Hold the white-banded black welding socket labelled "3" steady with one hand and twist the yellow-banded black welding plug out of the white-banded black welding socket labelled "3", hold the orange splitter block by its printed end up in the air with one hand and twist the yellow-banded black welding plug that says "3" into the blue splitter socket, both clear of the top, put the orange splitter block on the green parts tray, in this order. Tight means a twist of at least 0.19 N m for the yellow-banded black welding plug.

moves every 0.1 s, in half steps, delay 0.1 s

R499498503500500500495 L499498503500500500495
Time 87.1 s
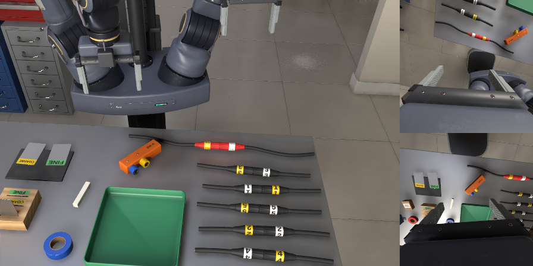C541 R451635438500600500599500515110e396569494 L530615475500600500401500485110e527568552

R504502502499498498500 L500502500498502501500
R512506500499494498490 L501510495498508501490
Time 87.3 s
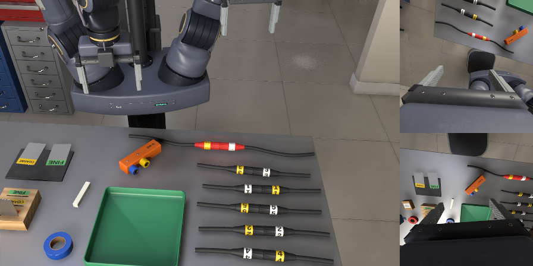C541 R451635438500600500599500515110e396569494 L530615475500600500401500485110e527568552

R524516497496488498500 L504522486495516503500
R541524494494482494485 L506534475494526506489
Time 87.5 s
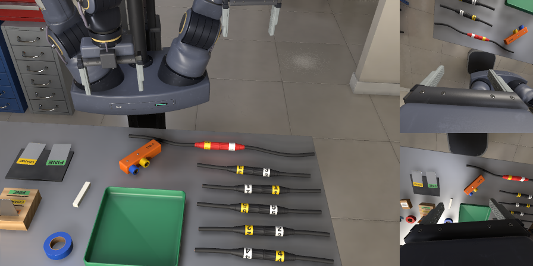C541 R453636438501600500598499518106e396569494 L531617474499600499401499489100e527568552

R551530496492476491500 L508542470492532507500
R555534495492474491495 L508546467491534508495
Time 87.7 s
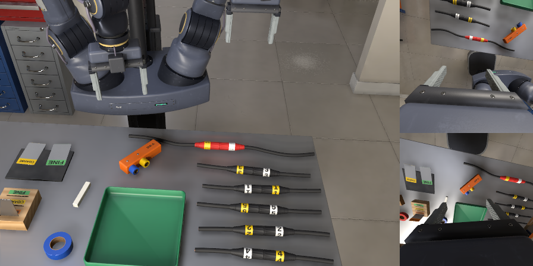C541 R457639437503600497597497525095e398570492 L532621471497600497400497499095e527568551

R557534494490474492500 L508548467491536508500
R557534494490474492496 L509548469491536508496
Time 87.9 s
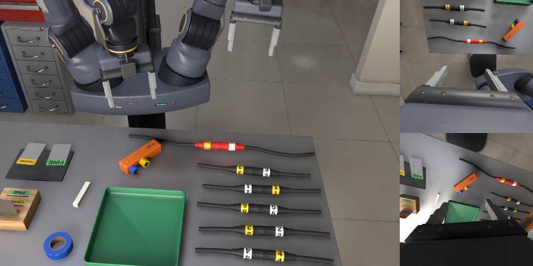C541 R463643437507600495594495534090e400571490 L533626467493600495401494512090e528568549

R557534494492474491500 L508548467491536508500
R554534493492474491495 L508546467490536511495
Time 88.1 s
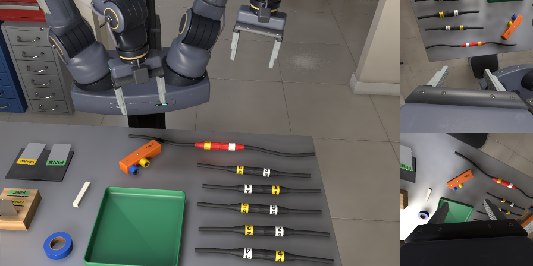C541 R470647436510599493590494544086e403572488 L534631464489599493404491525086e528568546

R554532493492474491500 L508546467489536509500
R555532495492474491495 L509546469491534508495
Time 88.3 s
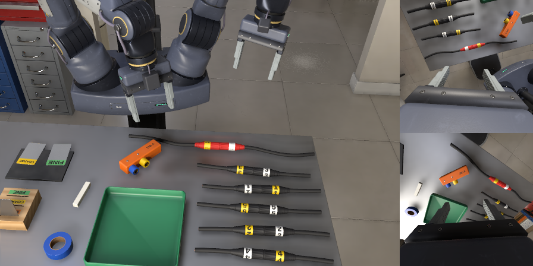C541 R476650435514599491585492552081e405573486 L535636460484598491408489538081e529568542

R555532495492476491500 L508546470491534508500
R555534495490476492495 L509548469491536508495
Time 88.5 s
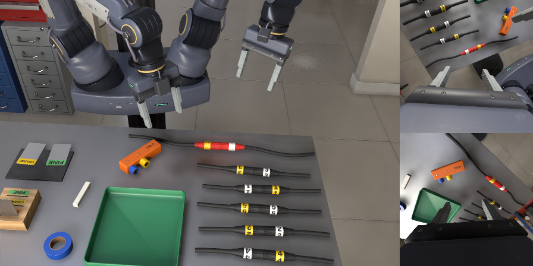C541 R482654434518598490579491560076e408575483 L536642456480598490414487550076e530568538

R555534495490474492500 L508546470491536508500
R556534497492474491495 L508546470491536508495
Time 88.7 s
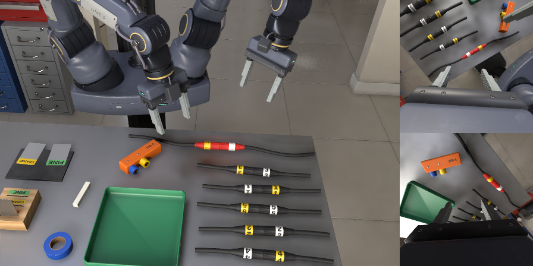C541 R488658434522597489573491568071e411577481 L537647453476596490422487562071e531569533

R555532495492474491500 L508544470491534508500
R557532494492474491495 L508546470491536508495
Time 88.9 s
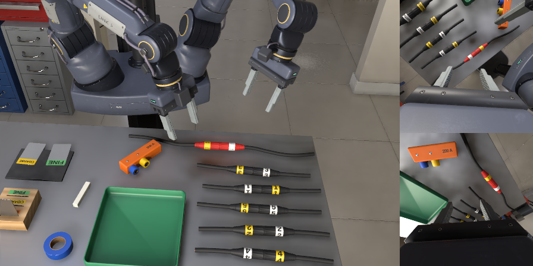C541 R494661433526596489566491574066e414580478 L538652450471595490431487571066e533571528

R555532495492474491500 L509546469491536508500
R555532495492474491495 L508548470491534508495
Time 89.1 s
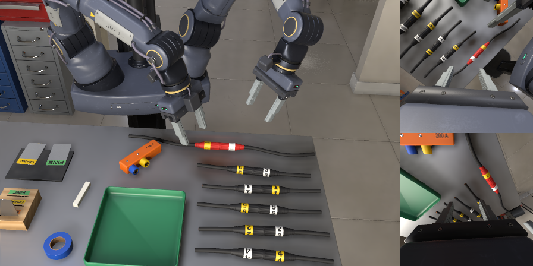C541 R500665432530595489558491581061e417582475 L539657446467594492442487580061e535573523

R555534495490474492500 L508546470489534509500
R555534495492474491495 L508546470489536509495
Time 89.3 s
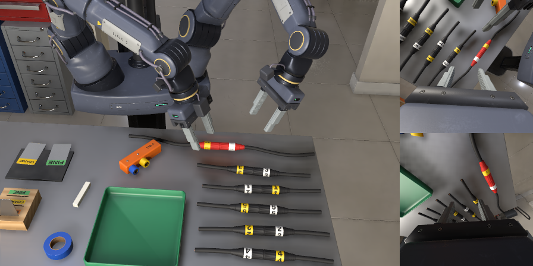C541 R506669432534594489550492586056e420586472 L541662443463593493453488587056e538576517

R556534497492474491500 L508546470491536508500
R554532496492476491495 L508546470491536508495
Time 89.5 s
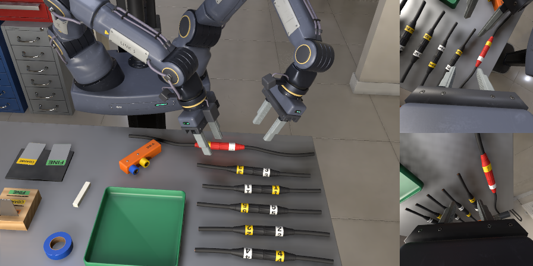C541 R513673431537592490541493591051e424590470 L542667439459591495466490593051e541580512

R555530498492476491500 L508546470491536508500
R555532495492474491500 L509546472491534508500
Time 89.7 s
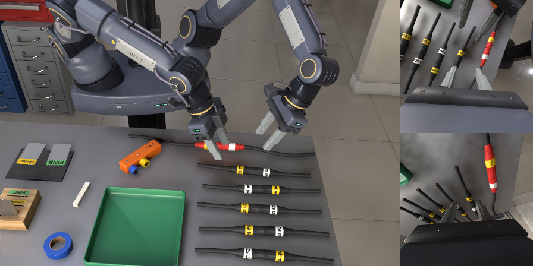C541 R519676431541591491533494594046e427594467 L543672436456590497479492597046e544585506

R554532496492474491500 L509544472491532508500
R550530498492476491500 L508544474491532508500
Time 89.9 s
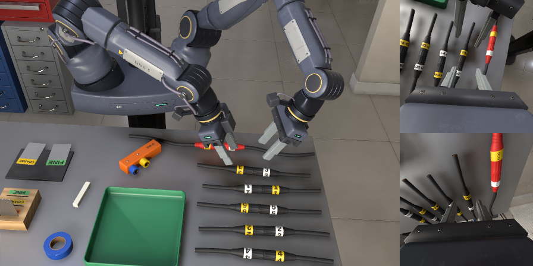C541 R525680430545589493523496597046e430599464 L544677433453588500491495599046e547591501

R541524499493480492500 L507536480492528507500
R530516499494486494497 L505526485495520503497
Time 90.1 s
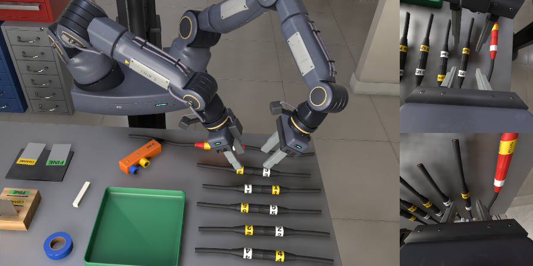C541 R530683430548588495514498599046e433604462 L545682430451587503503498600046e550597497

R513506499495494496497 L500510493497510502497
R504500502499498498497 L497502499498504501497
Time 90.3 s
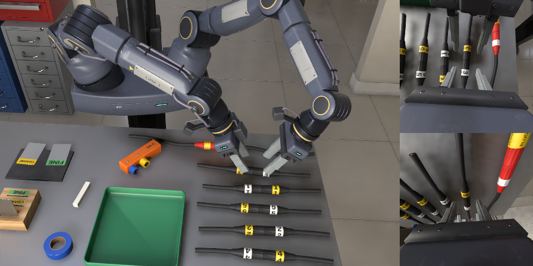C541 R533685430549587495510499599046e435608461 L546685428450586505509499600046e551601494

R499498503500500500497 L498498501499500498497
R498498501500500500497
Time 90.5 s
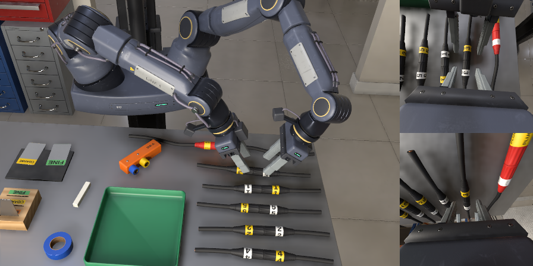C541 R533685430550587495510500600043e435608461 L546685428450586505510500599043e551602493

hold
hold
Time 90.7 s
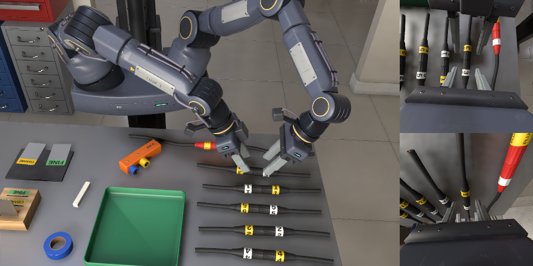C541 R533685429550587495510500600043e436608461 L546685428450587505510500600043e551602493

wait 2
R498498504
R496496505 L497496502
L495494503
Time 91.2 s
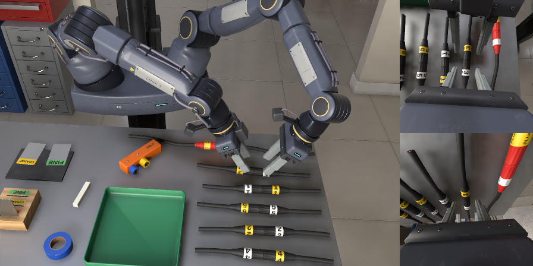C541 R533685430550587495510500600043e436608461 L546685428450587505510500600043e551602493

hold
hold
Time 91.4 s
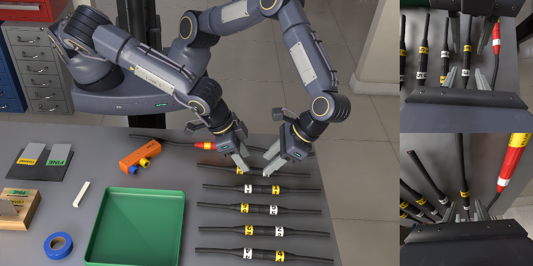C541 R533685430550587495510500600043e435608461 L546684428450587505510500600043e551601493

hold
R498512501 L499512503
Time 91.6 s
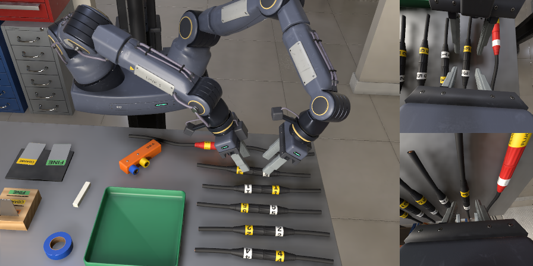C541 R533685430550587495510500600043e435608461 L545684428450587505510500600043e551601493

R498524501 L499526503
R498532501 L498532501
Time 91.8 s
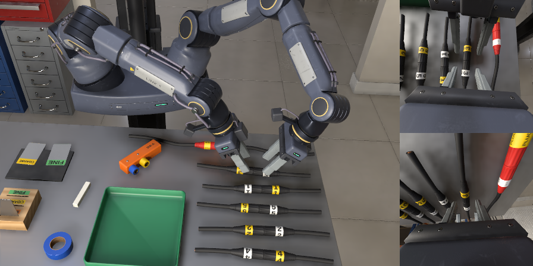C541 R533686430550587495510500600043e435608461 L545686429450587505510500600043e551601493

R498526501 L498528501
R497518502 L499522503
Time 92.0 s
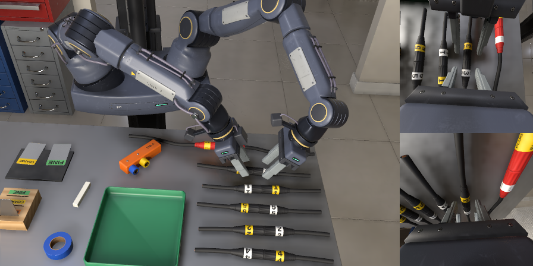C541 R533690430550587495510500600043e436610460 L545689428450587505510500600043e551603492

R497512502 L499514503
R498506501
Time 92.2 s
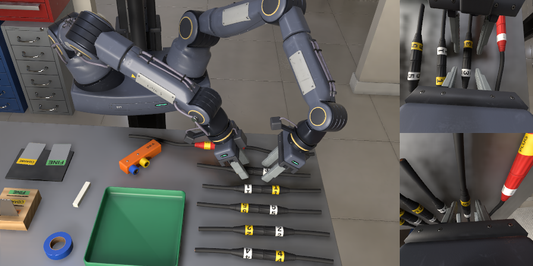C541 R533692430550587495510500600043e436611460 L546692428450587505510500600043e552604492

hold
hold
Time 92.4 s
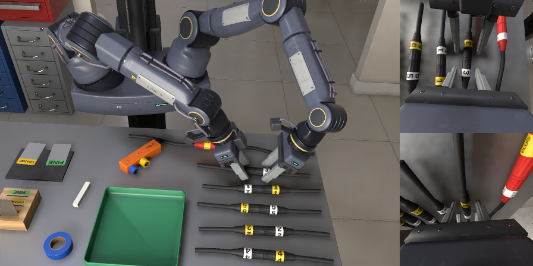C541 R533692430550587495510500600043e436611460 L546692428450587505510500600043e552605492

R497498502499500498460 L498498501500500500460
R497498502499500498460 L498498501500500500460
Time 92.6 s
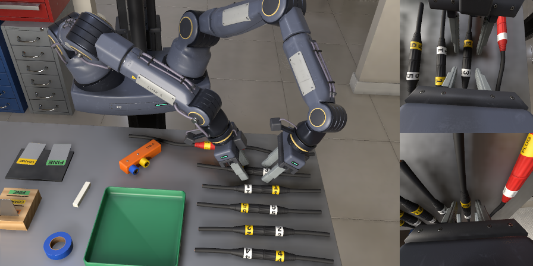C541 R533692430550587495510500600043e437612460 L546692428450587505510500600043e552605492

R498498501500500500460 L497498502500500500460
hold
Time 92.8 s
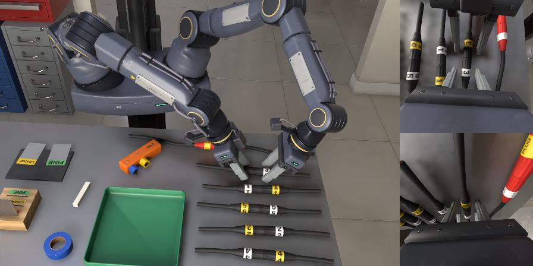C541 R533692430550586495510500600043e436611460 L546692428450587505510500600043e552605492

hold
R497496502500502500471
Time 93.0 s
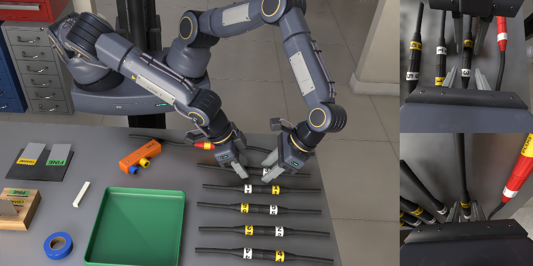C541 R533692430550587495510500600022e436612460 L546692428450587505510500600043e552605492

hold
L498498501500500500467
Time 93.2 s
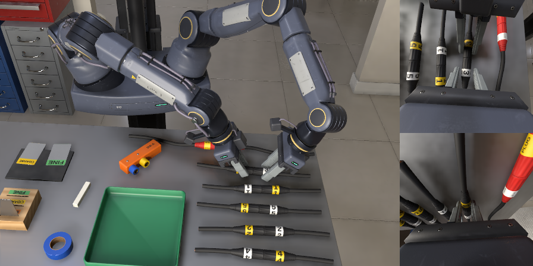C541 R533692430550587495511500599020e436611460 L546692428450587505510500600026e552605492

R498498501
hold
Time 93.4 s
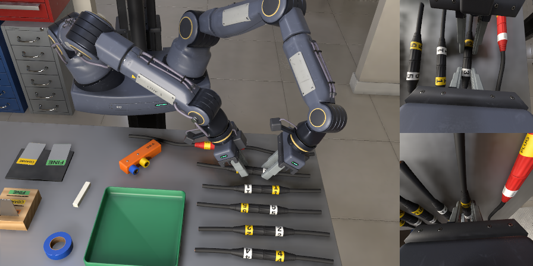C541 R533692430550587495511500599020e436611460 L546692428450586505510500600020e552605492

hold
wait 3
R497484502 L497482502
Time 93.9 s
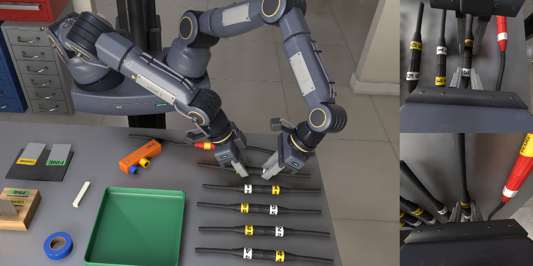C541 R533692430550587495511500599020e437611460 L546692428450586505510500600020e552605491

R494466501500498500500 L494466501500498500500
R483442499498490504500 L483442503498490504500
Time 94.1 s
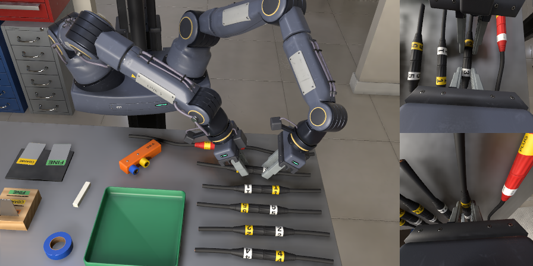C541 R533690430550587495510500599020e436611460 L546690428450587505510500600020e552604492

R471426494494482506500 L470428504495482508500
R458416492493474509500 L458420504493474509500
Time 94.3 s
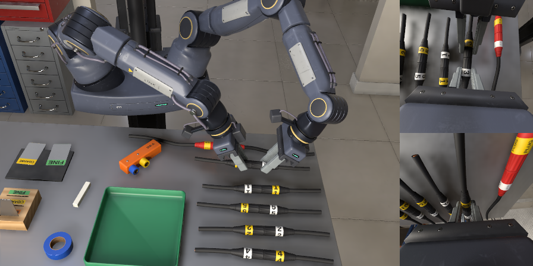C541 R531684429548588496506501600020e435608460 L544684428448586502505501600022e551601494

R450412490492468510500 L451418503492468510500
R449414488492466510500 L448420503492466510500
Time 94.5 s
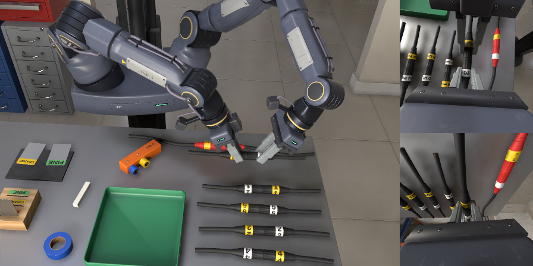C541 R527675428545589499495504600020e431605461 L539676429446584494494504600021e550595499

R449414488492468510500 L448420503490466511500
R450414490492468510500 L446422504490468511500
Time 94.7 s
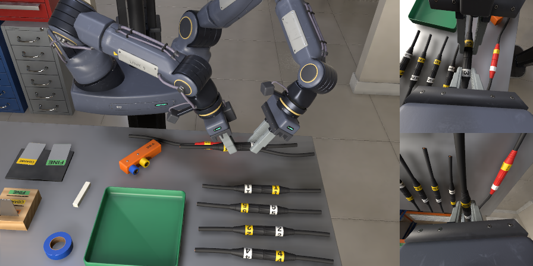C541 R521666427542591502482506598020e428602461 L534667429444582484482507598020e548588506

R450412490492468510500 L445420502490466511500
R449412488492468510500 L444420503491466512500
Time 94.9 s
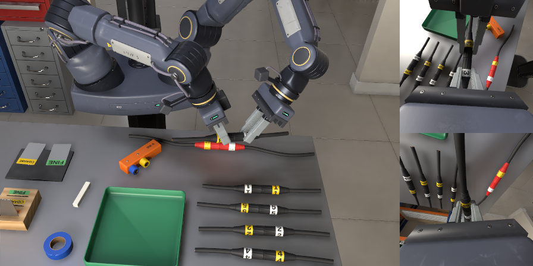C541 R516658425538592504470509595020e426600462 L528659429444579474469509595020e545583512

R450414490492468510500 L445422502490468511500
R452416489492468510500 L445422502492468510500
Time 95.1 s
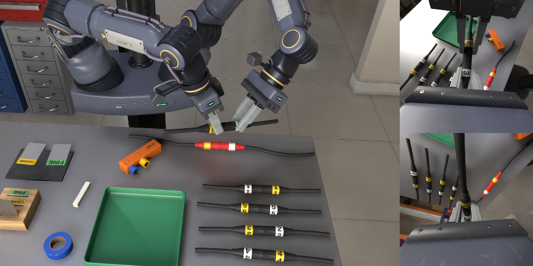C541 R511649424534594505458510590020e425598463 L522651429444575465457510590020e542578519

R453420491492470510500 L448426503492470510500
R461434493488474503500 L457440502493474509500
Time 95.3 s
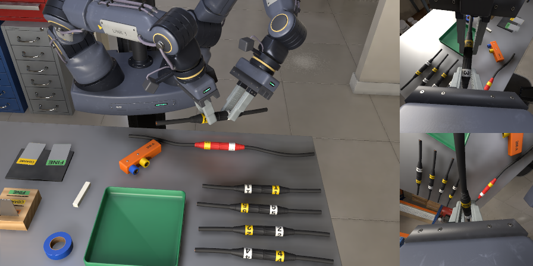C541 R506640423530595506447511584020e425597464 L517643429447572456446511584020e538574526

R474454495482480497500 L470460501494484506500
R486476496476484486500e445472505 L485480502498492504500
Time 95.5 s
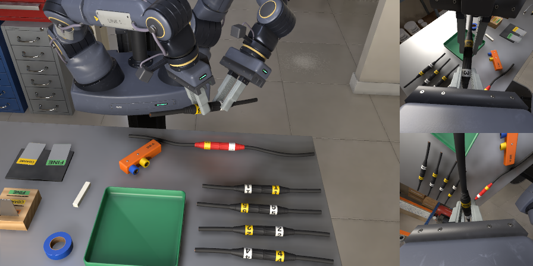C541 R503634422529596504440515578020e425595465 L512637429449570450439513579020e535571532

R495490499472488480500e424468505 L495492503
R497496499469488474500 L497498502
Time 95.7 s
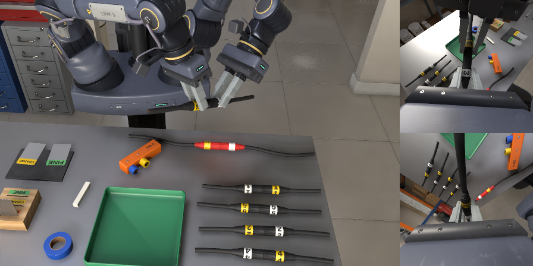C541 R502632422533594497436524573020e421592466 L512636429450569448437513577020e534570534

R497496499469488474500
R498498501470490476500
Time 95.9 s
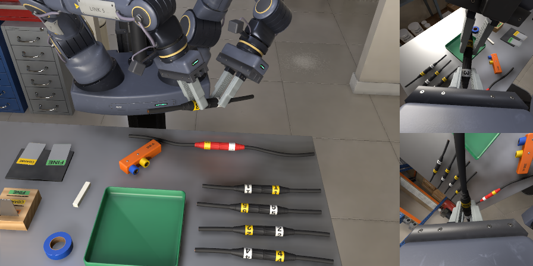C541 R502632421541590488436538567020e412589467 L511636429449569448437512577020e534570534

R498498501470490476500
R500498500470490476500
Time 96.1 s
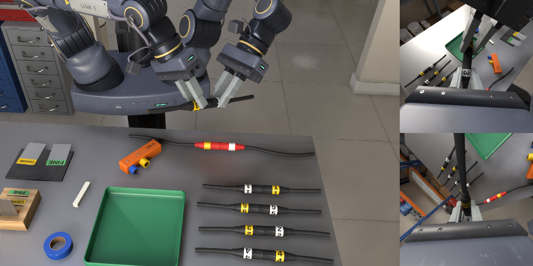C541 R502632421549585480437550560020e405586469 L511636429449569448438512577020e534570533

R497496499470490476500
R498496501470490476500
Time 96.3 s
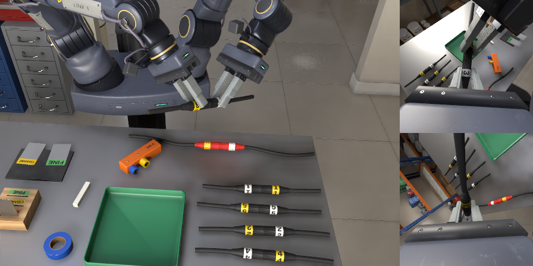C541 R502632421557578473440561551020e399584471 L512636429449569448438512577020e534570533

R498496501470490476500
R500496500470488476500
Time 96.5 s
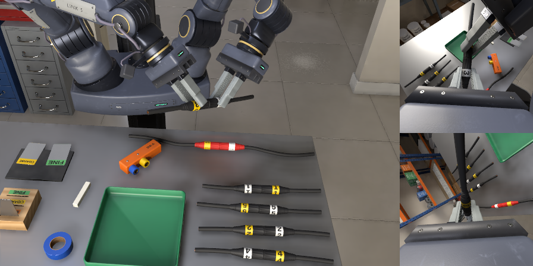C541 R502632421564569468444572541020e395583473 L511636429449569448438512577020e534570533

R500496500471490478500
R498496501471490478500
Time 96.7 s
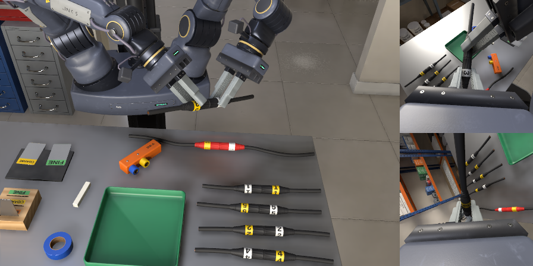C541 R502632421571560463448580531020e391582474 L511636429450569448437512577020e534570533

R498496501470490476500
R500496500470490476500
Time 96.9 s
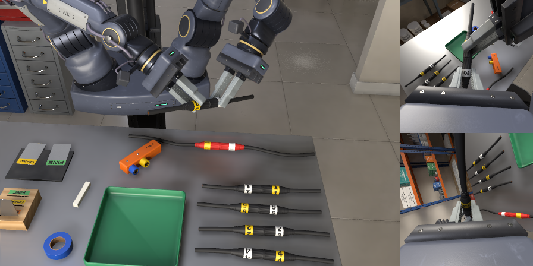C541 R502632421577550460454587520020e389581475 L511636429449569448437512577020e534570533

R500496500471490475500
R499496503472490477500
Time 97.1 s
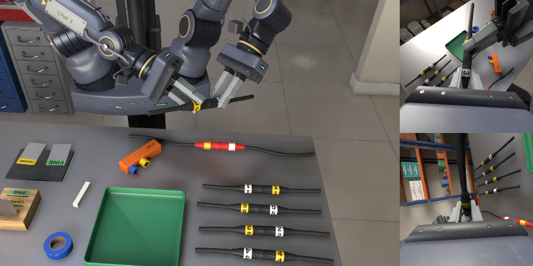C541 R502632421583538459461592508020e389579478 L512636429450569448437512577020e534570533

R498494501471490478500
R498494501470490476500
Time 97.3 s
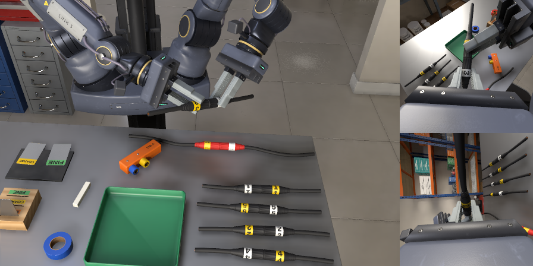C541 R502632421587527458469595497020e392577480 L511636429450569448437512577020e534570533

R500496500470490476500
R498496501471490478500
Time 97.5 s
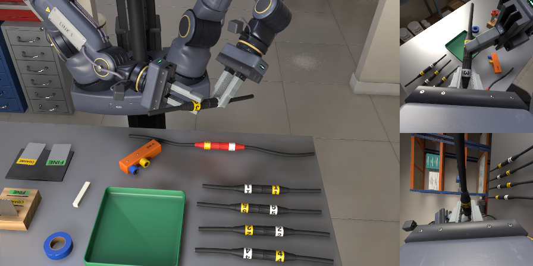C541 R502632421590515459477596485020e395577480 L511636429450569448437512577020e534570533

R498496501472490477500
R499496503471490475500
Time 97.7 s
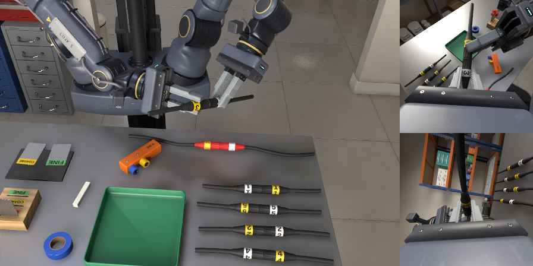C541 R502631421592504462485595474020e396579477 L511636429450569448437512577020e534570533

R499494503470490476500e505544450
R498494501470490476500
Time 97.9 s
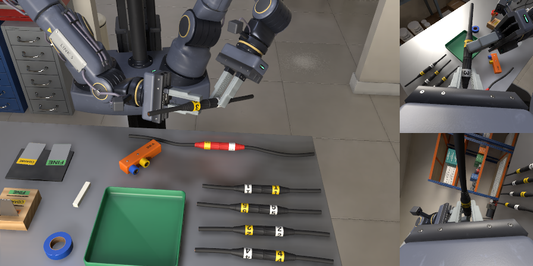C541 R502631421594492466495593464020e397583472 L511636429450569448437512577020e534570533

R498494501470488476500
R499496503470488476500
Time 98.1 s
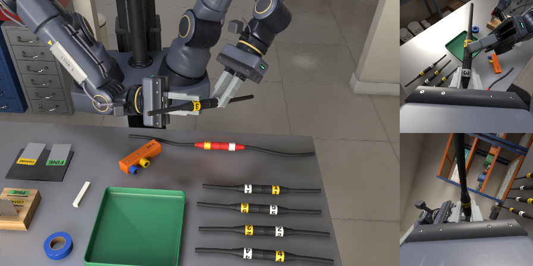C541 R502631421594481471503588453020e397587467 L511636429450569448437512577020e534570533

R499496503471490475500
R498494501471490475500
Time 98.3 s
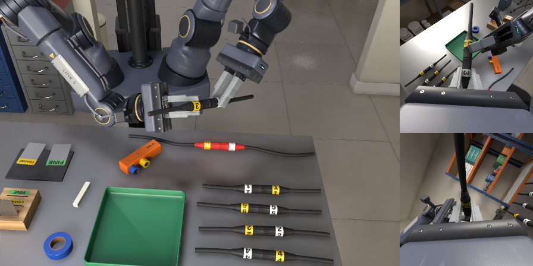C541 R502631421593470478513582444020e399592463 L511636429450569448437512577020e534570534

R496494500470490476500
R496494500471490475500
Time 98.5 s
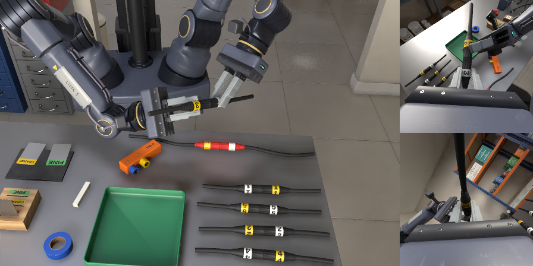C541 R502631421591460485522574436020e400597459 L511636429450569448437512577020e534570534

R495494499472490477500
R495494499477492481500
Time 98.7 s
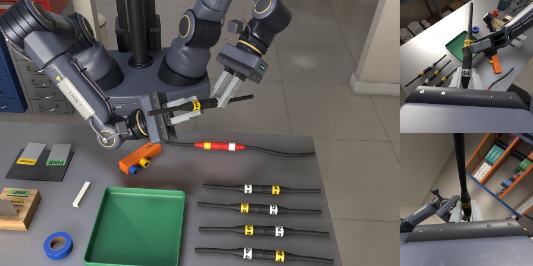C541 R502631421587452493530565430020e402603455 L511636429450569448437512577020e534570534

R492494498485494486500
R492494498496498493500
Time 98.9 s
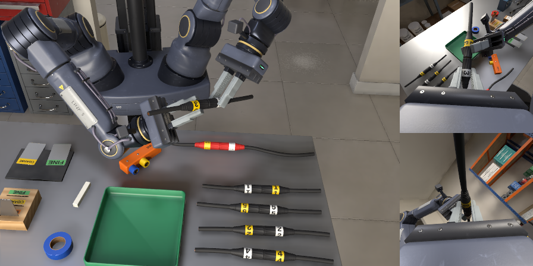C541 R502630421585447500536557426020e404607453 L511636429449569448437512577020e534570534

R497496499503500501500
R498496501505502504500
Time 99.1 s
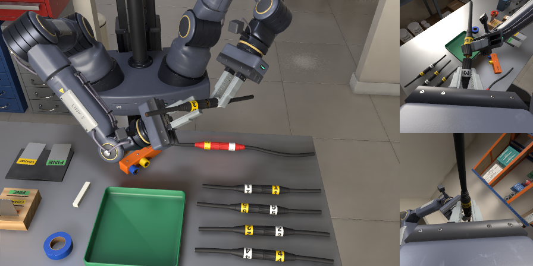C541 R501630420584445501537556426020e404609452 L511636429449569448437512577020e534570534

hold
hold
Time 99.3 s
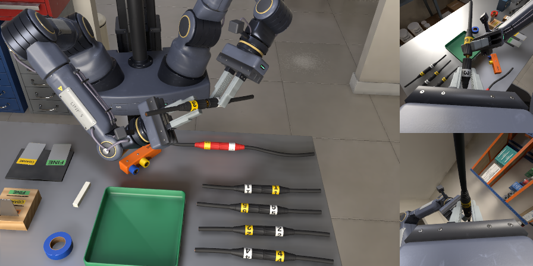C541 R501630420585447499535557426020e404608452 L511636429449569448437512577020e534570534

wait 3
R501498502
hold
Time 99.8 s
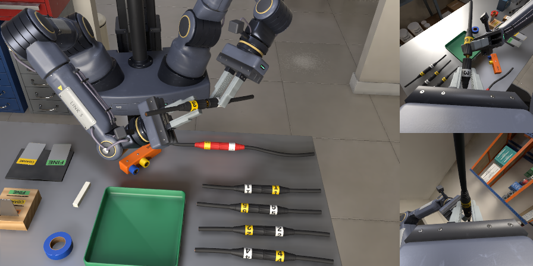C541 R501630420585447499535558426020e404607452 L512636429449569448437512577020e534570534

hold
hold
R495494499
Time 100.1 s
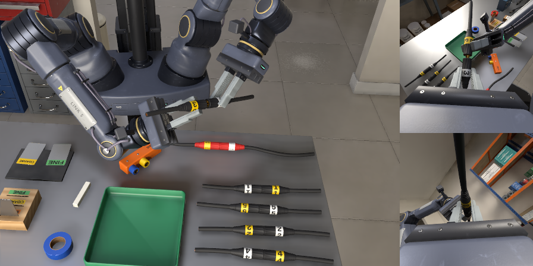C541 R501630420585447499536558426020e404608452 L512636429449569448437512577020e534570534

R489492493
R478490487
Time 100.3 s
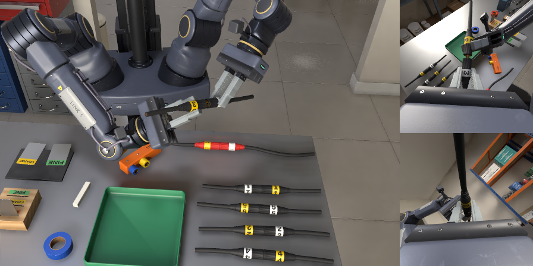C541 R501630420585447499536558426020e404607452 L511636429449568448437512577020e534570534

R472490484 L501502502502502499500
R467494487497500502500 L510514501502508499500
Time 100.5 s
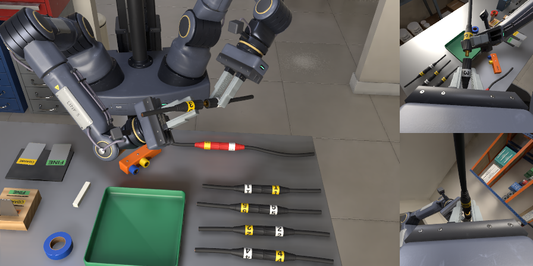C541 R498629418585447499536558426020e403607453 L511636429449569448438512577020e534570534

R466500494492498507500 L522532501502514496500
R463508504487496510500 L538556501506524494500
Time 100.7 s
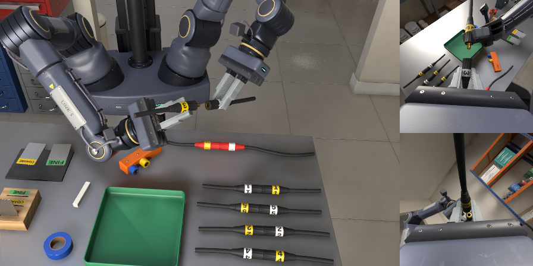C541 R495629417585448500535557426020e401606453 L513638429448570451441511580020e534571532

R460512512485496514500 L548572499508532490500
R460516512483496515500 L556582500508536490500
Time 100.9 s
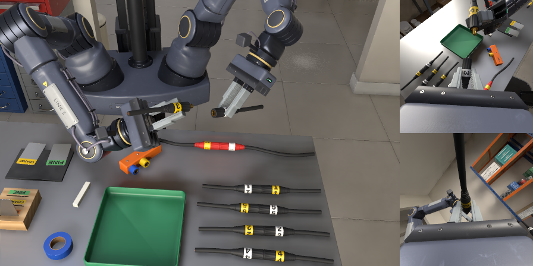C541 R491630417587451504534555423020e399605454 L517645429445572458449511585020e537573528

R461514513483494515500 L557586501508538490500
R472512512487494513500 L555584502508536490500
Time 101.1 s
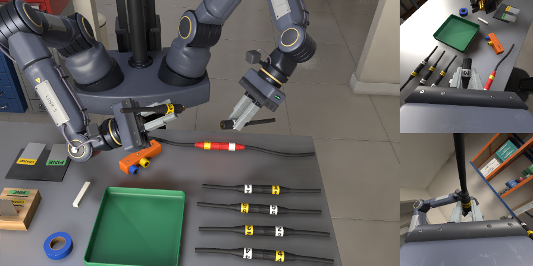C541 R487632418590457508532552421020e396603455 L523654428442575468462510592020e541577520

R480506509491498508500 L557584501510536489500
R490502506 L557582501508536490500
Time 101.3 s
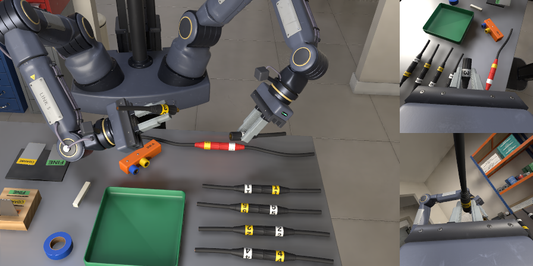C541 R484633419591461511531549419020e395601456 L529663429441578479475507596020e546583512

L558584500508538490500
L556584500508536490500e517572430
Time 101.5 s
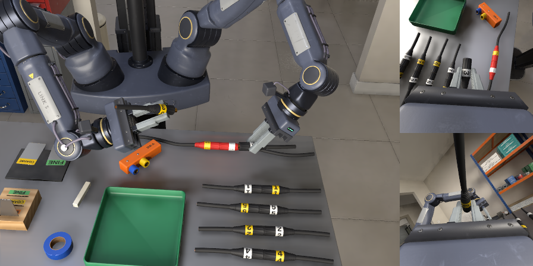C541 R484633420592462511531549418020e394601456 L536672429442580489489505599020e549590505

L548578499507530491500
L533568501505522492500
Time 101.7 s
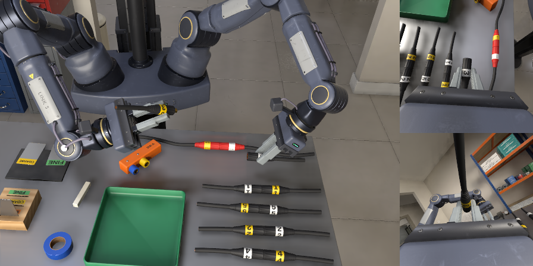C541 R484633419592462511531549418020e394601456 L542681428443582499501502600020e551597498

L520556502501514495500
L506536503501506497500
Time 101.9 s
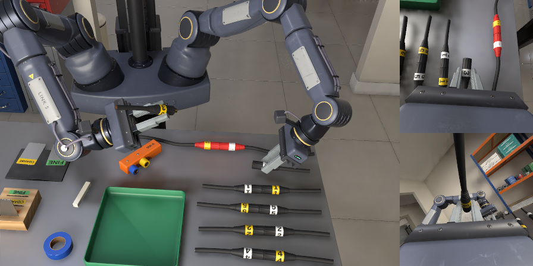C541 R484633419592462511531549418020e394601456 L545688428445583505509500600020e553604493

L501518502500502500524
L498506501500500500500
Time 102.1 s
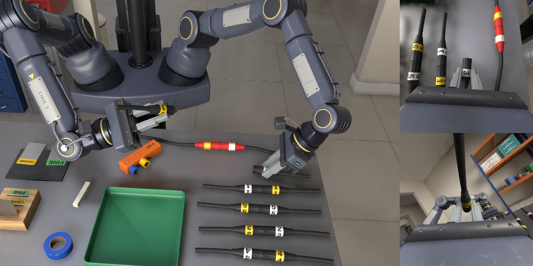C541 R484633420592461511531549418020e394601456 L546691428446584506510500599020e553606491

hold
hold
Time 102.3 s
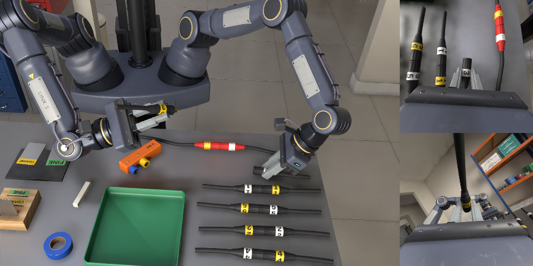C541 R484633420592461511531549418020e394601456 L546692428446584506510500599020e553607491

hold
hold
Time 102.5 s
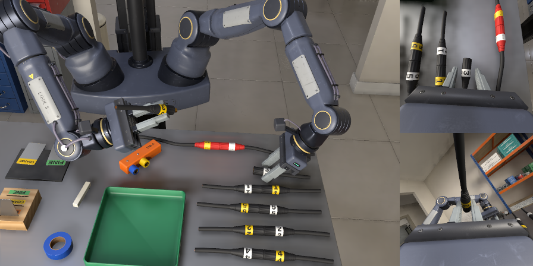C541 R484633420592461511531549418020e394601456 L546692428446584506510500599044e553607491

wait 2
L499482503
L497466502500498500500
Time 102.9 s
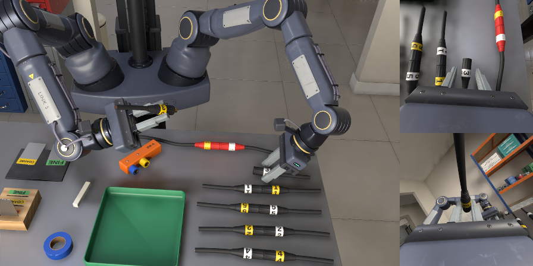C541 R484633420592461511531549418020e394601456 L546692428445584506510500599044e553607491

L480450505499494498500
L458450511499486498506
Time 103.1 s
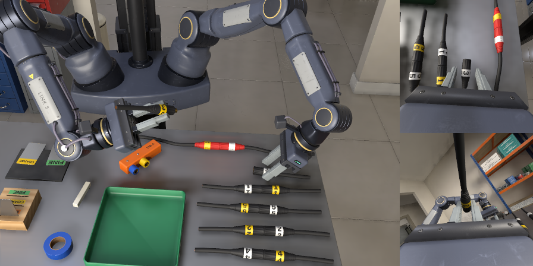C541 R484633419592461511531549418020e394601456 L546689428445584506510500600044e553606492

L428462519501476497500
L408482524502468499500
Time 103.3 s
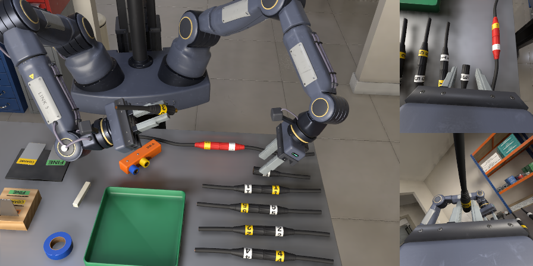C541 R484633420592461511531549418020e394601456 L541684429446584503505500600044e551600495

L392494526502464499500
L391498527501462497500
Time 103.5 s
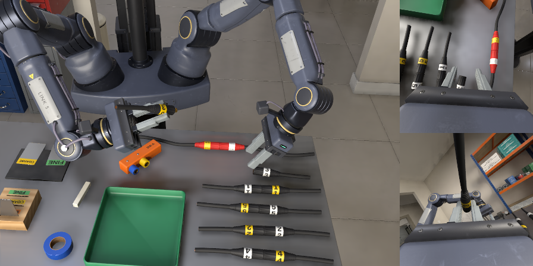C541 R484633420592461511531549418020e394601456 L532682431446584497494499600049e548593500

L389498528501462497500
L392498529499462498500
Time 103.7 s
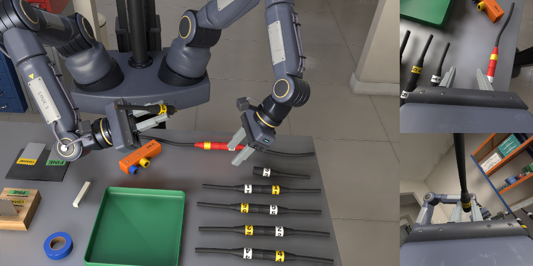C541 R484633420592461511531549418020e394601456 L521682434448585490480499598050e544587504

L393498528500464500500
L392498529502462499500
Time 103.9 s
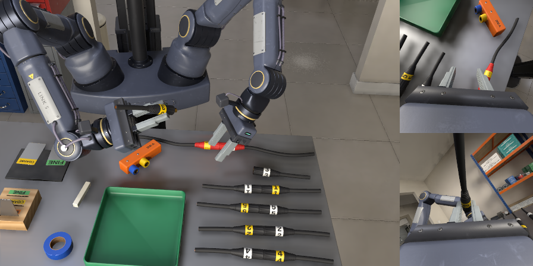C541 R484633420592461511531549418020e394601456 L509682437451585483467499594050e540582507

L393498528501462497500
L392498529501462497500
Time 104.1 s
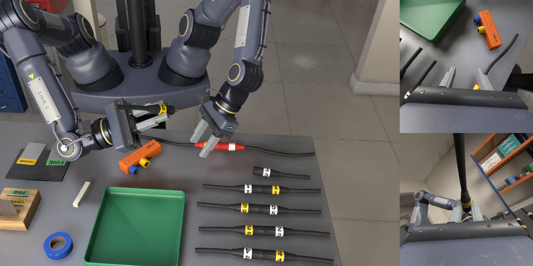C541 R484633420592461511531549418020e394601456 L498682439454586477454499589050e536578510

L392500529501464497500
L402498528499466498500
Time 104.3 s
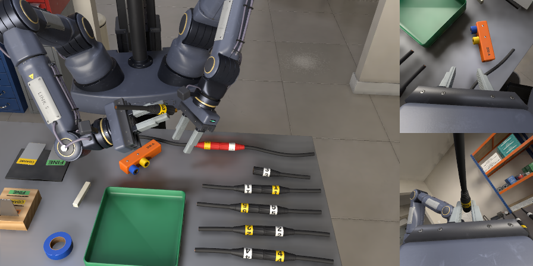C541 R484633420592461511531549418020e394601456 L487682442458586471442499582050e530575511

L423498522500472500500
L446498515500480500500
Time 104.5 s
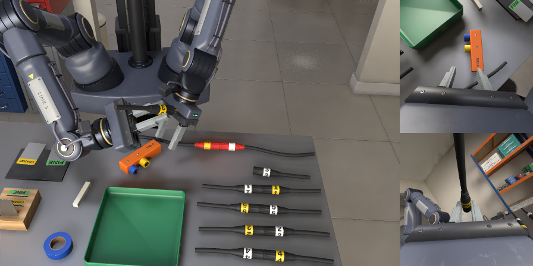C541 R484633419592461511531549418020e394601456 L476682445463586466432500574050e521572511

L472498507500490500500
hold
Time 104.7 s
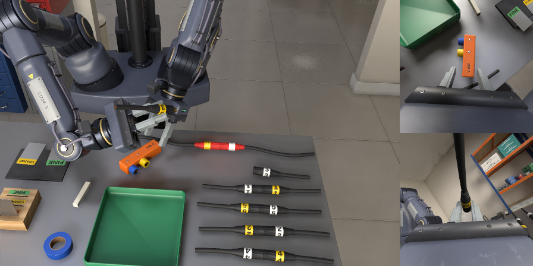C541 R483633420592461511531549418020e394601456 L470682446466586463427500568050e514570511

L499500503
hold
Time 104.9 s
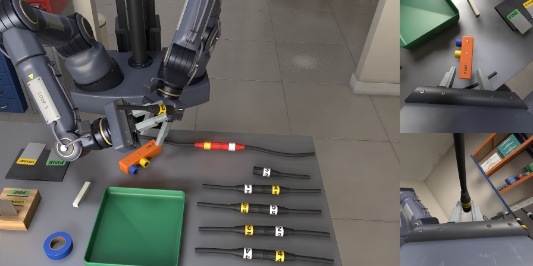C541 R483633419592461511531549418020e394601456 L469682447466586463426500567050e513570511

hold
hold
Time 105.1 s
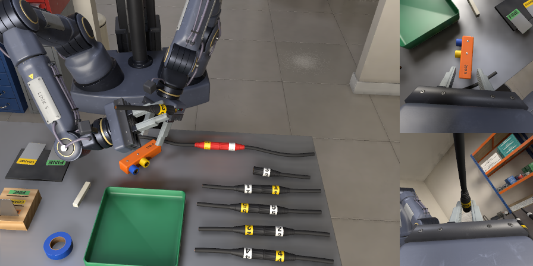C541 R483633420592461511531549418020e394601456 L469682447466586463426500567050e513570511

hold
hold
L501498502
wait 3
L501516502
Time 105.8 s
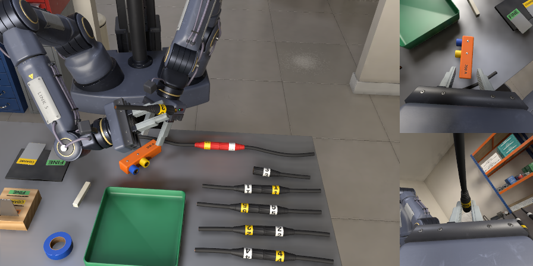C541 R484633420592461511531549418020e394601456 L469682447466586463426500567050e513570511

L501534502
L501542502
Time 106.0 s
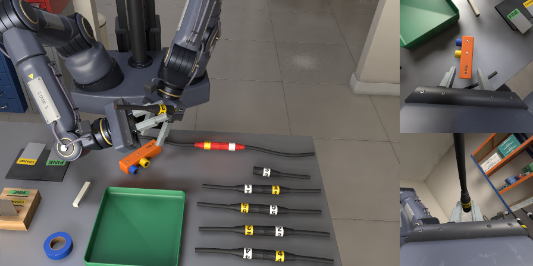C541 R483633420592461511531549418020e394601456 L469683447466586463426500567050e513570510

L501536502
L501526502
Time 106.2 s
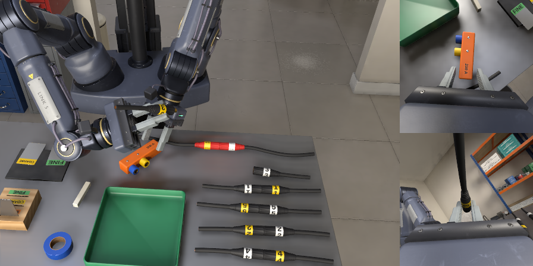C541 R484633419592461511531549418020e394601456 L469688447466587463426500567050e514572505

L501516502
hold
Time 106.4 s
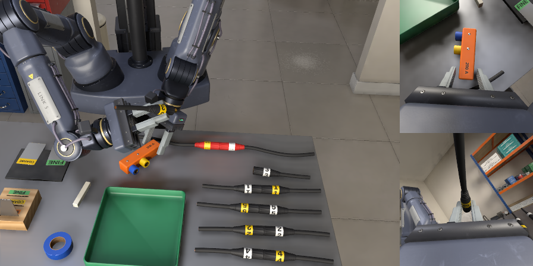C541 R484633419592461511531549418020e394601456 L469691447466586463426500567050e515574502

hold
hold
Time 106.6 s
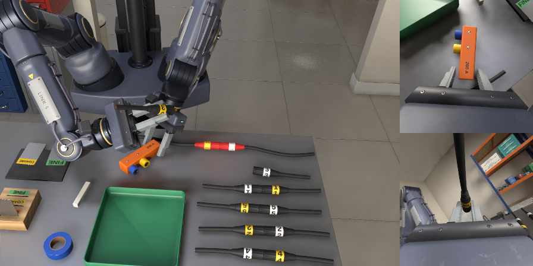C541 R484633419592461511531549418020e394601456 L469692447466586463426500567050e515575501

L499500503500500500460
L499500503500500500460
L501500502500500500460
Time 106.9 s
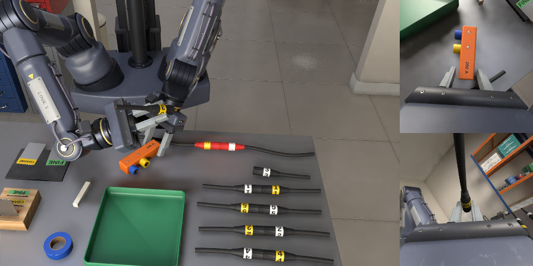C541 R484633420592461511531549418020e394601456 L469692447466586463426500567050e515575501

L501498502
L501498502500500500464
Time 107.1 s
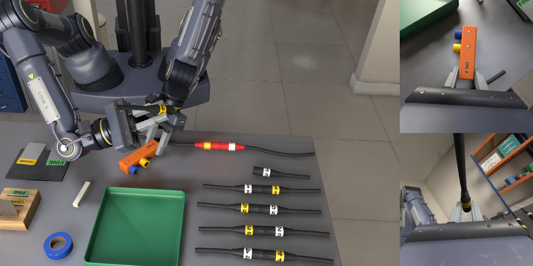C541 R484633420592461511531549418020e394601456 L469692447466586463426500567034e515575501

hold
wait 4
L499482503
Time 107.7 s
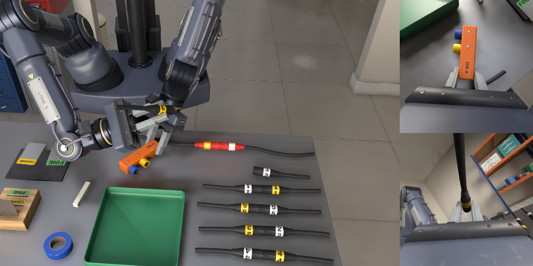C541 R484633419592461511531549418020e394601456 L469692447466586463426500567034e515575501

L500466500
L504446495497506499500
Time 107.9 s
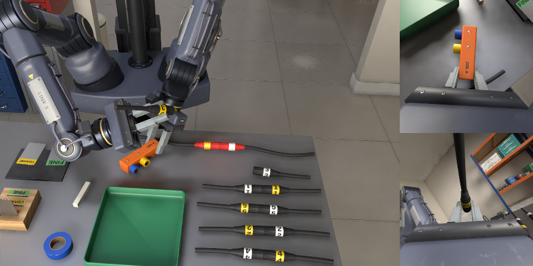C541 R484633419592461511531549418020e394601456 L470690447466587463426500567034e515574502

R500498504 L512438493495514499500
R500500504 L521444488490522499500e532490539
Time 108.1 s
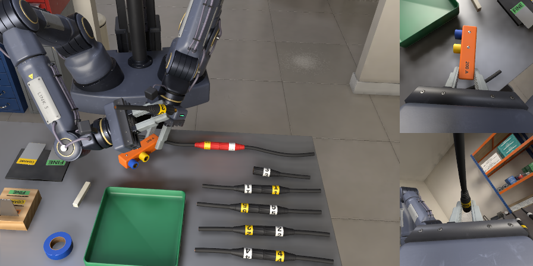C541 R483633420592461511531549418020e394601456 L470685446466587464428501569034e514572507

L527456482487530498500
R498500504 L530466480486534496500
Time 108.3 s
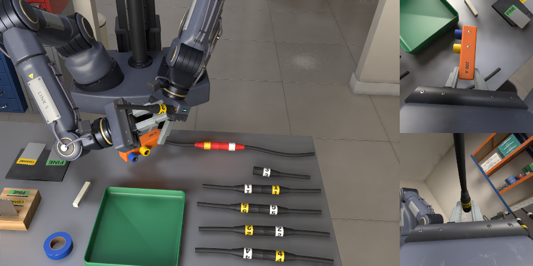C541 R484633420592461511531549418020e394601456 L473679445463586464435504576034e518570511

L532468479486534496500
R499498505 L530468480486534496500
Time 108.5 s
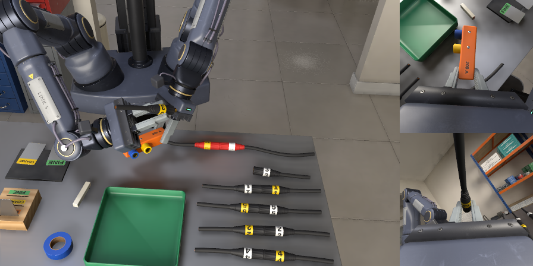C541 R483634420592461511531549418020e394601456 L476676442460585465445508583034e522571513

L532466479486534496500
R499498505 L530468480486534496500
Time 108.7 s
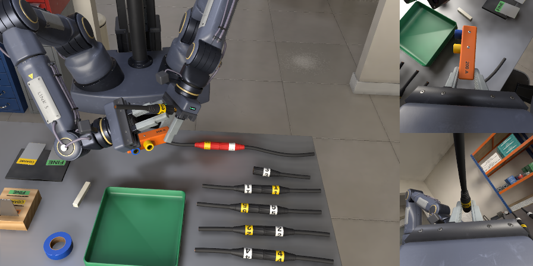C541 R483634420592461511531549418020e394601456 L479673440457584467456513589034e527572514

L531470482486534496500
L531470482486534496500
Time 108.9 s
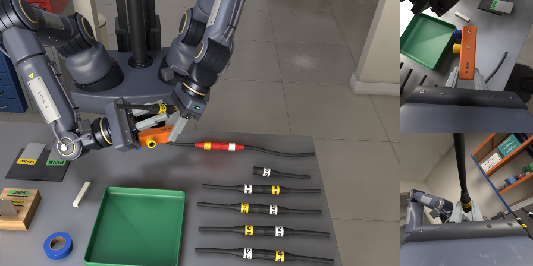C541 R483634421592461511531549418020e394601457 L483670438454583469468518593034e530573515

R499498505 L530468480487534498500
L530468480487534498500
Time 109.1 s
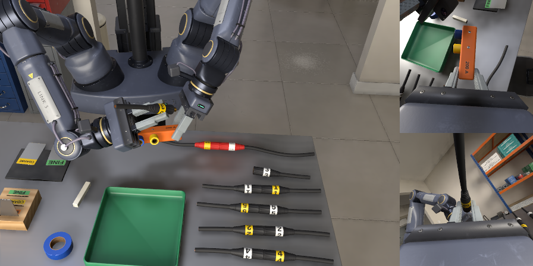C541 R483634421592461511531549418020e394601457 L486667436451582471481523596034e532574515

L533470481486534496500
R498500504 L531470482486534496500
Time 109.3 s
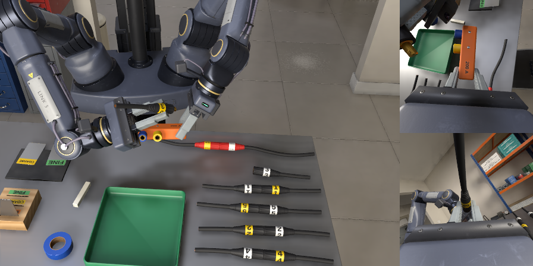C541 R483634421592461511531549418020e394600457 L490664433449582474494527596034e535575515

L531470482486534496500
R499498505 L530468480486534496500
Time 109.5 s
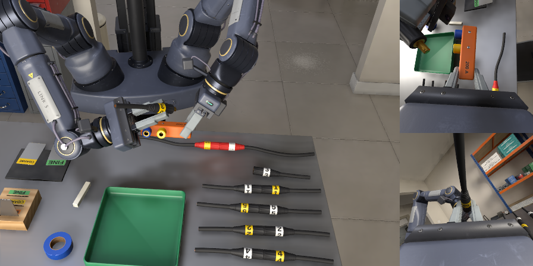C541 R483634421592461511531549418020e394600457 L493661431447581477506531595034e536576514

R499498505 L533468481487536498500
L533470481489536497500
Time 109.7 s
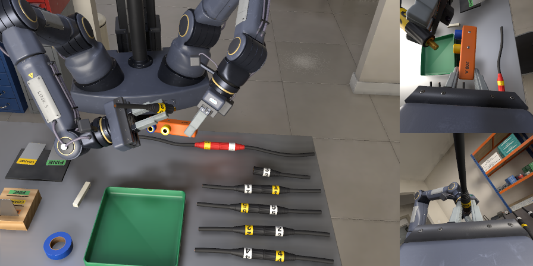C541 R483634421592461511531549418020e394600457 L496658429445581480519536591034e538578513

L531470482488534495500
R498498504 L531470482486534496500
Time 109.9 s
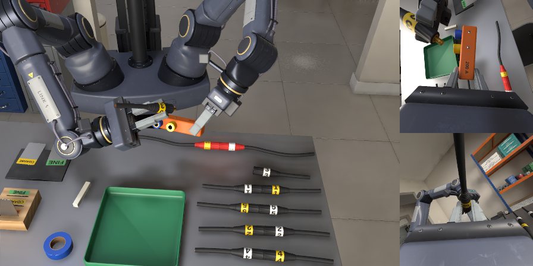C541 R483634422592461511531549418020e394600457 L500655427444581484532539587034e539580511

L531468482487534498500
R499498505 L533470481487534498500
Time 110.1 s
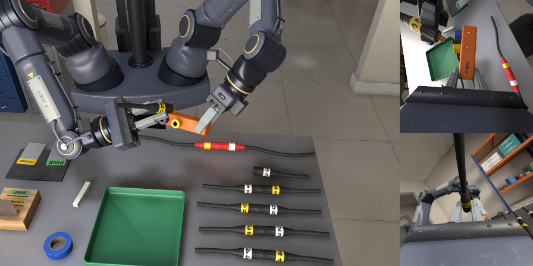C541 R483634422592461511531549418020e394600457 L504652425444582487543542580034e541581509

R499500505 L531470482487534498500
L532470483488534495500
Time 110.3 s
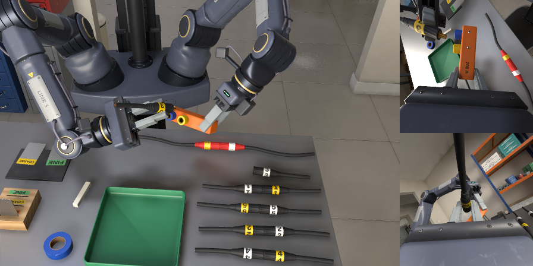C541 R483634422592461511531549418020e394600457 L507649423443582491553545571034e542584506

R499500505 L528472484489530497500
R502502508 L521478488492522498500
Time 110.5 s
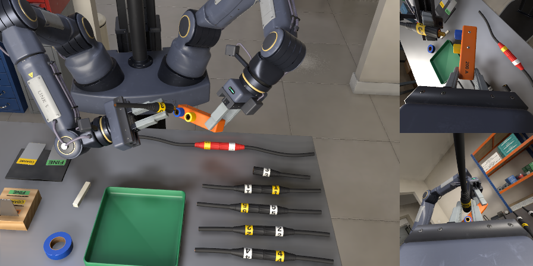C541 R483634422592461511531549418020e394600457 L511646421444583494563547562034e543586503

R509504511 L512486493495514499500
R513506513 L503492498
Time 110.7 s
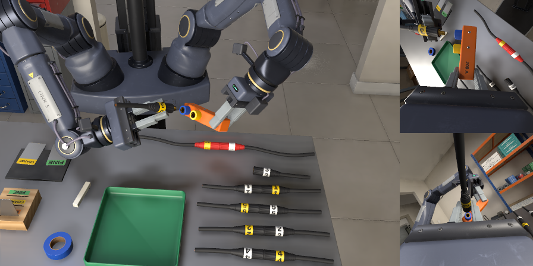C541 R483635423592461511531549418020e394600457 L513644419444583496567548556034e543588501

R513508513
R509506511 L499496503501500502500
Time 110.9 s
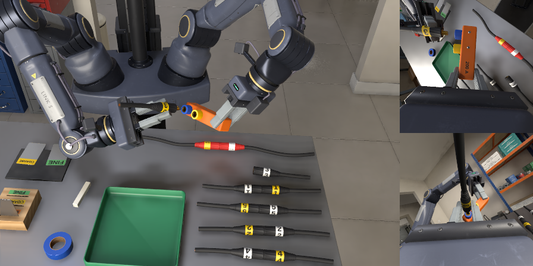C541 R485635424592461511531549418020e394600457 L513644419444583496568548555034e543588500

R504504507 L499496503
R502500503
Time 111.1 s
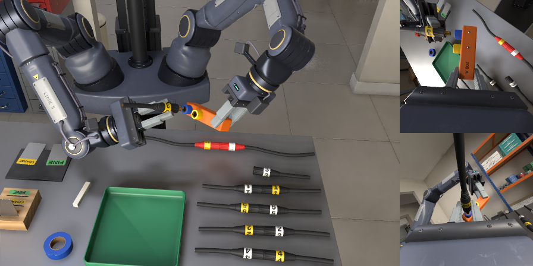C541 R486636425592461511531549418020e395601456 L513644419444583497568548555034e543588500

hold
R499498503
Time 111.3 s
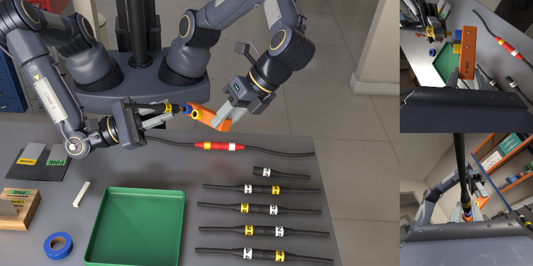C541 R486636425592461511531549418020e395601456 L513644419444583497568548555034e543589500

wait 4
L497496502
hold
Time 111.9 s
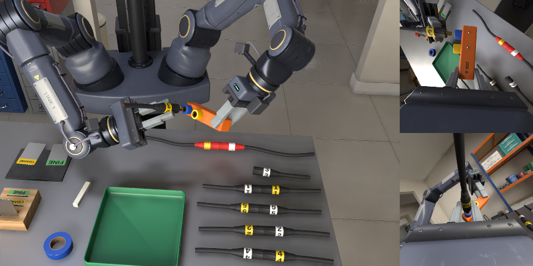C541 R486636425592461511531549418020e395601456 L513644419444583497568548555034e543589500

hold
hold
R502500503498498501500
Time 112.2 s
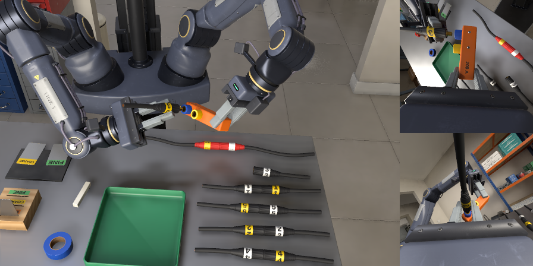C541 R486636425592461511531549418020e395601456 L513644419444583497568548555034e543588500

R506500506
R509502507
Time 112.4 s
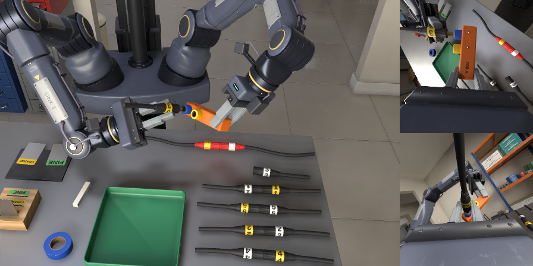C541 R486637425592462512531548418020e395601456 L513644419444583497568548555034e543589500

R508502509
R508504509
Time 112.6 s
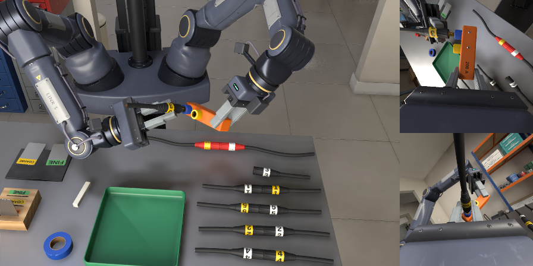C541 R488637426592462512531549418020e396601456 L513644419444583497568548555034e543589500

R508504509
R507504508
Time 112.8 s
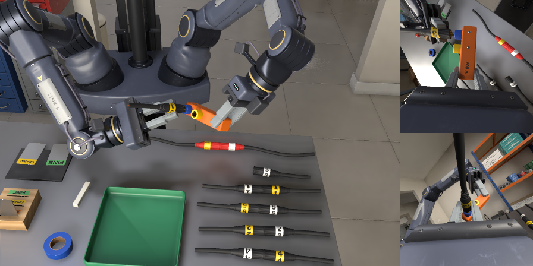C541 R488638426592462512531549418020e397601456 L513644419444583497568548555034e543589500

hold
hold
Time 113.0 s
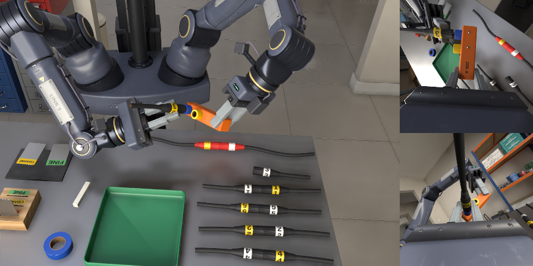C541 R489638427592462512531548418020e397602456 L513644419444583496568548555034e543589500

hold
R500500504
R502502508
R505502509
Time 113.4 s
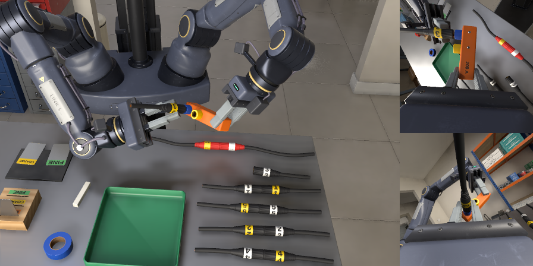C541 R489638427592462512531548418020e397602456 L513644419444583497568548555034e543589500

R504502507501500502500
R503502505506502506500
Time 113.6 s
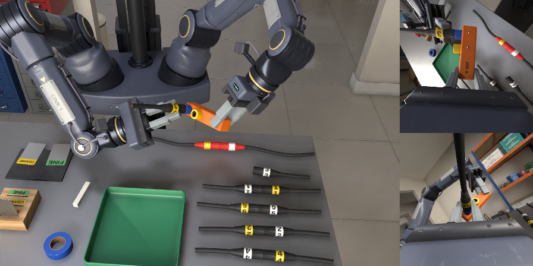C541 R490639428592462512531549418020e397602455 L513644419444583497568549555034e543589500

R500502504511506510500
R500500504517512518500
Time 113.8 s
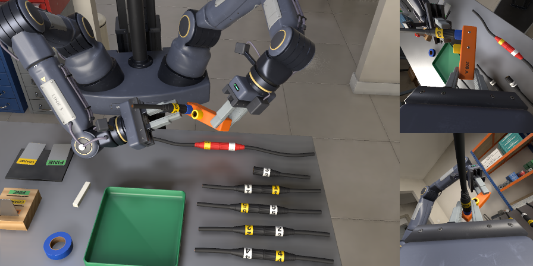C541 R490639428592463510530550419020e397601456 L513644419444583497568548555034e543589500

R500500504524516521500
R499500503526518524500
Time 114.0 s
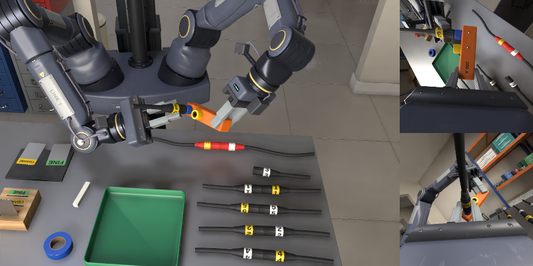C541 R490639428594467504523556421020e396598458 L513644419444583497568548554034e543589500

R498500501528518523500
R498500501528518523500
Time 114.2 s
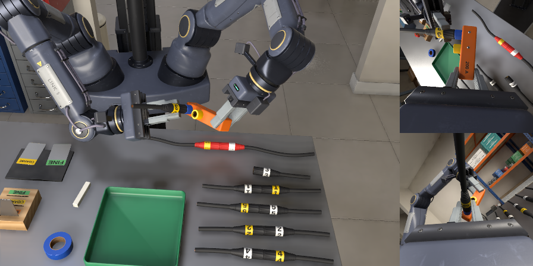C541 R490639428597474494513565425020e395593462 L513644419444583497569549554034e543589500

R497500502528518523500
R497498502525518522500
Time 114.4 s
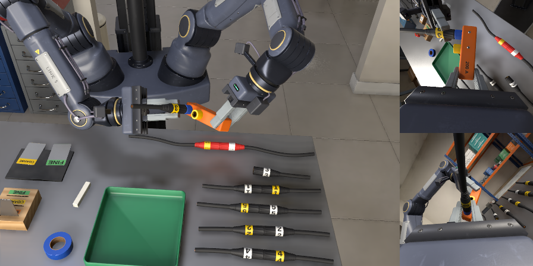C541 R490639428598483485502573432020e394588467 L513644419444583497568548555034e543589499

R496498500525518522500
R497500502527518521500
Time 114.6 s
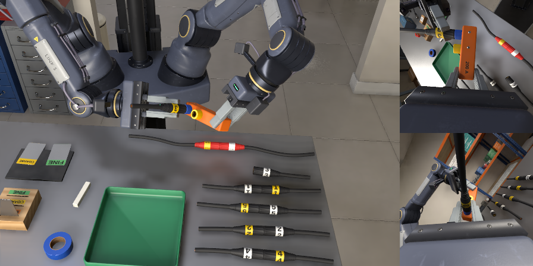C541 R490639428597493478492579440020e393583472 L513644419444583497568549555034e543589499

R497500502528518523500
R497500502527518521500
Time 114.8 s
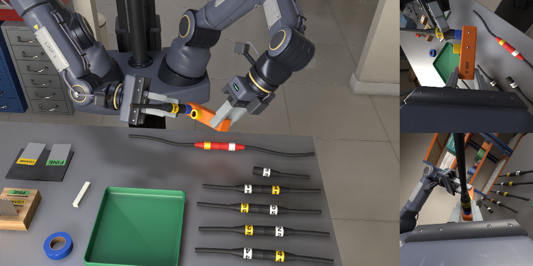C541 R490639427596503471482584448020e392579477 L513644419444582497568549555034e543589499

R497500502527518521500
R497500502527518521500
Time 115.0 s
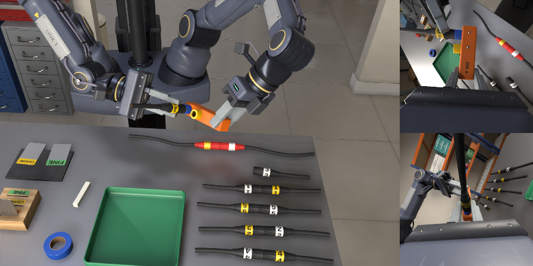C541 R490639427593514465471586459020e391576483 L513644419443582497568549555034e543589499

R497500502527518521500
R498500504528518523500
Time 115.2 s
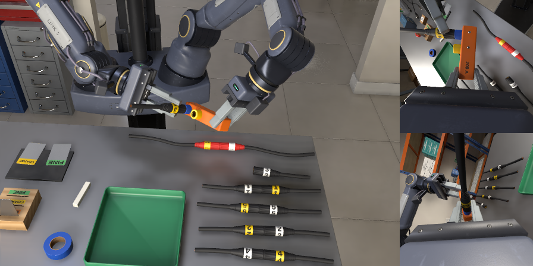C541 R489639427589525461462587469020e391573487 L513644419444582497568549555034e543589499

R498500504527518521500
R498502504523516519500
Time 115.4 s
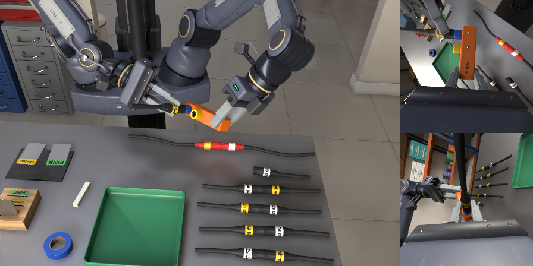C541 R489639427583536458453586481020e390572490 L513644419444582497568549555034e543589499

R498502504518512515500
R497500502515512514500
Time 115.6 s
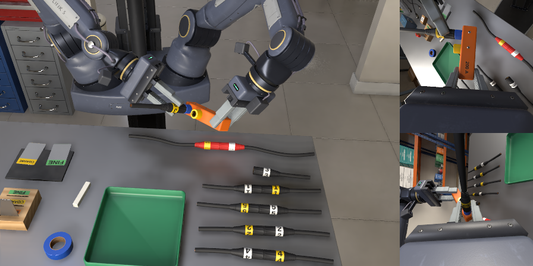C541 R489640427577546456446584492020e388572490 L513644419443582497568549555034e543589499

R497498502518514515500
R498500504523516519500
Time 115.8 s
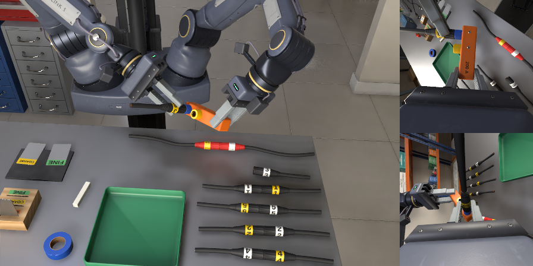C541 R489640427573552455442581500020e384575486 L513644419444582497568549555034e543589499

R498500504527518521500
R497500502527518521500
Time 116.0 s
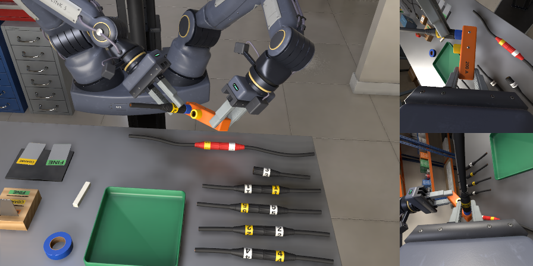C541 R489640427566560456437577510020e383577483 L513644419444582497568549555034e543589499

R498500504527518521500
R496500505527518521500
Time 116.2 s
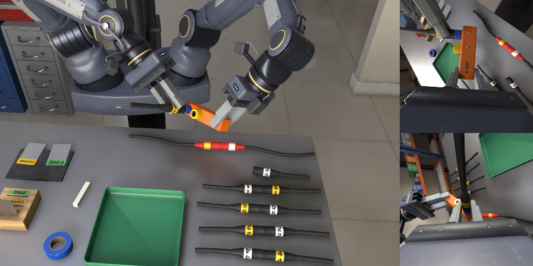C541 R489640427558570458432570522020e385578481 L513644419444582497568549555034e543589499

R496500505527518521500
R496500505527518521500
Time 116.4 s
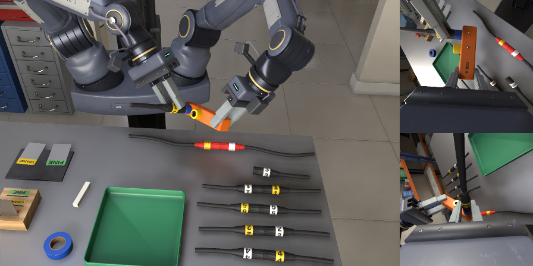C541 R489640428550578462429562533020e388579479 L513644419443582497568549555034e543589499

R496498505527518521500
R496498505527518521500
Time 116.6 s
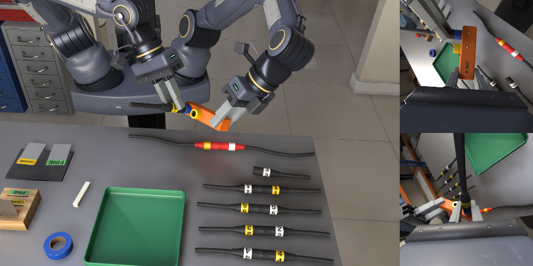C541 R489640428541585467427552544020e393580476 L513644419444582497568549555034e543589499

R498498504527518521500
R498500504527518521500
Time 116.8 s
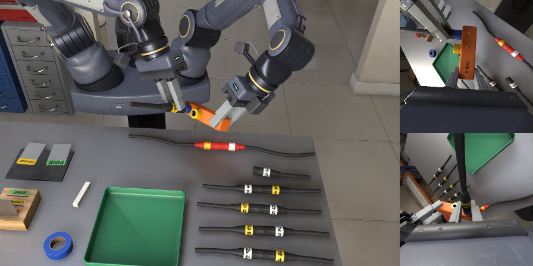C541 R489640428532591473427542553020e398581474 L513644419443582497568549555034e543589499

R496500505528520523500
R496498505528520523500
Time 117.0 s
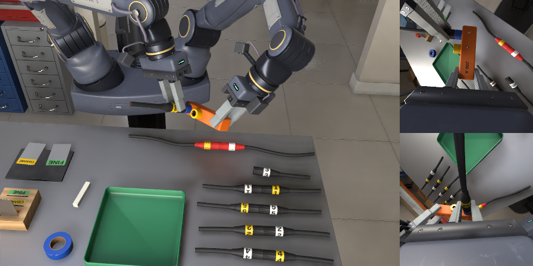C541 R489640428523595480428531562020e404583472 L513644419443582497568549555034e543589499

R495498503523516519500
R495498503518512515500
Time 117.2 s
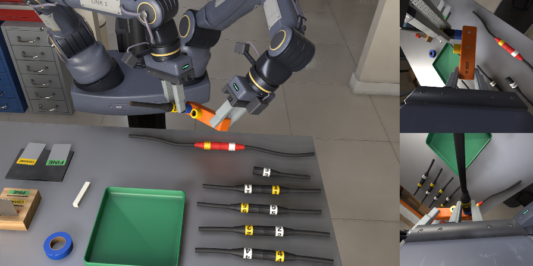C541 R489640428514598488430518569020e410585470 L513644419443582498568549555034e543589499

hold
R491498501506504506500
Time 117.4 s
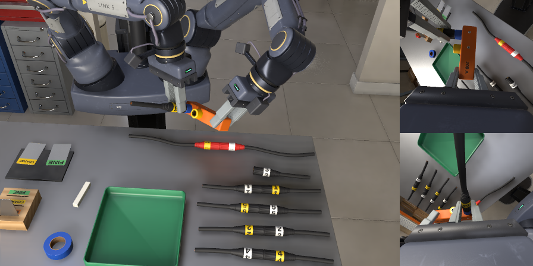C541 R489640428509599493432511573020e414587469 L513644419443582498568549555034e543589499

R491496501
hold
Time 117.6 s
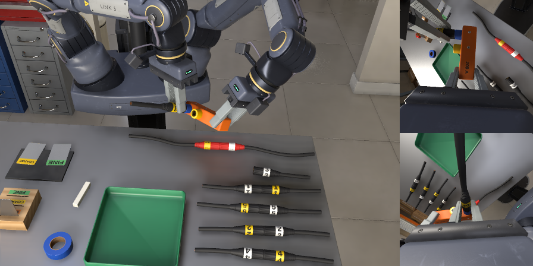C541 R489640428508600494433509573020e415588469 L513644419443582498568549555034e543589499

hold
R493500500504504502524
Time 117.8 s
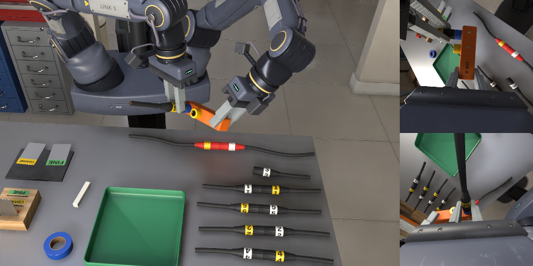C541 R489639428508600495433509573020e415588469 L513644419443582498568549555034e543589499

hold
hold
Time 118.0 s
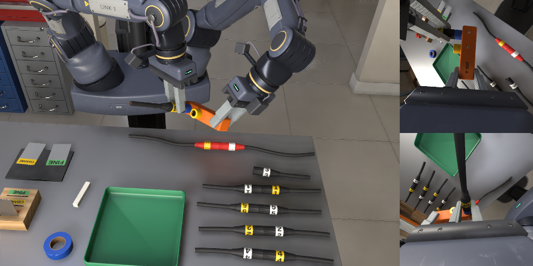C541 R489640428508600495433509574020e415588469 L513644419443582498568549555034e543589499

R494498501501502502500
hold
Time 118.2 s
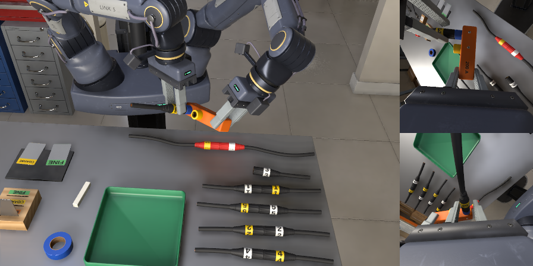C541 R488640428507600496433508574039e415588468 L513644419444583497568548555034e543589499

hold
hold
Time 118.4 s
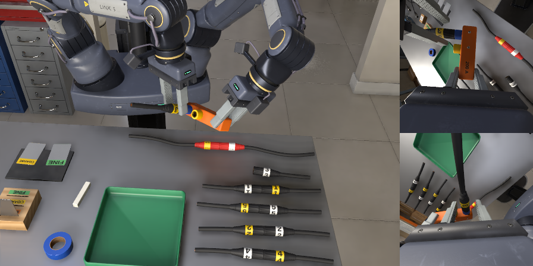C541 R488639428507600496433508574044e415588468 L513644419444583496568548555034e543588500

R497488502
R494474501
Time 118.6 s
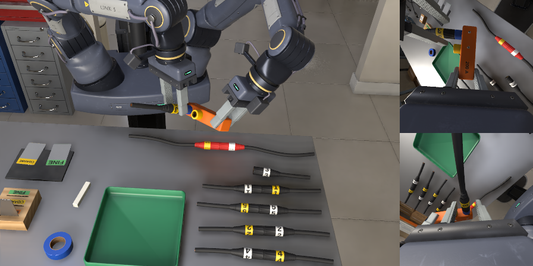C541 R488639428507600496433508574044e416588468 L513644419444583496568548555034e543588500

R482464492 L494500501501498502500
R467464480498502501500 L488506495504496502500
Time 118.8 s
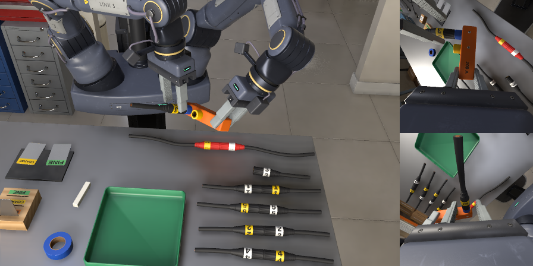C541 R488636428507600496433508574044e416588469 L513644419444583496568548555034e543588500

R456478468 L473524481512490500500
R456498465 L456542468517482497500
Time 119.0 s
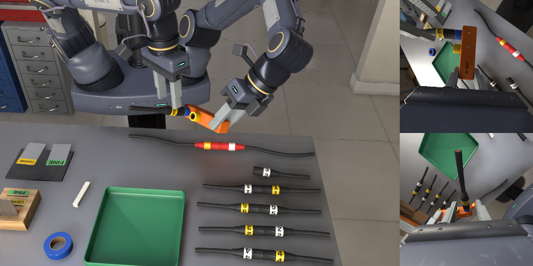C541 R484633425506600495434508575044e415587469 L512645418444583497567548557034e543589499

R466506474 L441558458521476497500
R481504488 L435562453524474497500
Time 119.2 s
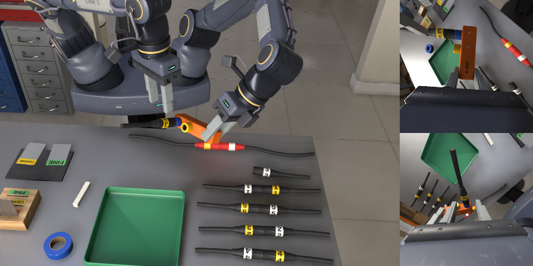C541 R480633421506600495434508575044e413587468 L507651414446584498563542565034e541591494

L431566450526472496500
L431566450525472495500
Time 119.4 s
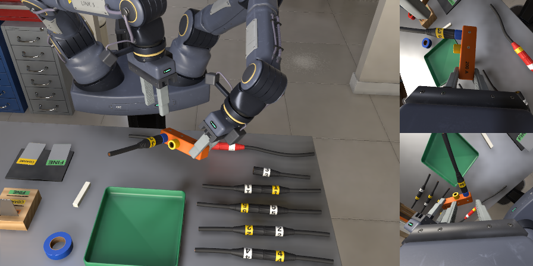C541 R479634420506600495434508575044e412588468 L500658408447585501556535575034e537595487

L428570449526472496500
L431568450526472496500
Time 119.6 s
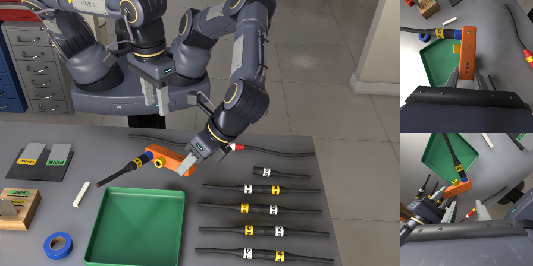C541 R479634420506600495434508575044e412588468 L492666403448586503548526584034e531600480

L436562454523474496500
L441556458521476497500
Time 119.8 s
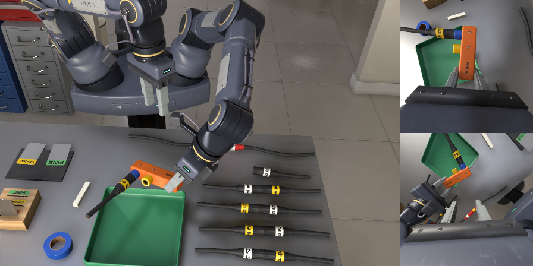C541 R479634420506600495434508575044e412588468 L486673397449586506540517590034e525607472

L458538472515482498500
L476520486507490500500
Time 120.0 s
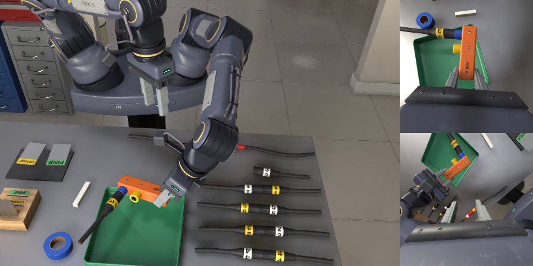C541 R478634420506600495434508575044e412588468 L480679393450586509533509594034e518615466

L491504496503496501500
hold
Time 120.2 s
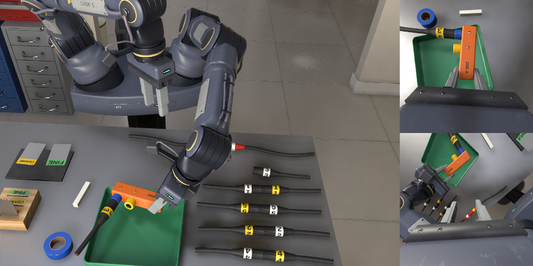C541 R478634420506600495434508575044e412587468 L478681391450586509530507595034e515619464

hold
hold
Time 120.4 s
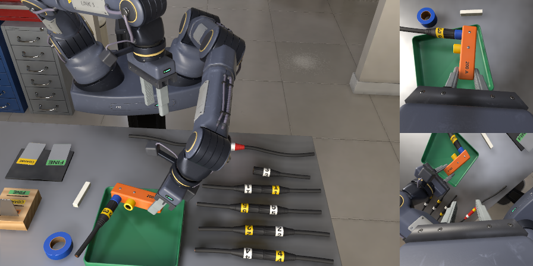C541 R478634420506600495434508575044e412587468 L478681391451586509530507595034e514620464

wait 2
L499496503499500503500
L502494503
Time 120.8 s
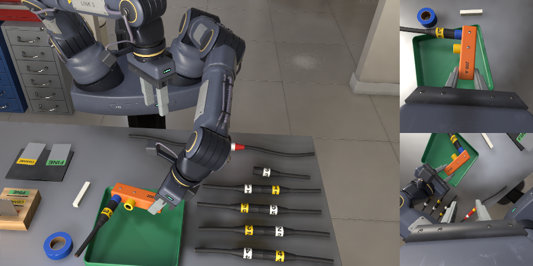C541 R478634420506600495434508575044e412588468 L478681391451586509530507595034e514620464

hold
hold
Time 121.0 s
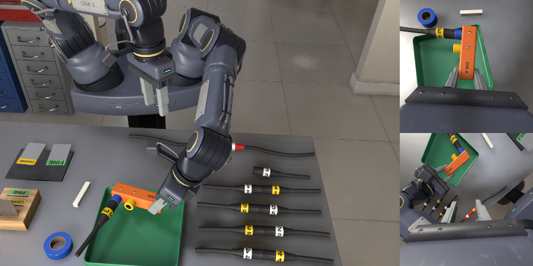C541 R478634420506600495434508575044e412588468 L478681391450586509530507595034e515620464

L498498504
hold
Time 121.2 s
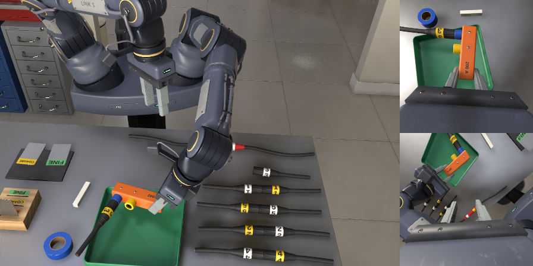C541 R478634420506600495434508575044e412588468 L478681391450586509530507595034e515620464

L499502503
L499516503
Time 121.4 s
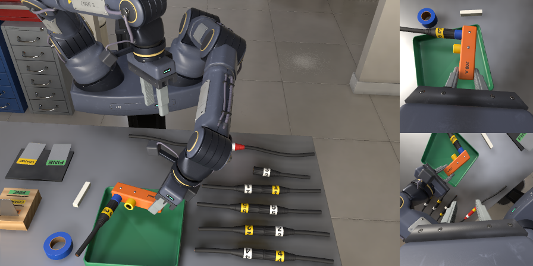C541 R478634420506600495434508575044e412588468 L478681391450586509530507595034e515620464

L499528503
L498532501498500501500
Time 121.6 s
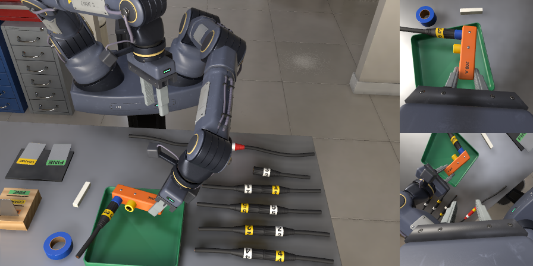C541 R478634420506600495434508575044e412588468 L478684391450586509530507595034e515621464

L499528503
L499520503
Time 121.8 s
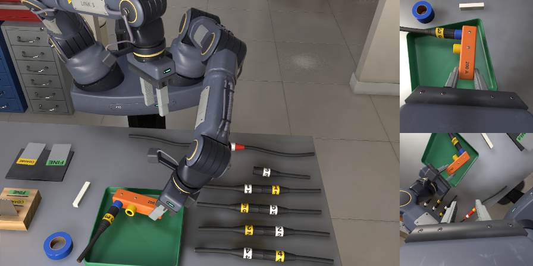C541 R478634420506600495434508575044e412588468 L478687391450586509530508595034e515622463

L499512503
L498506501
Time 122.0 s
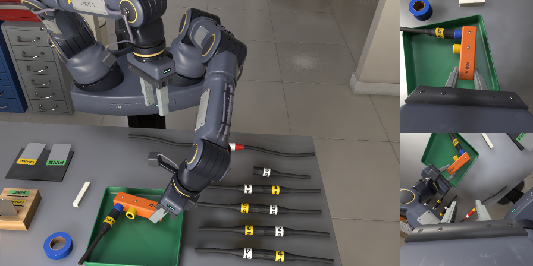C541 R478634420506600495434508575044e412588468 L478690391450586509530508595034e515623463

L499502503500500500514
L499500503
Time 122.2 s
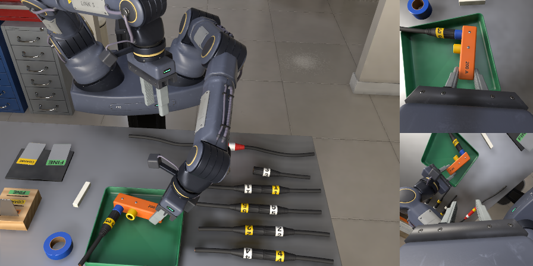C541 R478634420506600495434508575044e412588468 L478691391450586509530508595034e515624463

hold
hold
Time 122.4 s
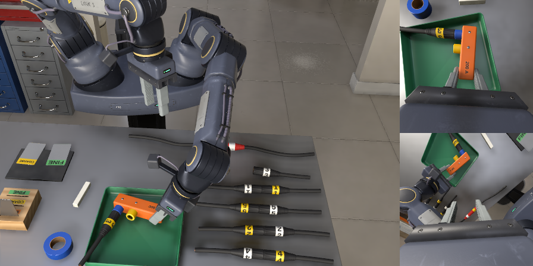C541 R478634420506600495434508575044e412587468 L478691391451586509530507595034e515624463

hold
hold
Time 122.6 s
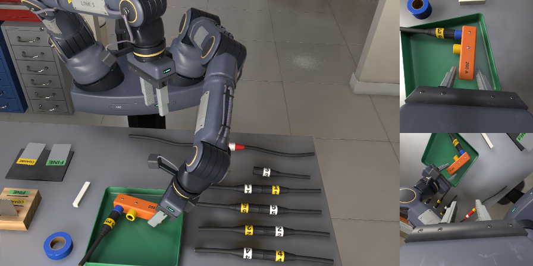C541 R478634420506600495434508575044e412587468 L478691391450586509530508595048e515624463

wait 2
L499486503
L499472503
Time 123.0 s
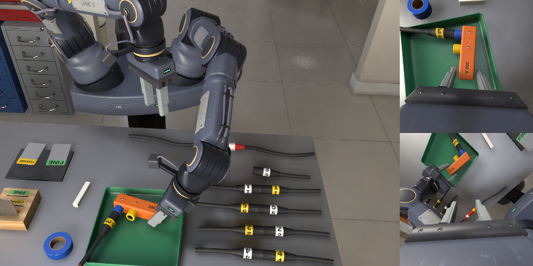C541 R478634420506600495434508575044e412588468 L478691391450586509530508595048e515624463

L499454505
L499440510
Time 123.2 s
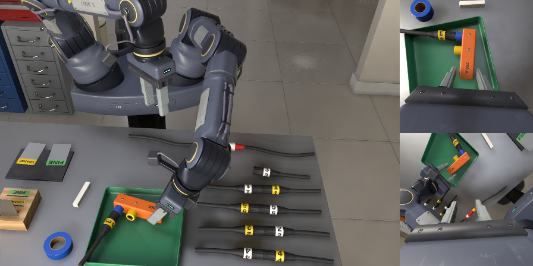C541 R478634420506600495434508575044e412588468 L478687391450586509530508595048e515623463

L501434525
L504432542
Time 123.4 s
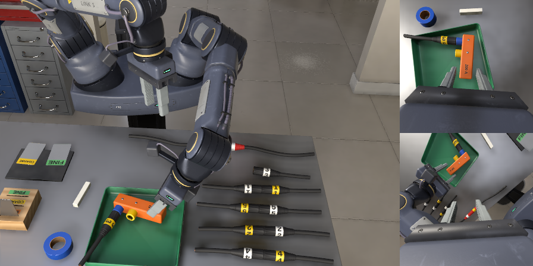C541 R478634420506600495434508575044e412588468 L478681392450586508530508595048e515619464

L508432556
L508438560
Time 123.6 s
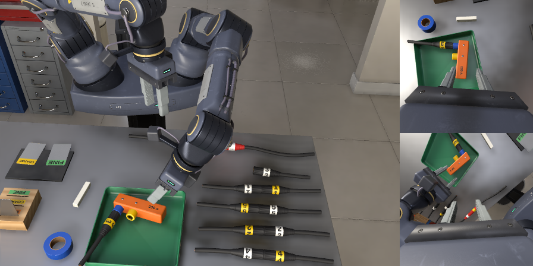C541 R478634420506600495434508575044e412588468 L478674397450586508530508595048e518612468

L506452550
R498498501 L501466534
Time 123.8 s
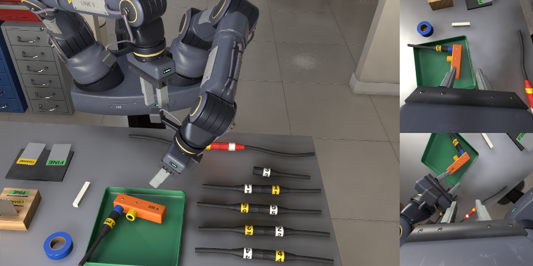C541 R479634420506600495434508575044e412588468 L479667403450586508530508595048e521604473

L500484516
L500494507
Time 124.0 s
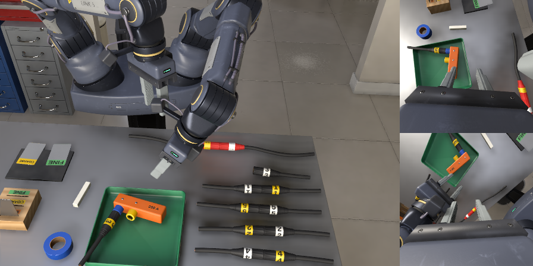C541 R478634420506600495434508575044e412588468 L480665406450586508530508595048e523600476

hold
hold
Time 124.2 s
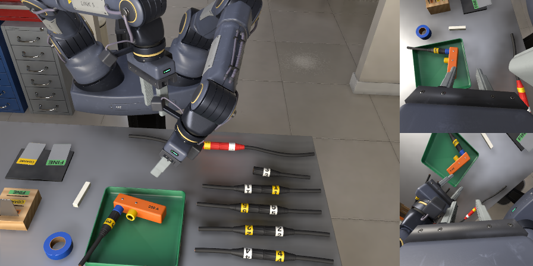C541 R478634420506600495434508575044e412588468 L480665406450586509530508595048e523599477

hold
hold
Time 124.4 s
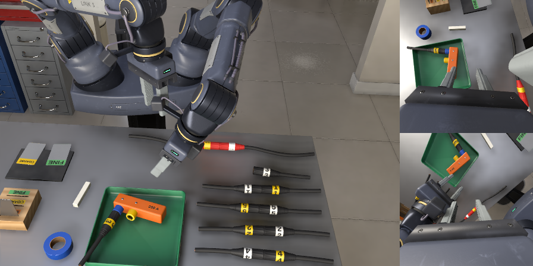C541 R478634420506600495434508575044e412588468 L480665406450586509530508595048e523599477

hold
hold
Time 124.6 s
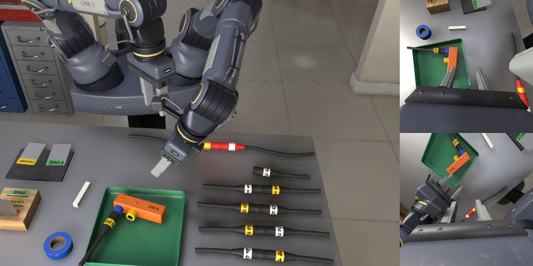C541 R478634420506600495434508575044e412588468 L480665406450586509530508595048e523599477

hold
hold
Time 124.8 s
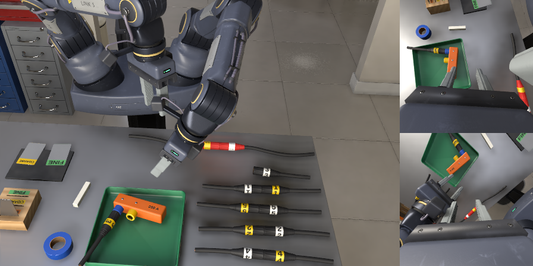C541 R478634420506600495434508575044e412588468 L480665406450586509530508595048e523599477

done
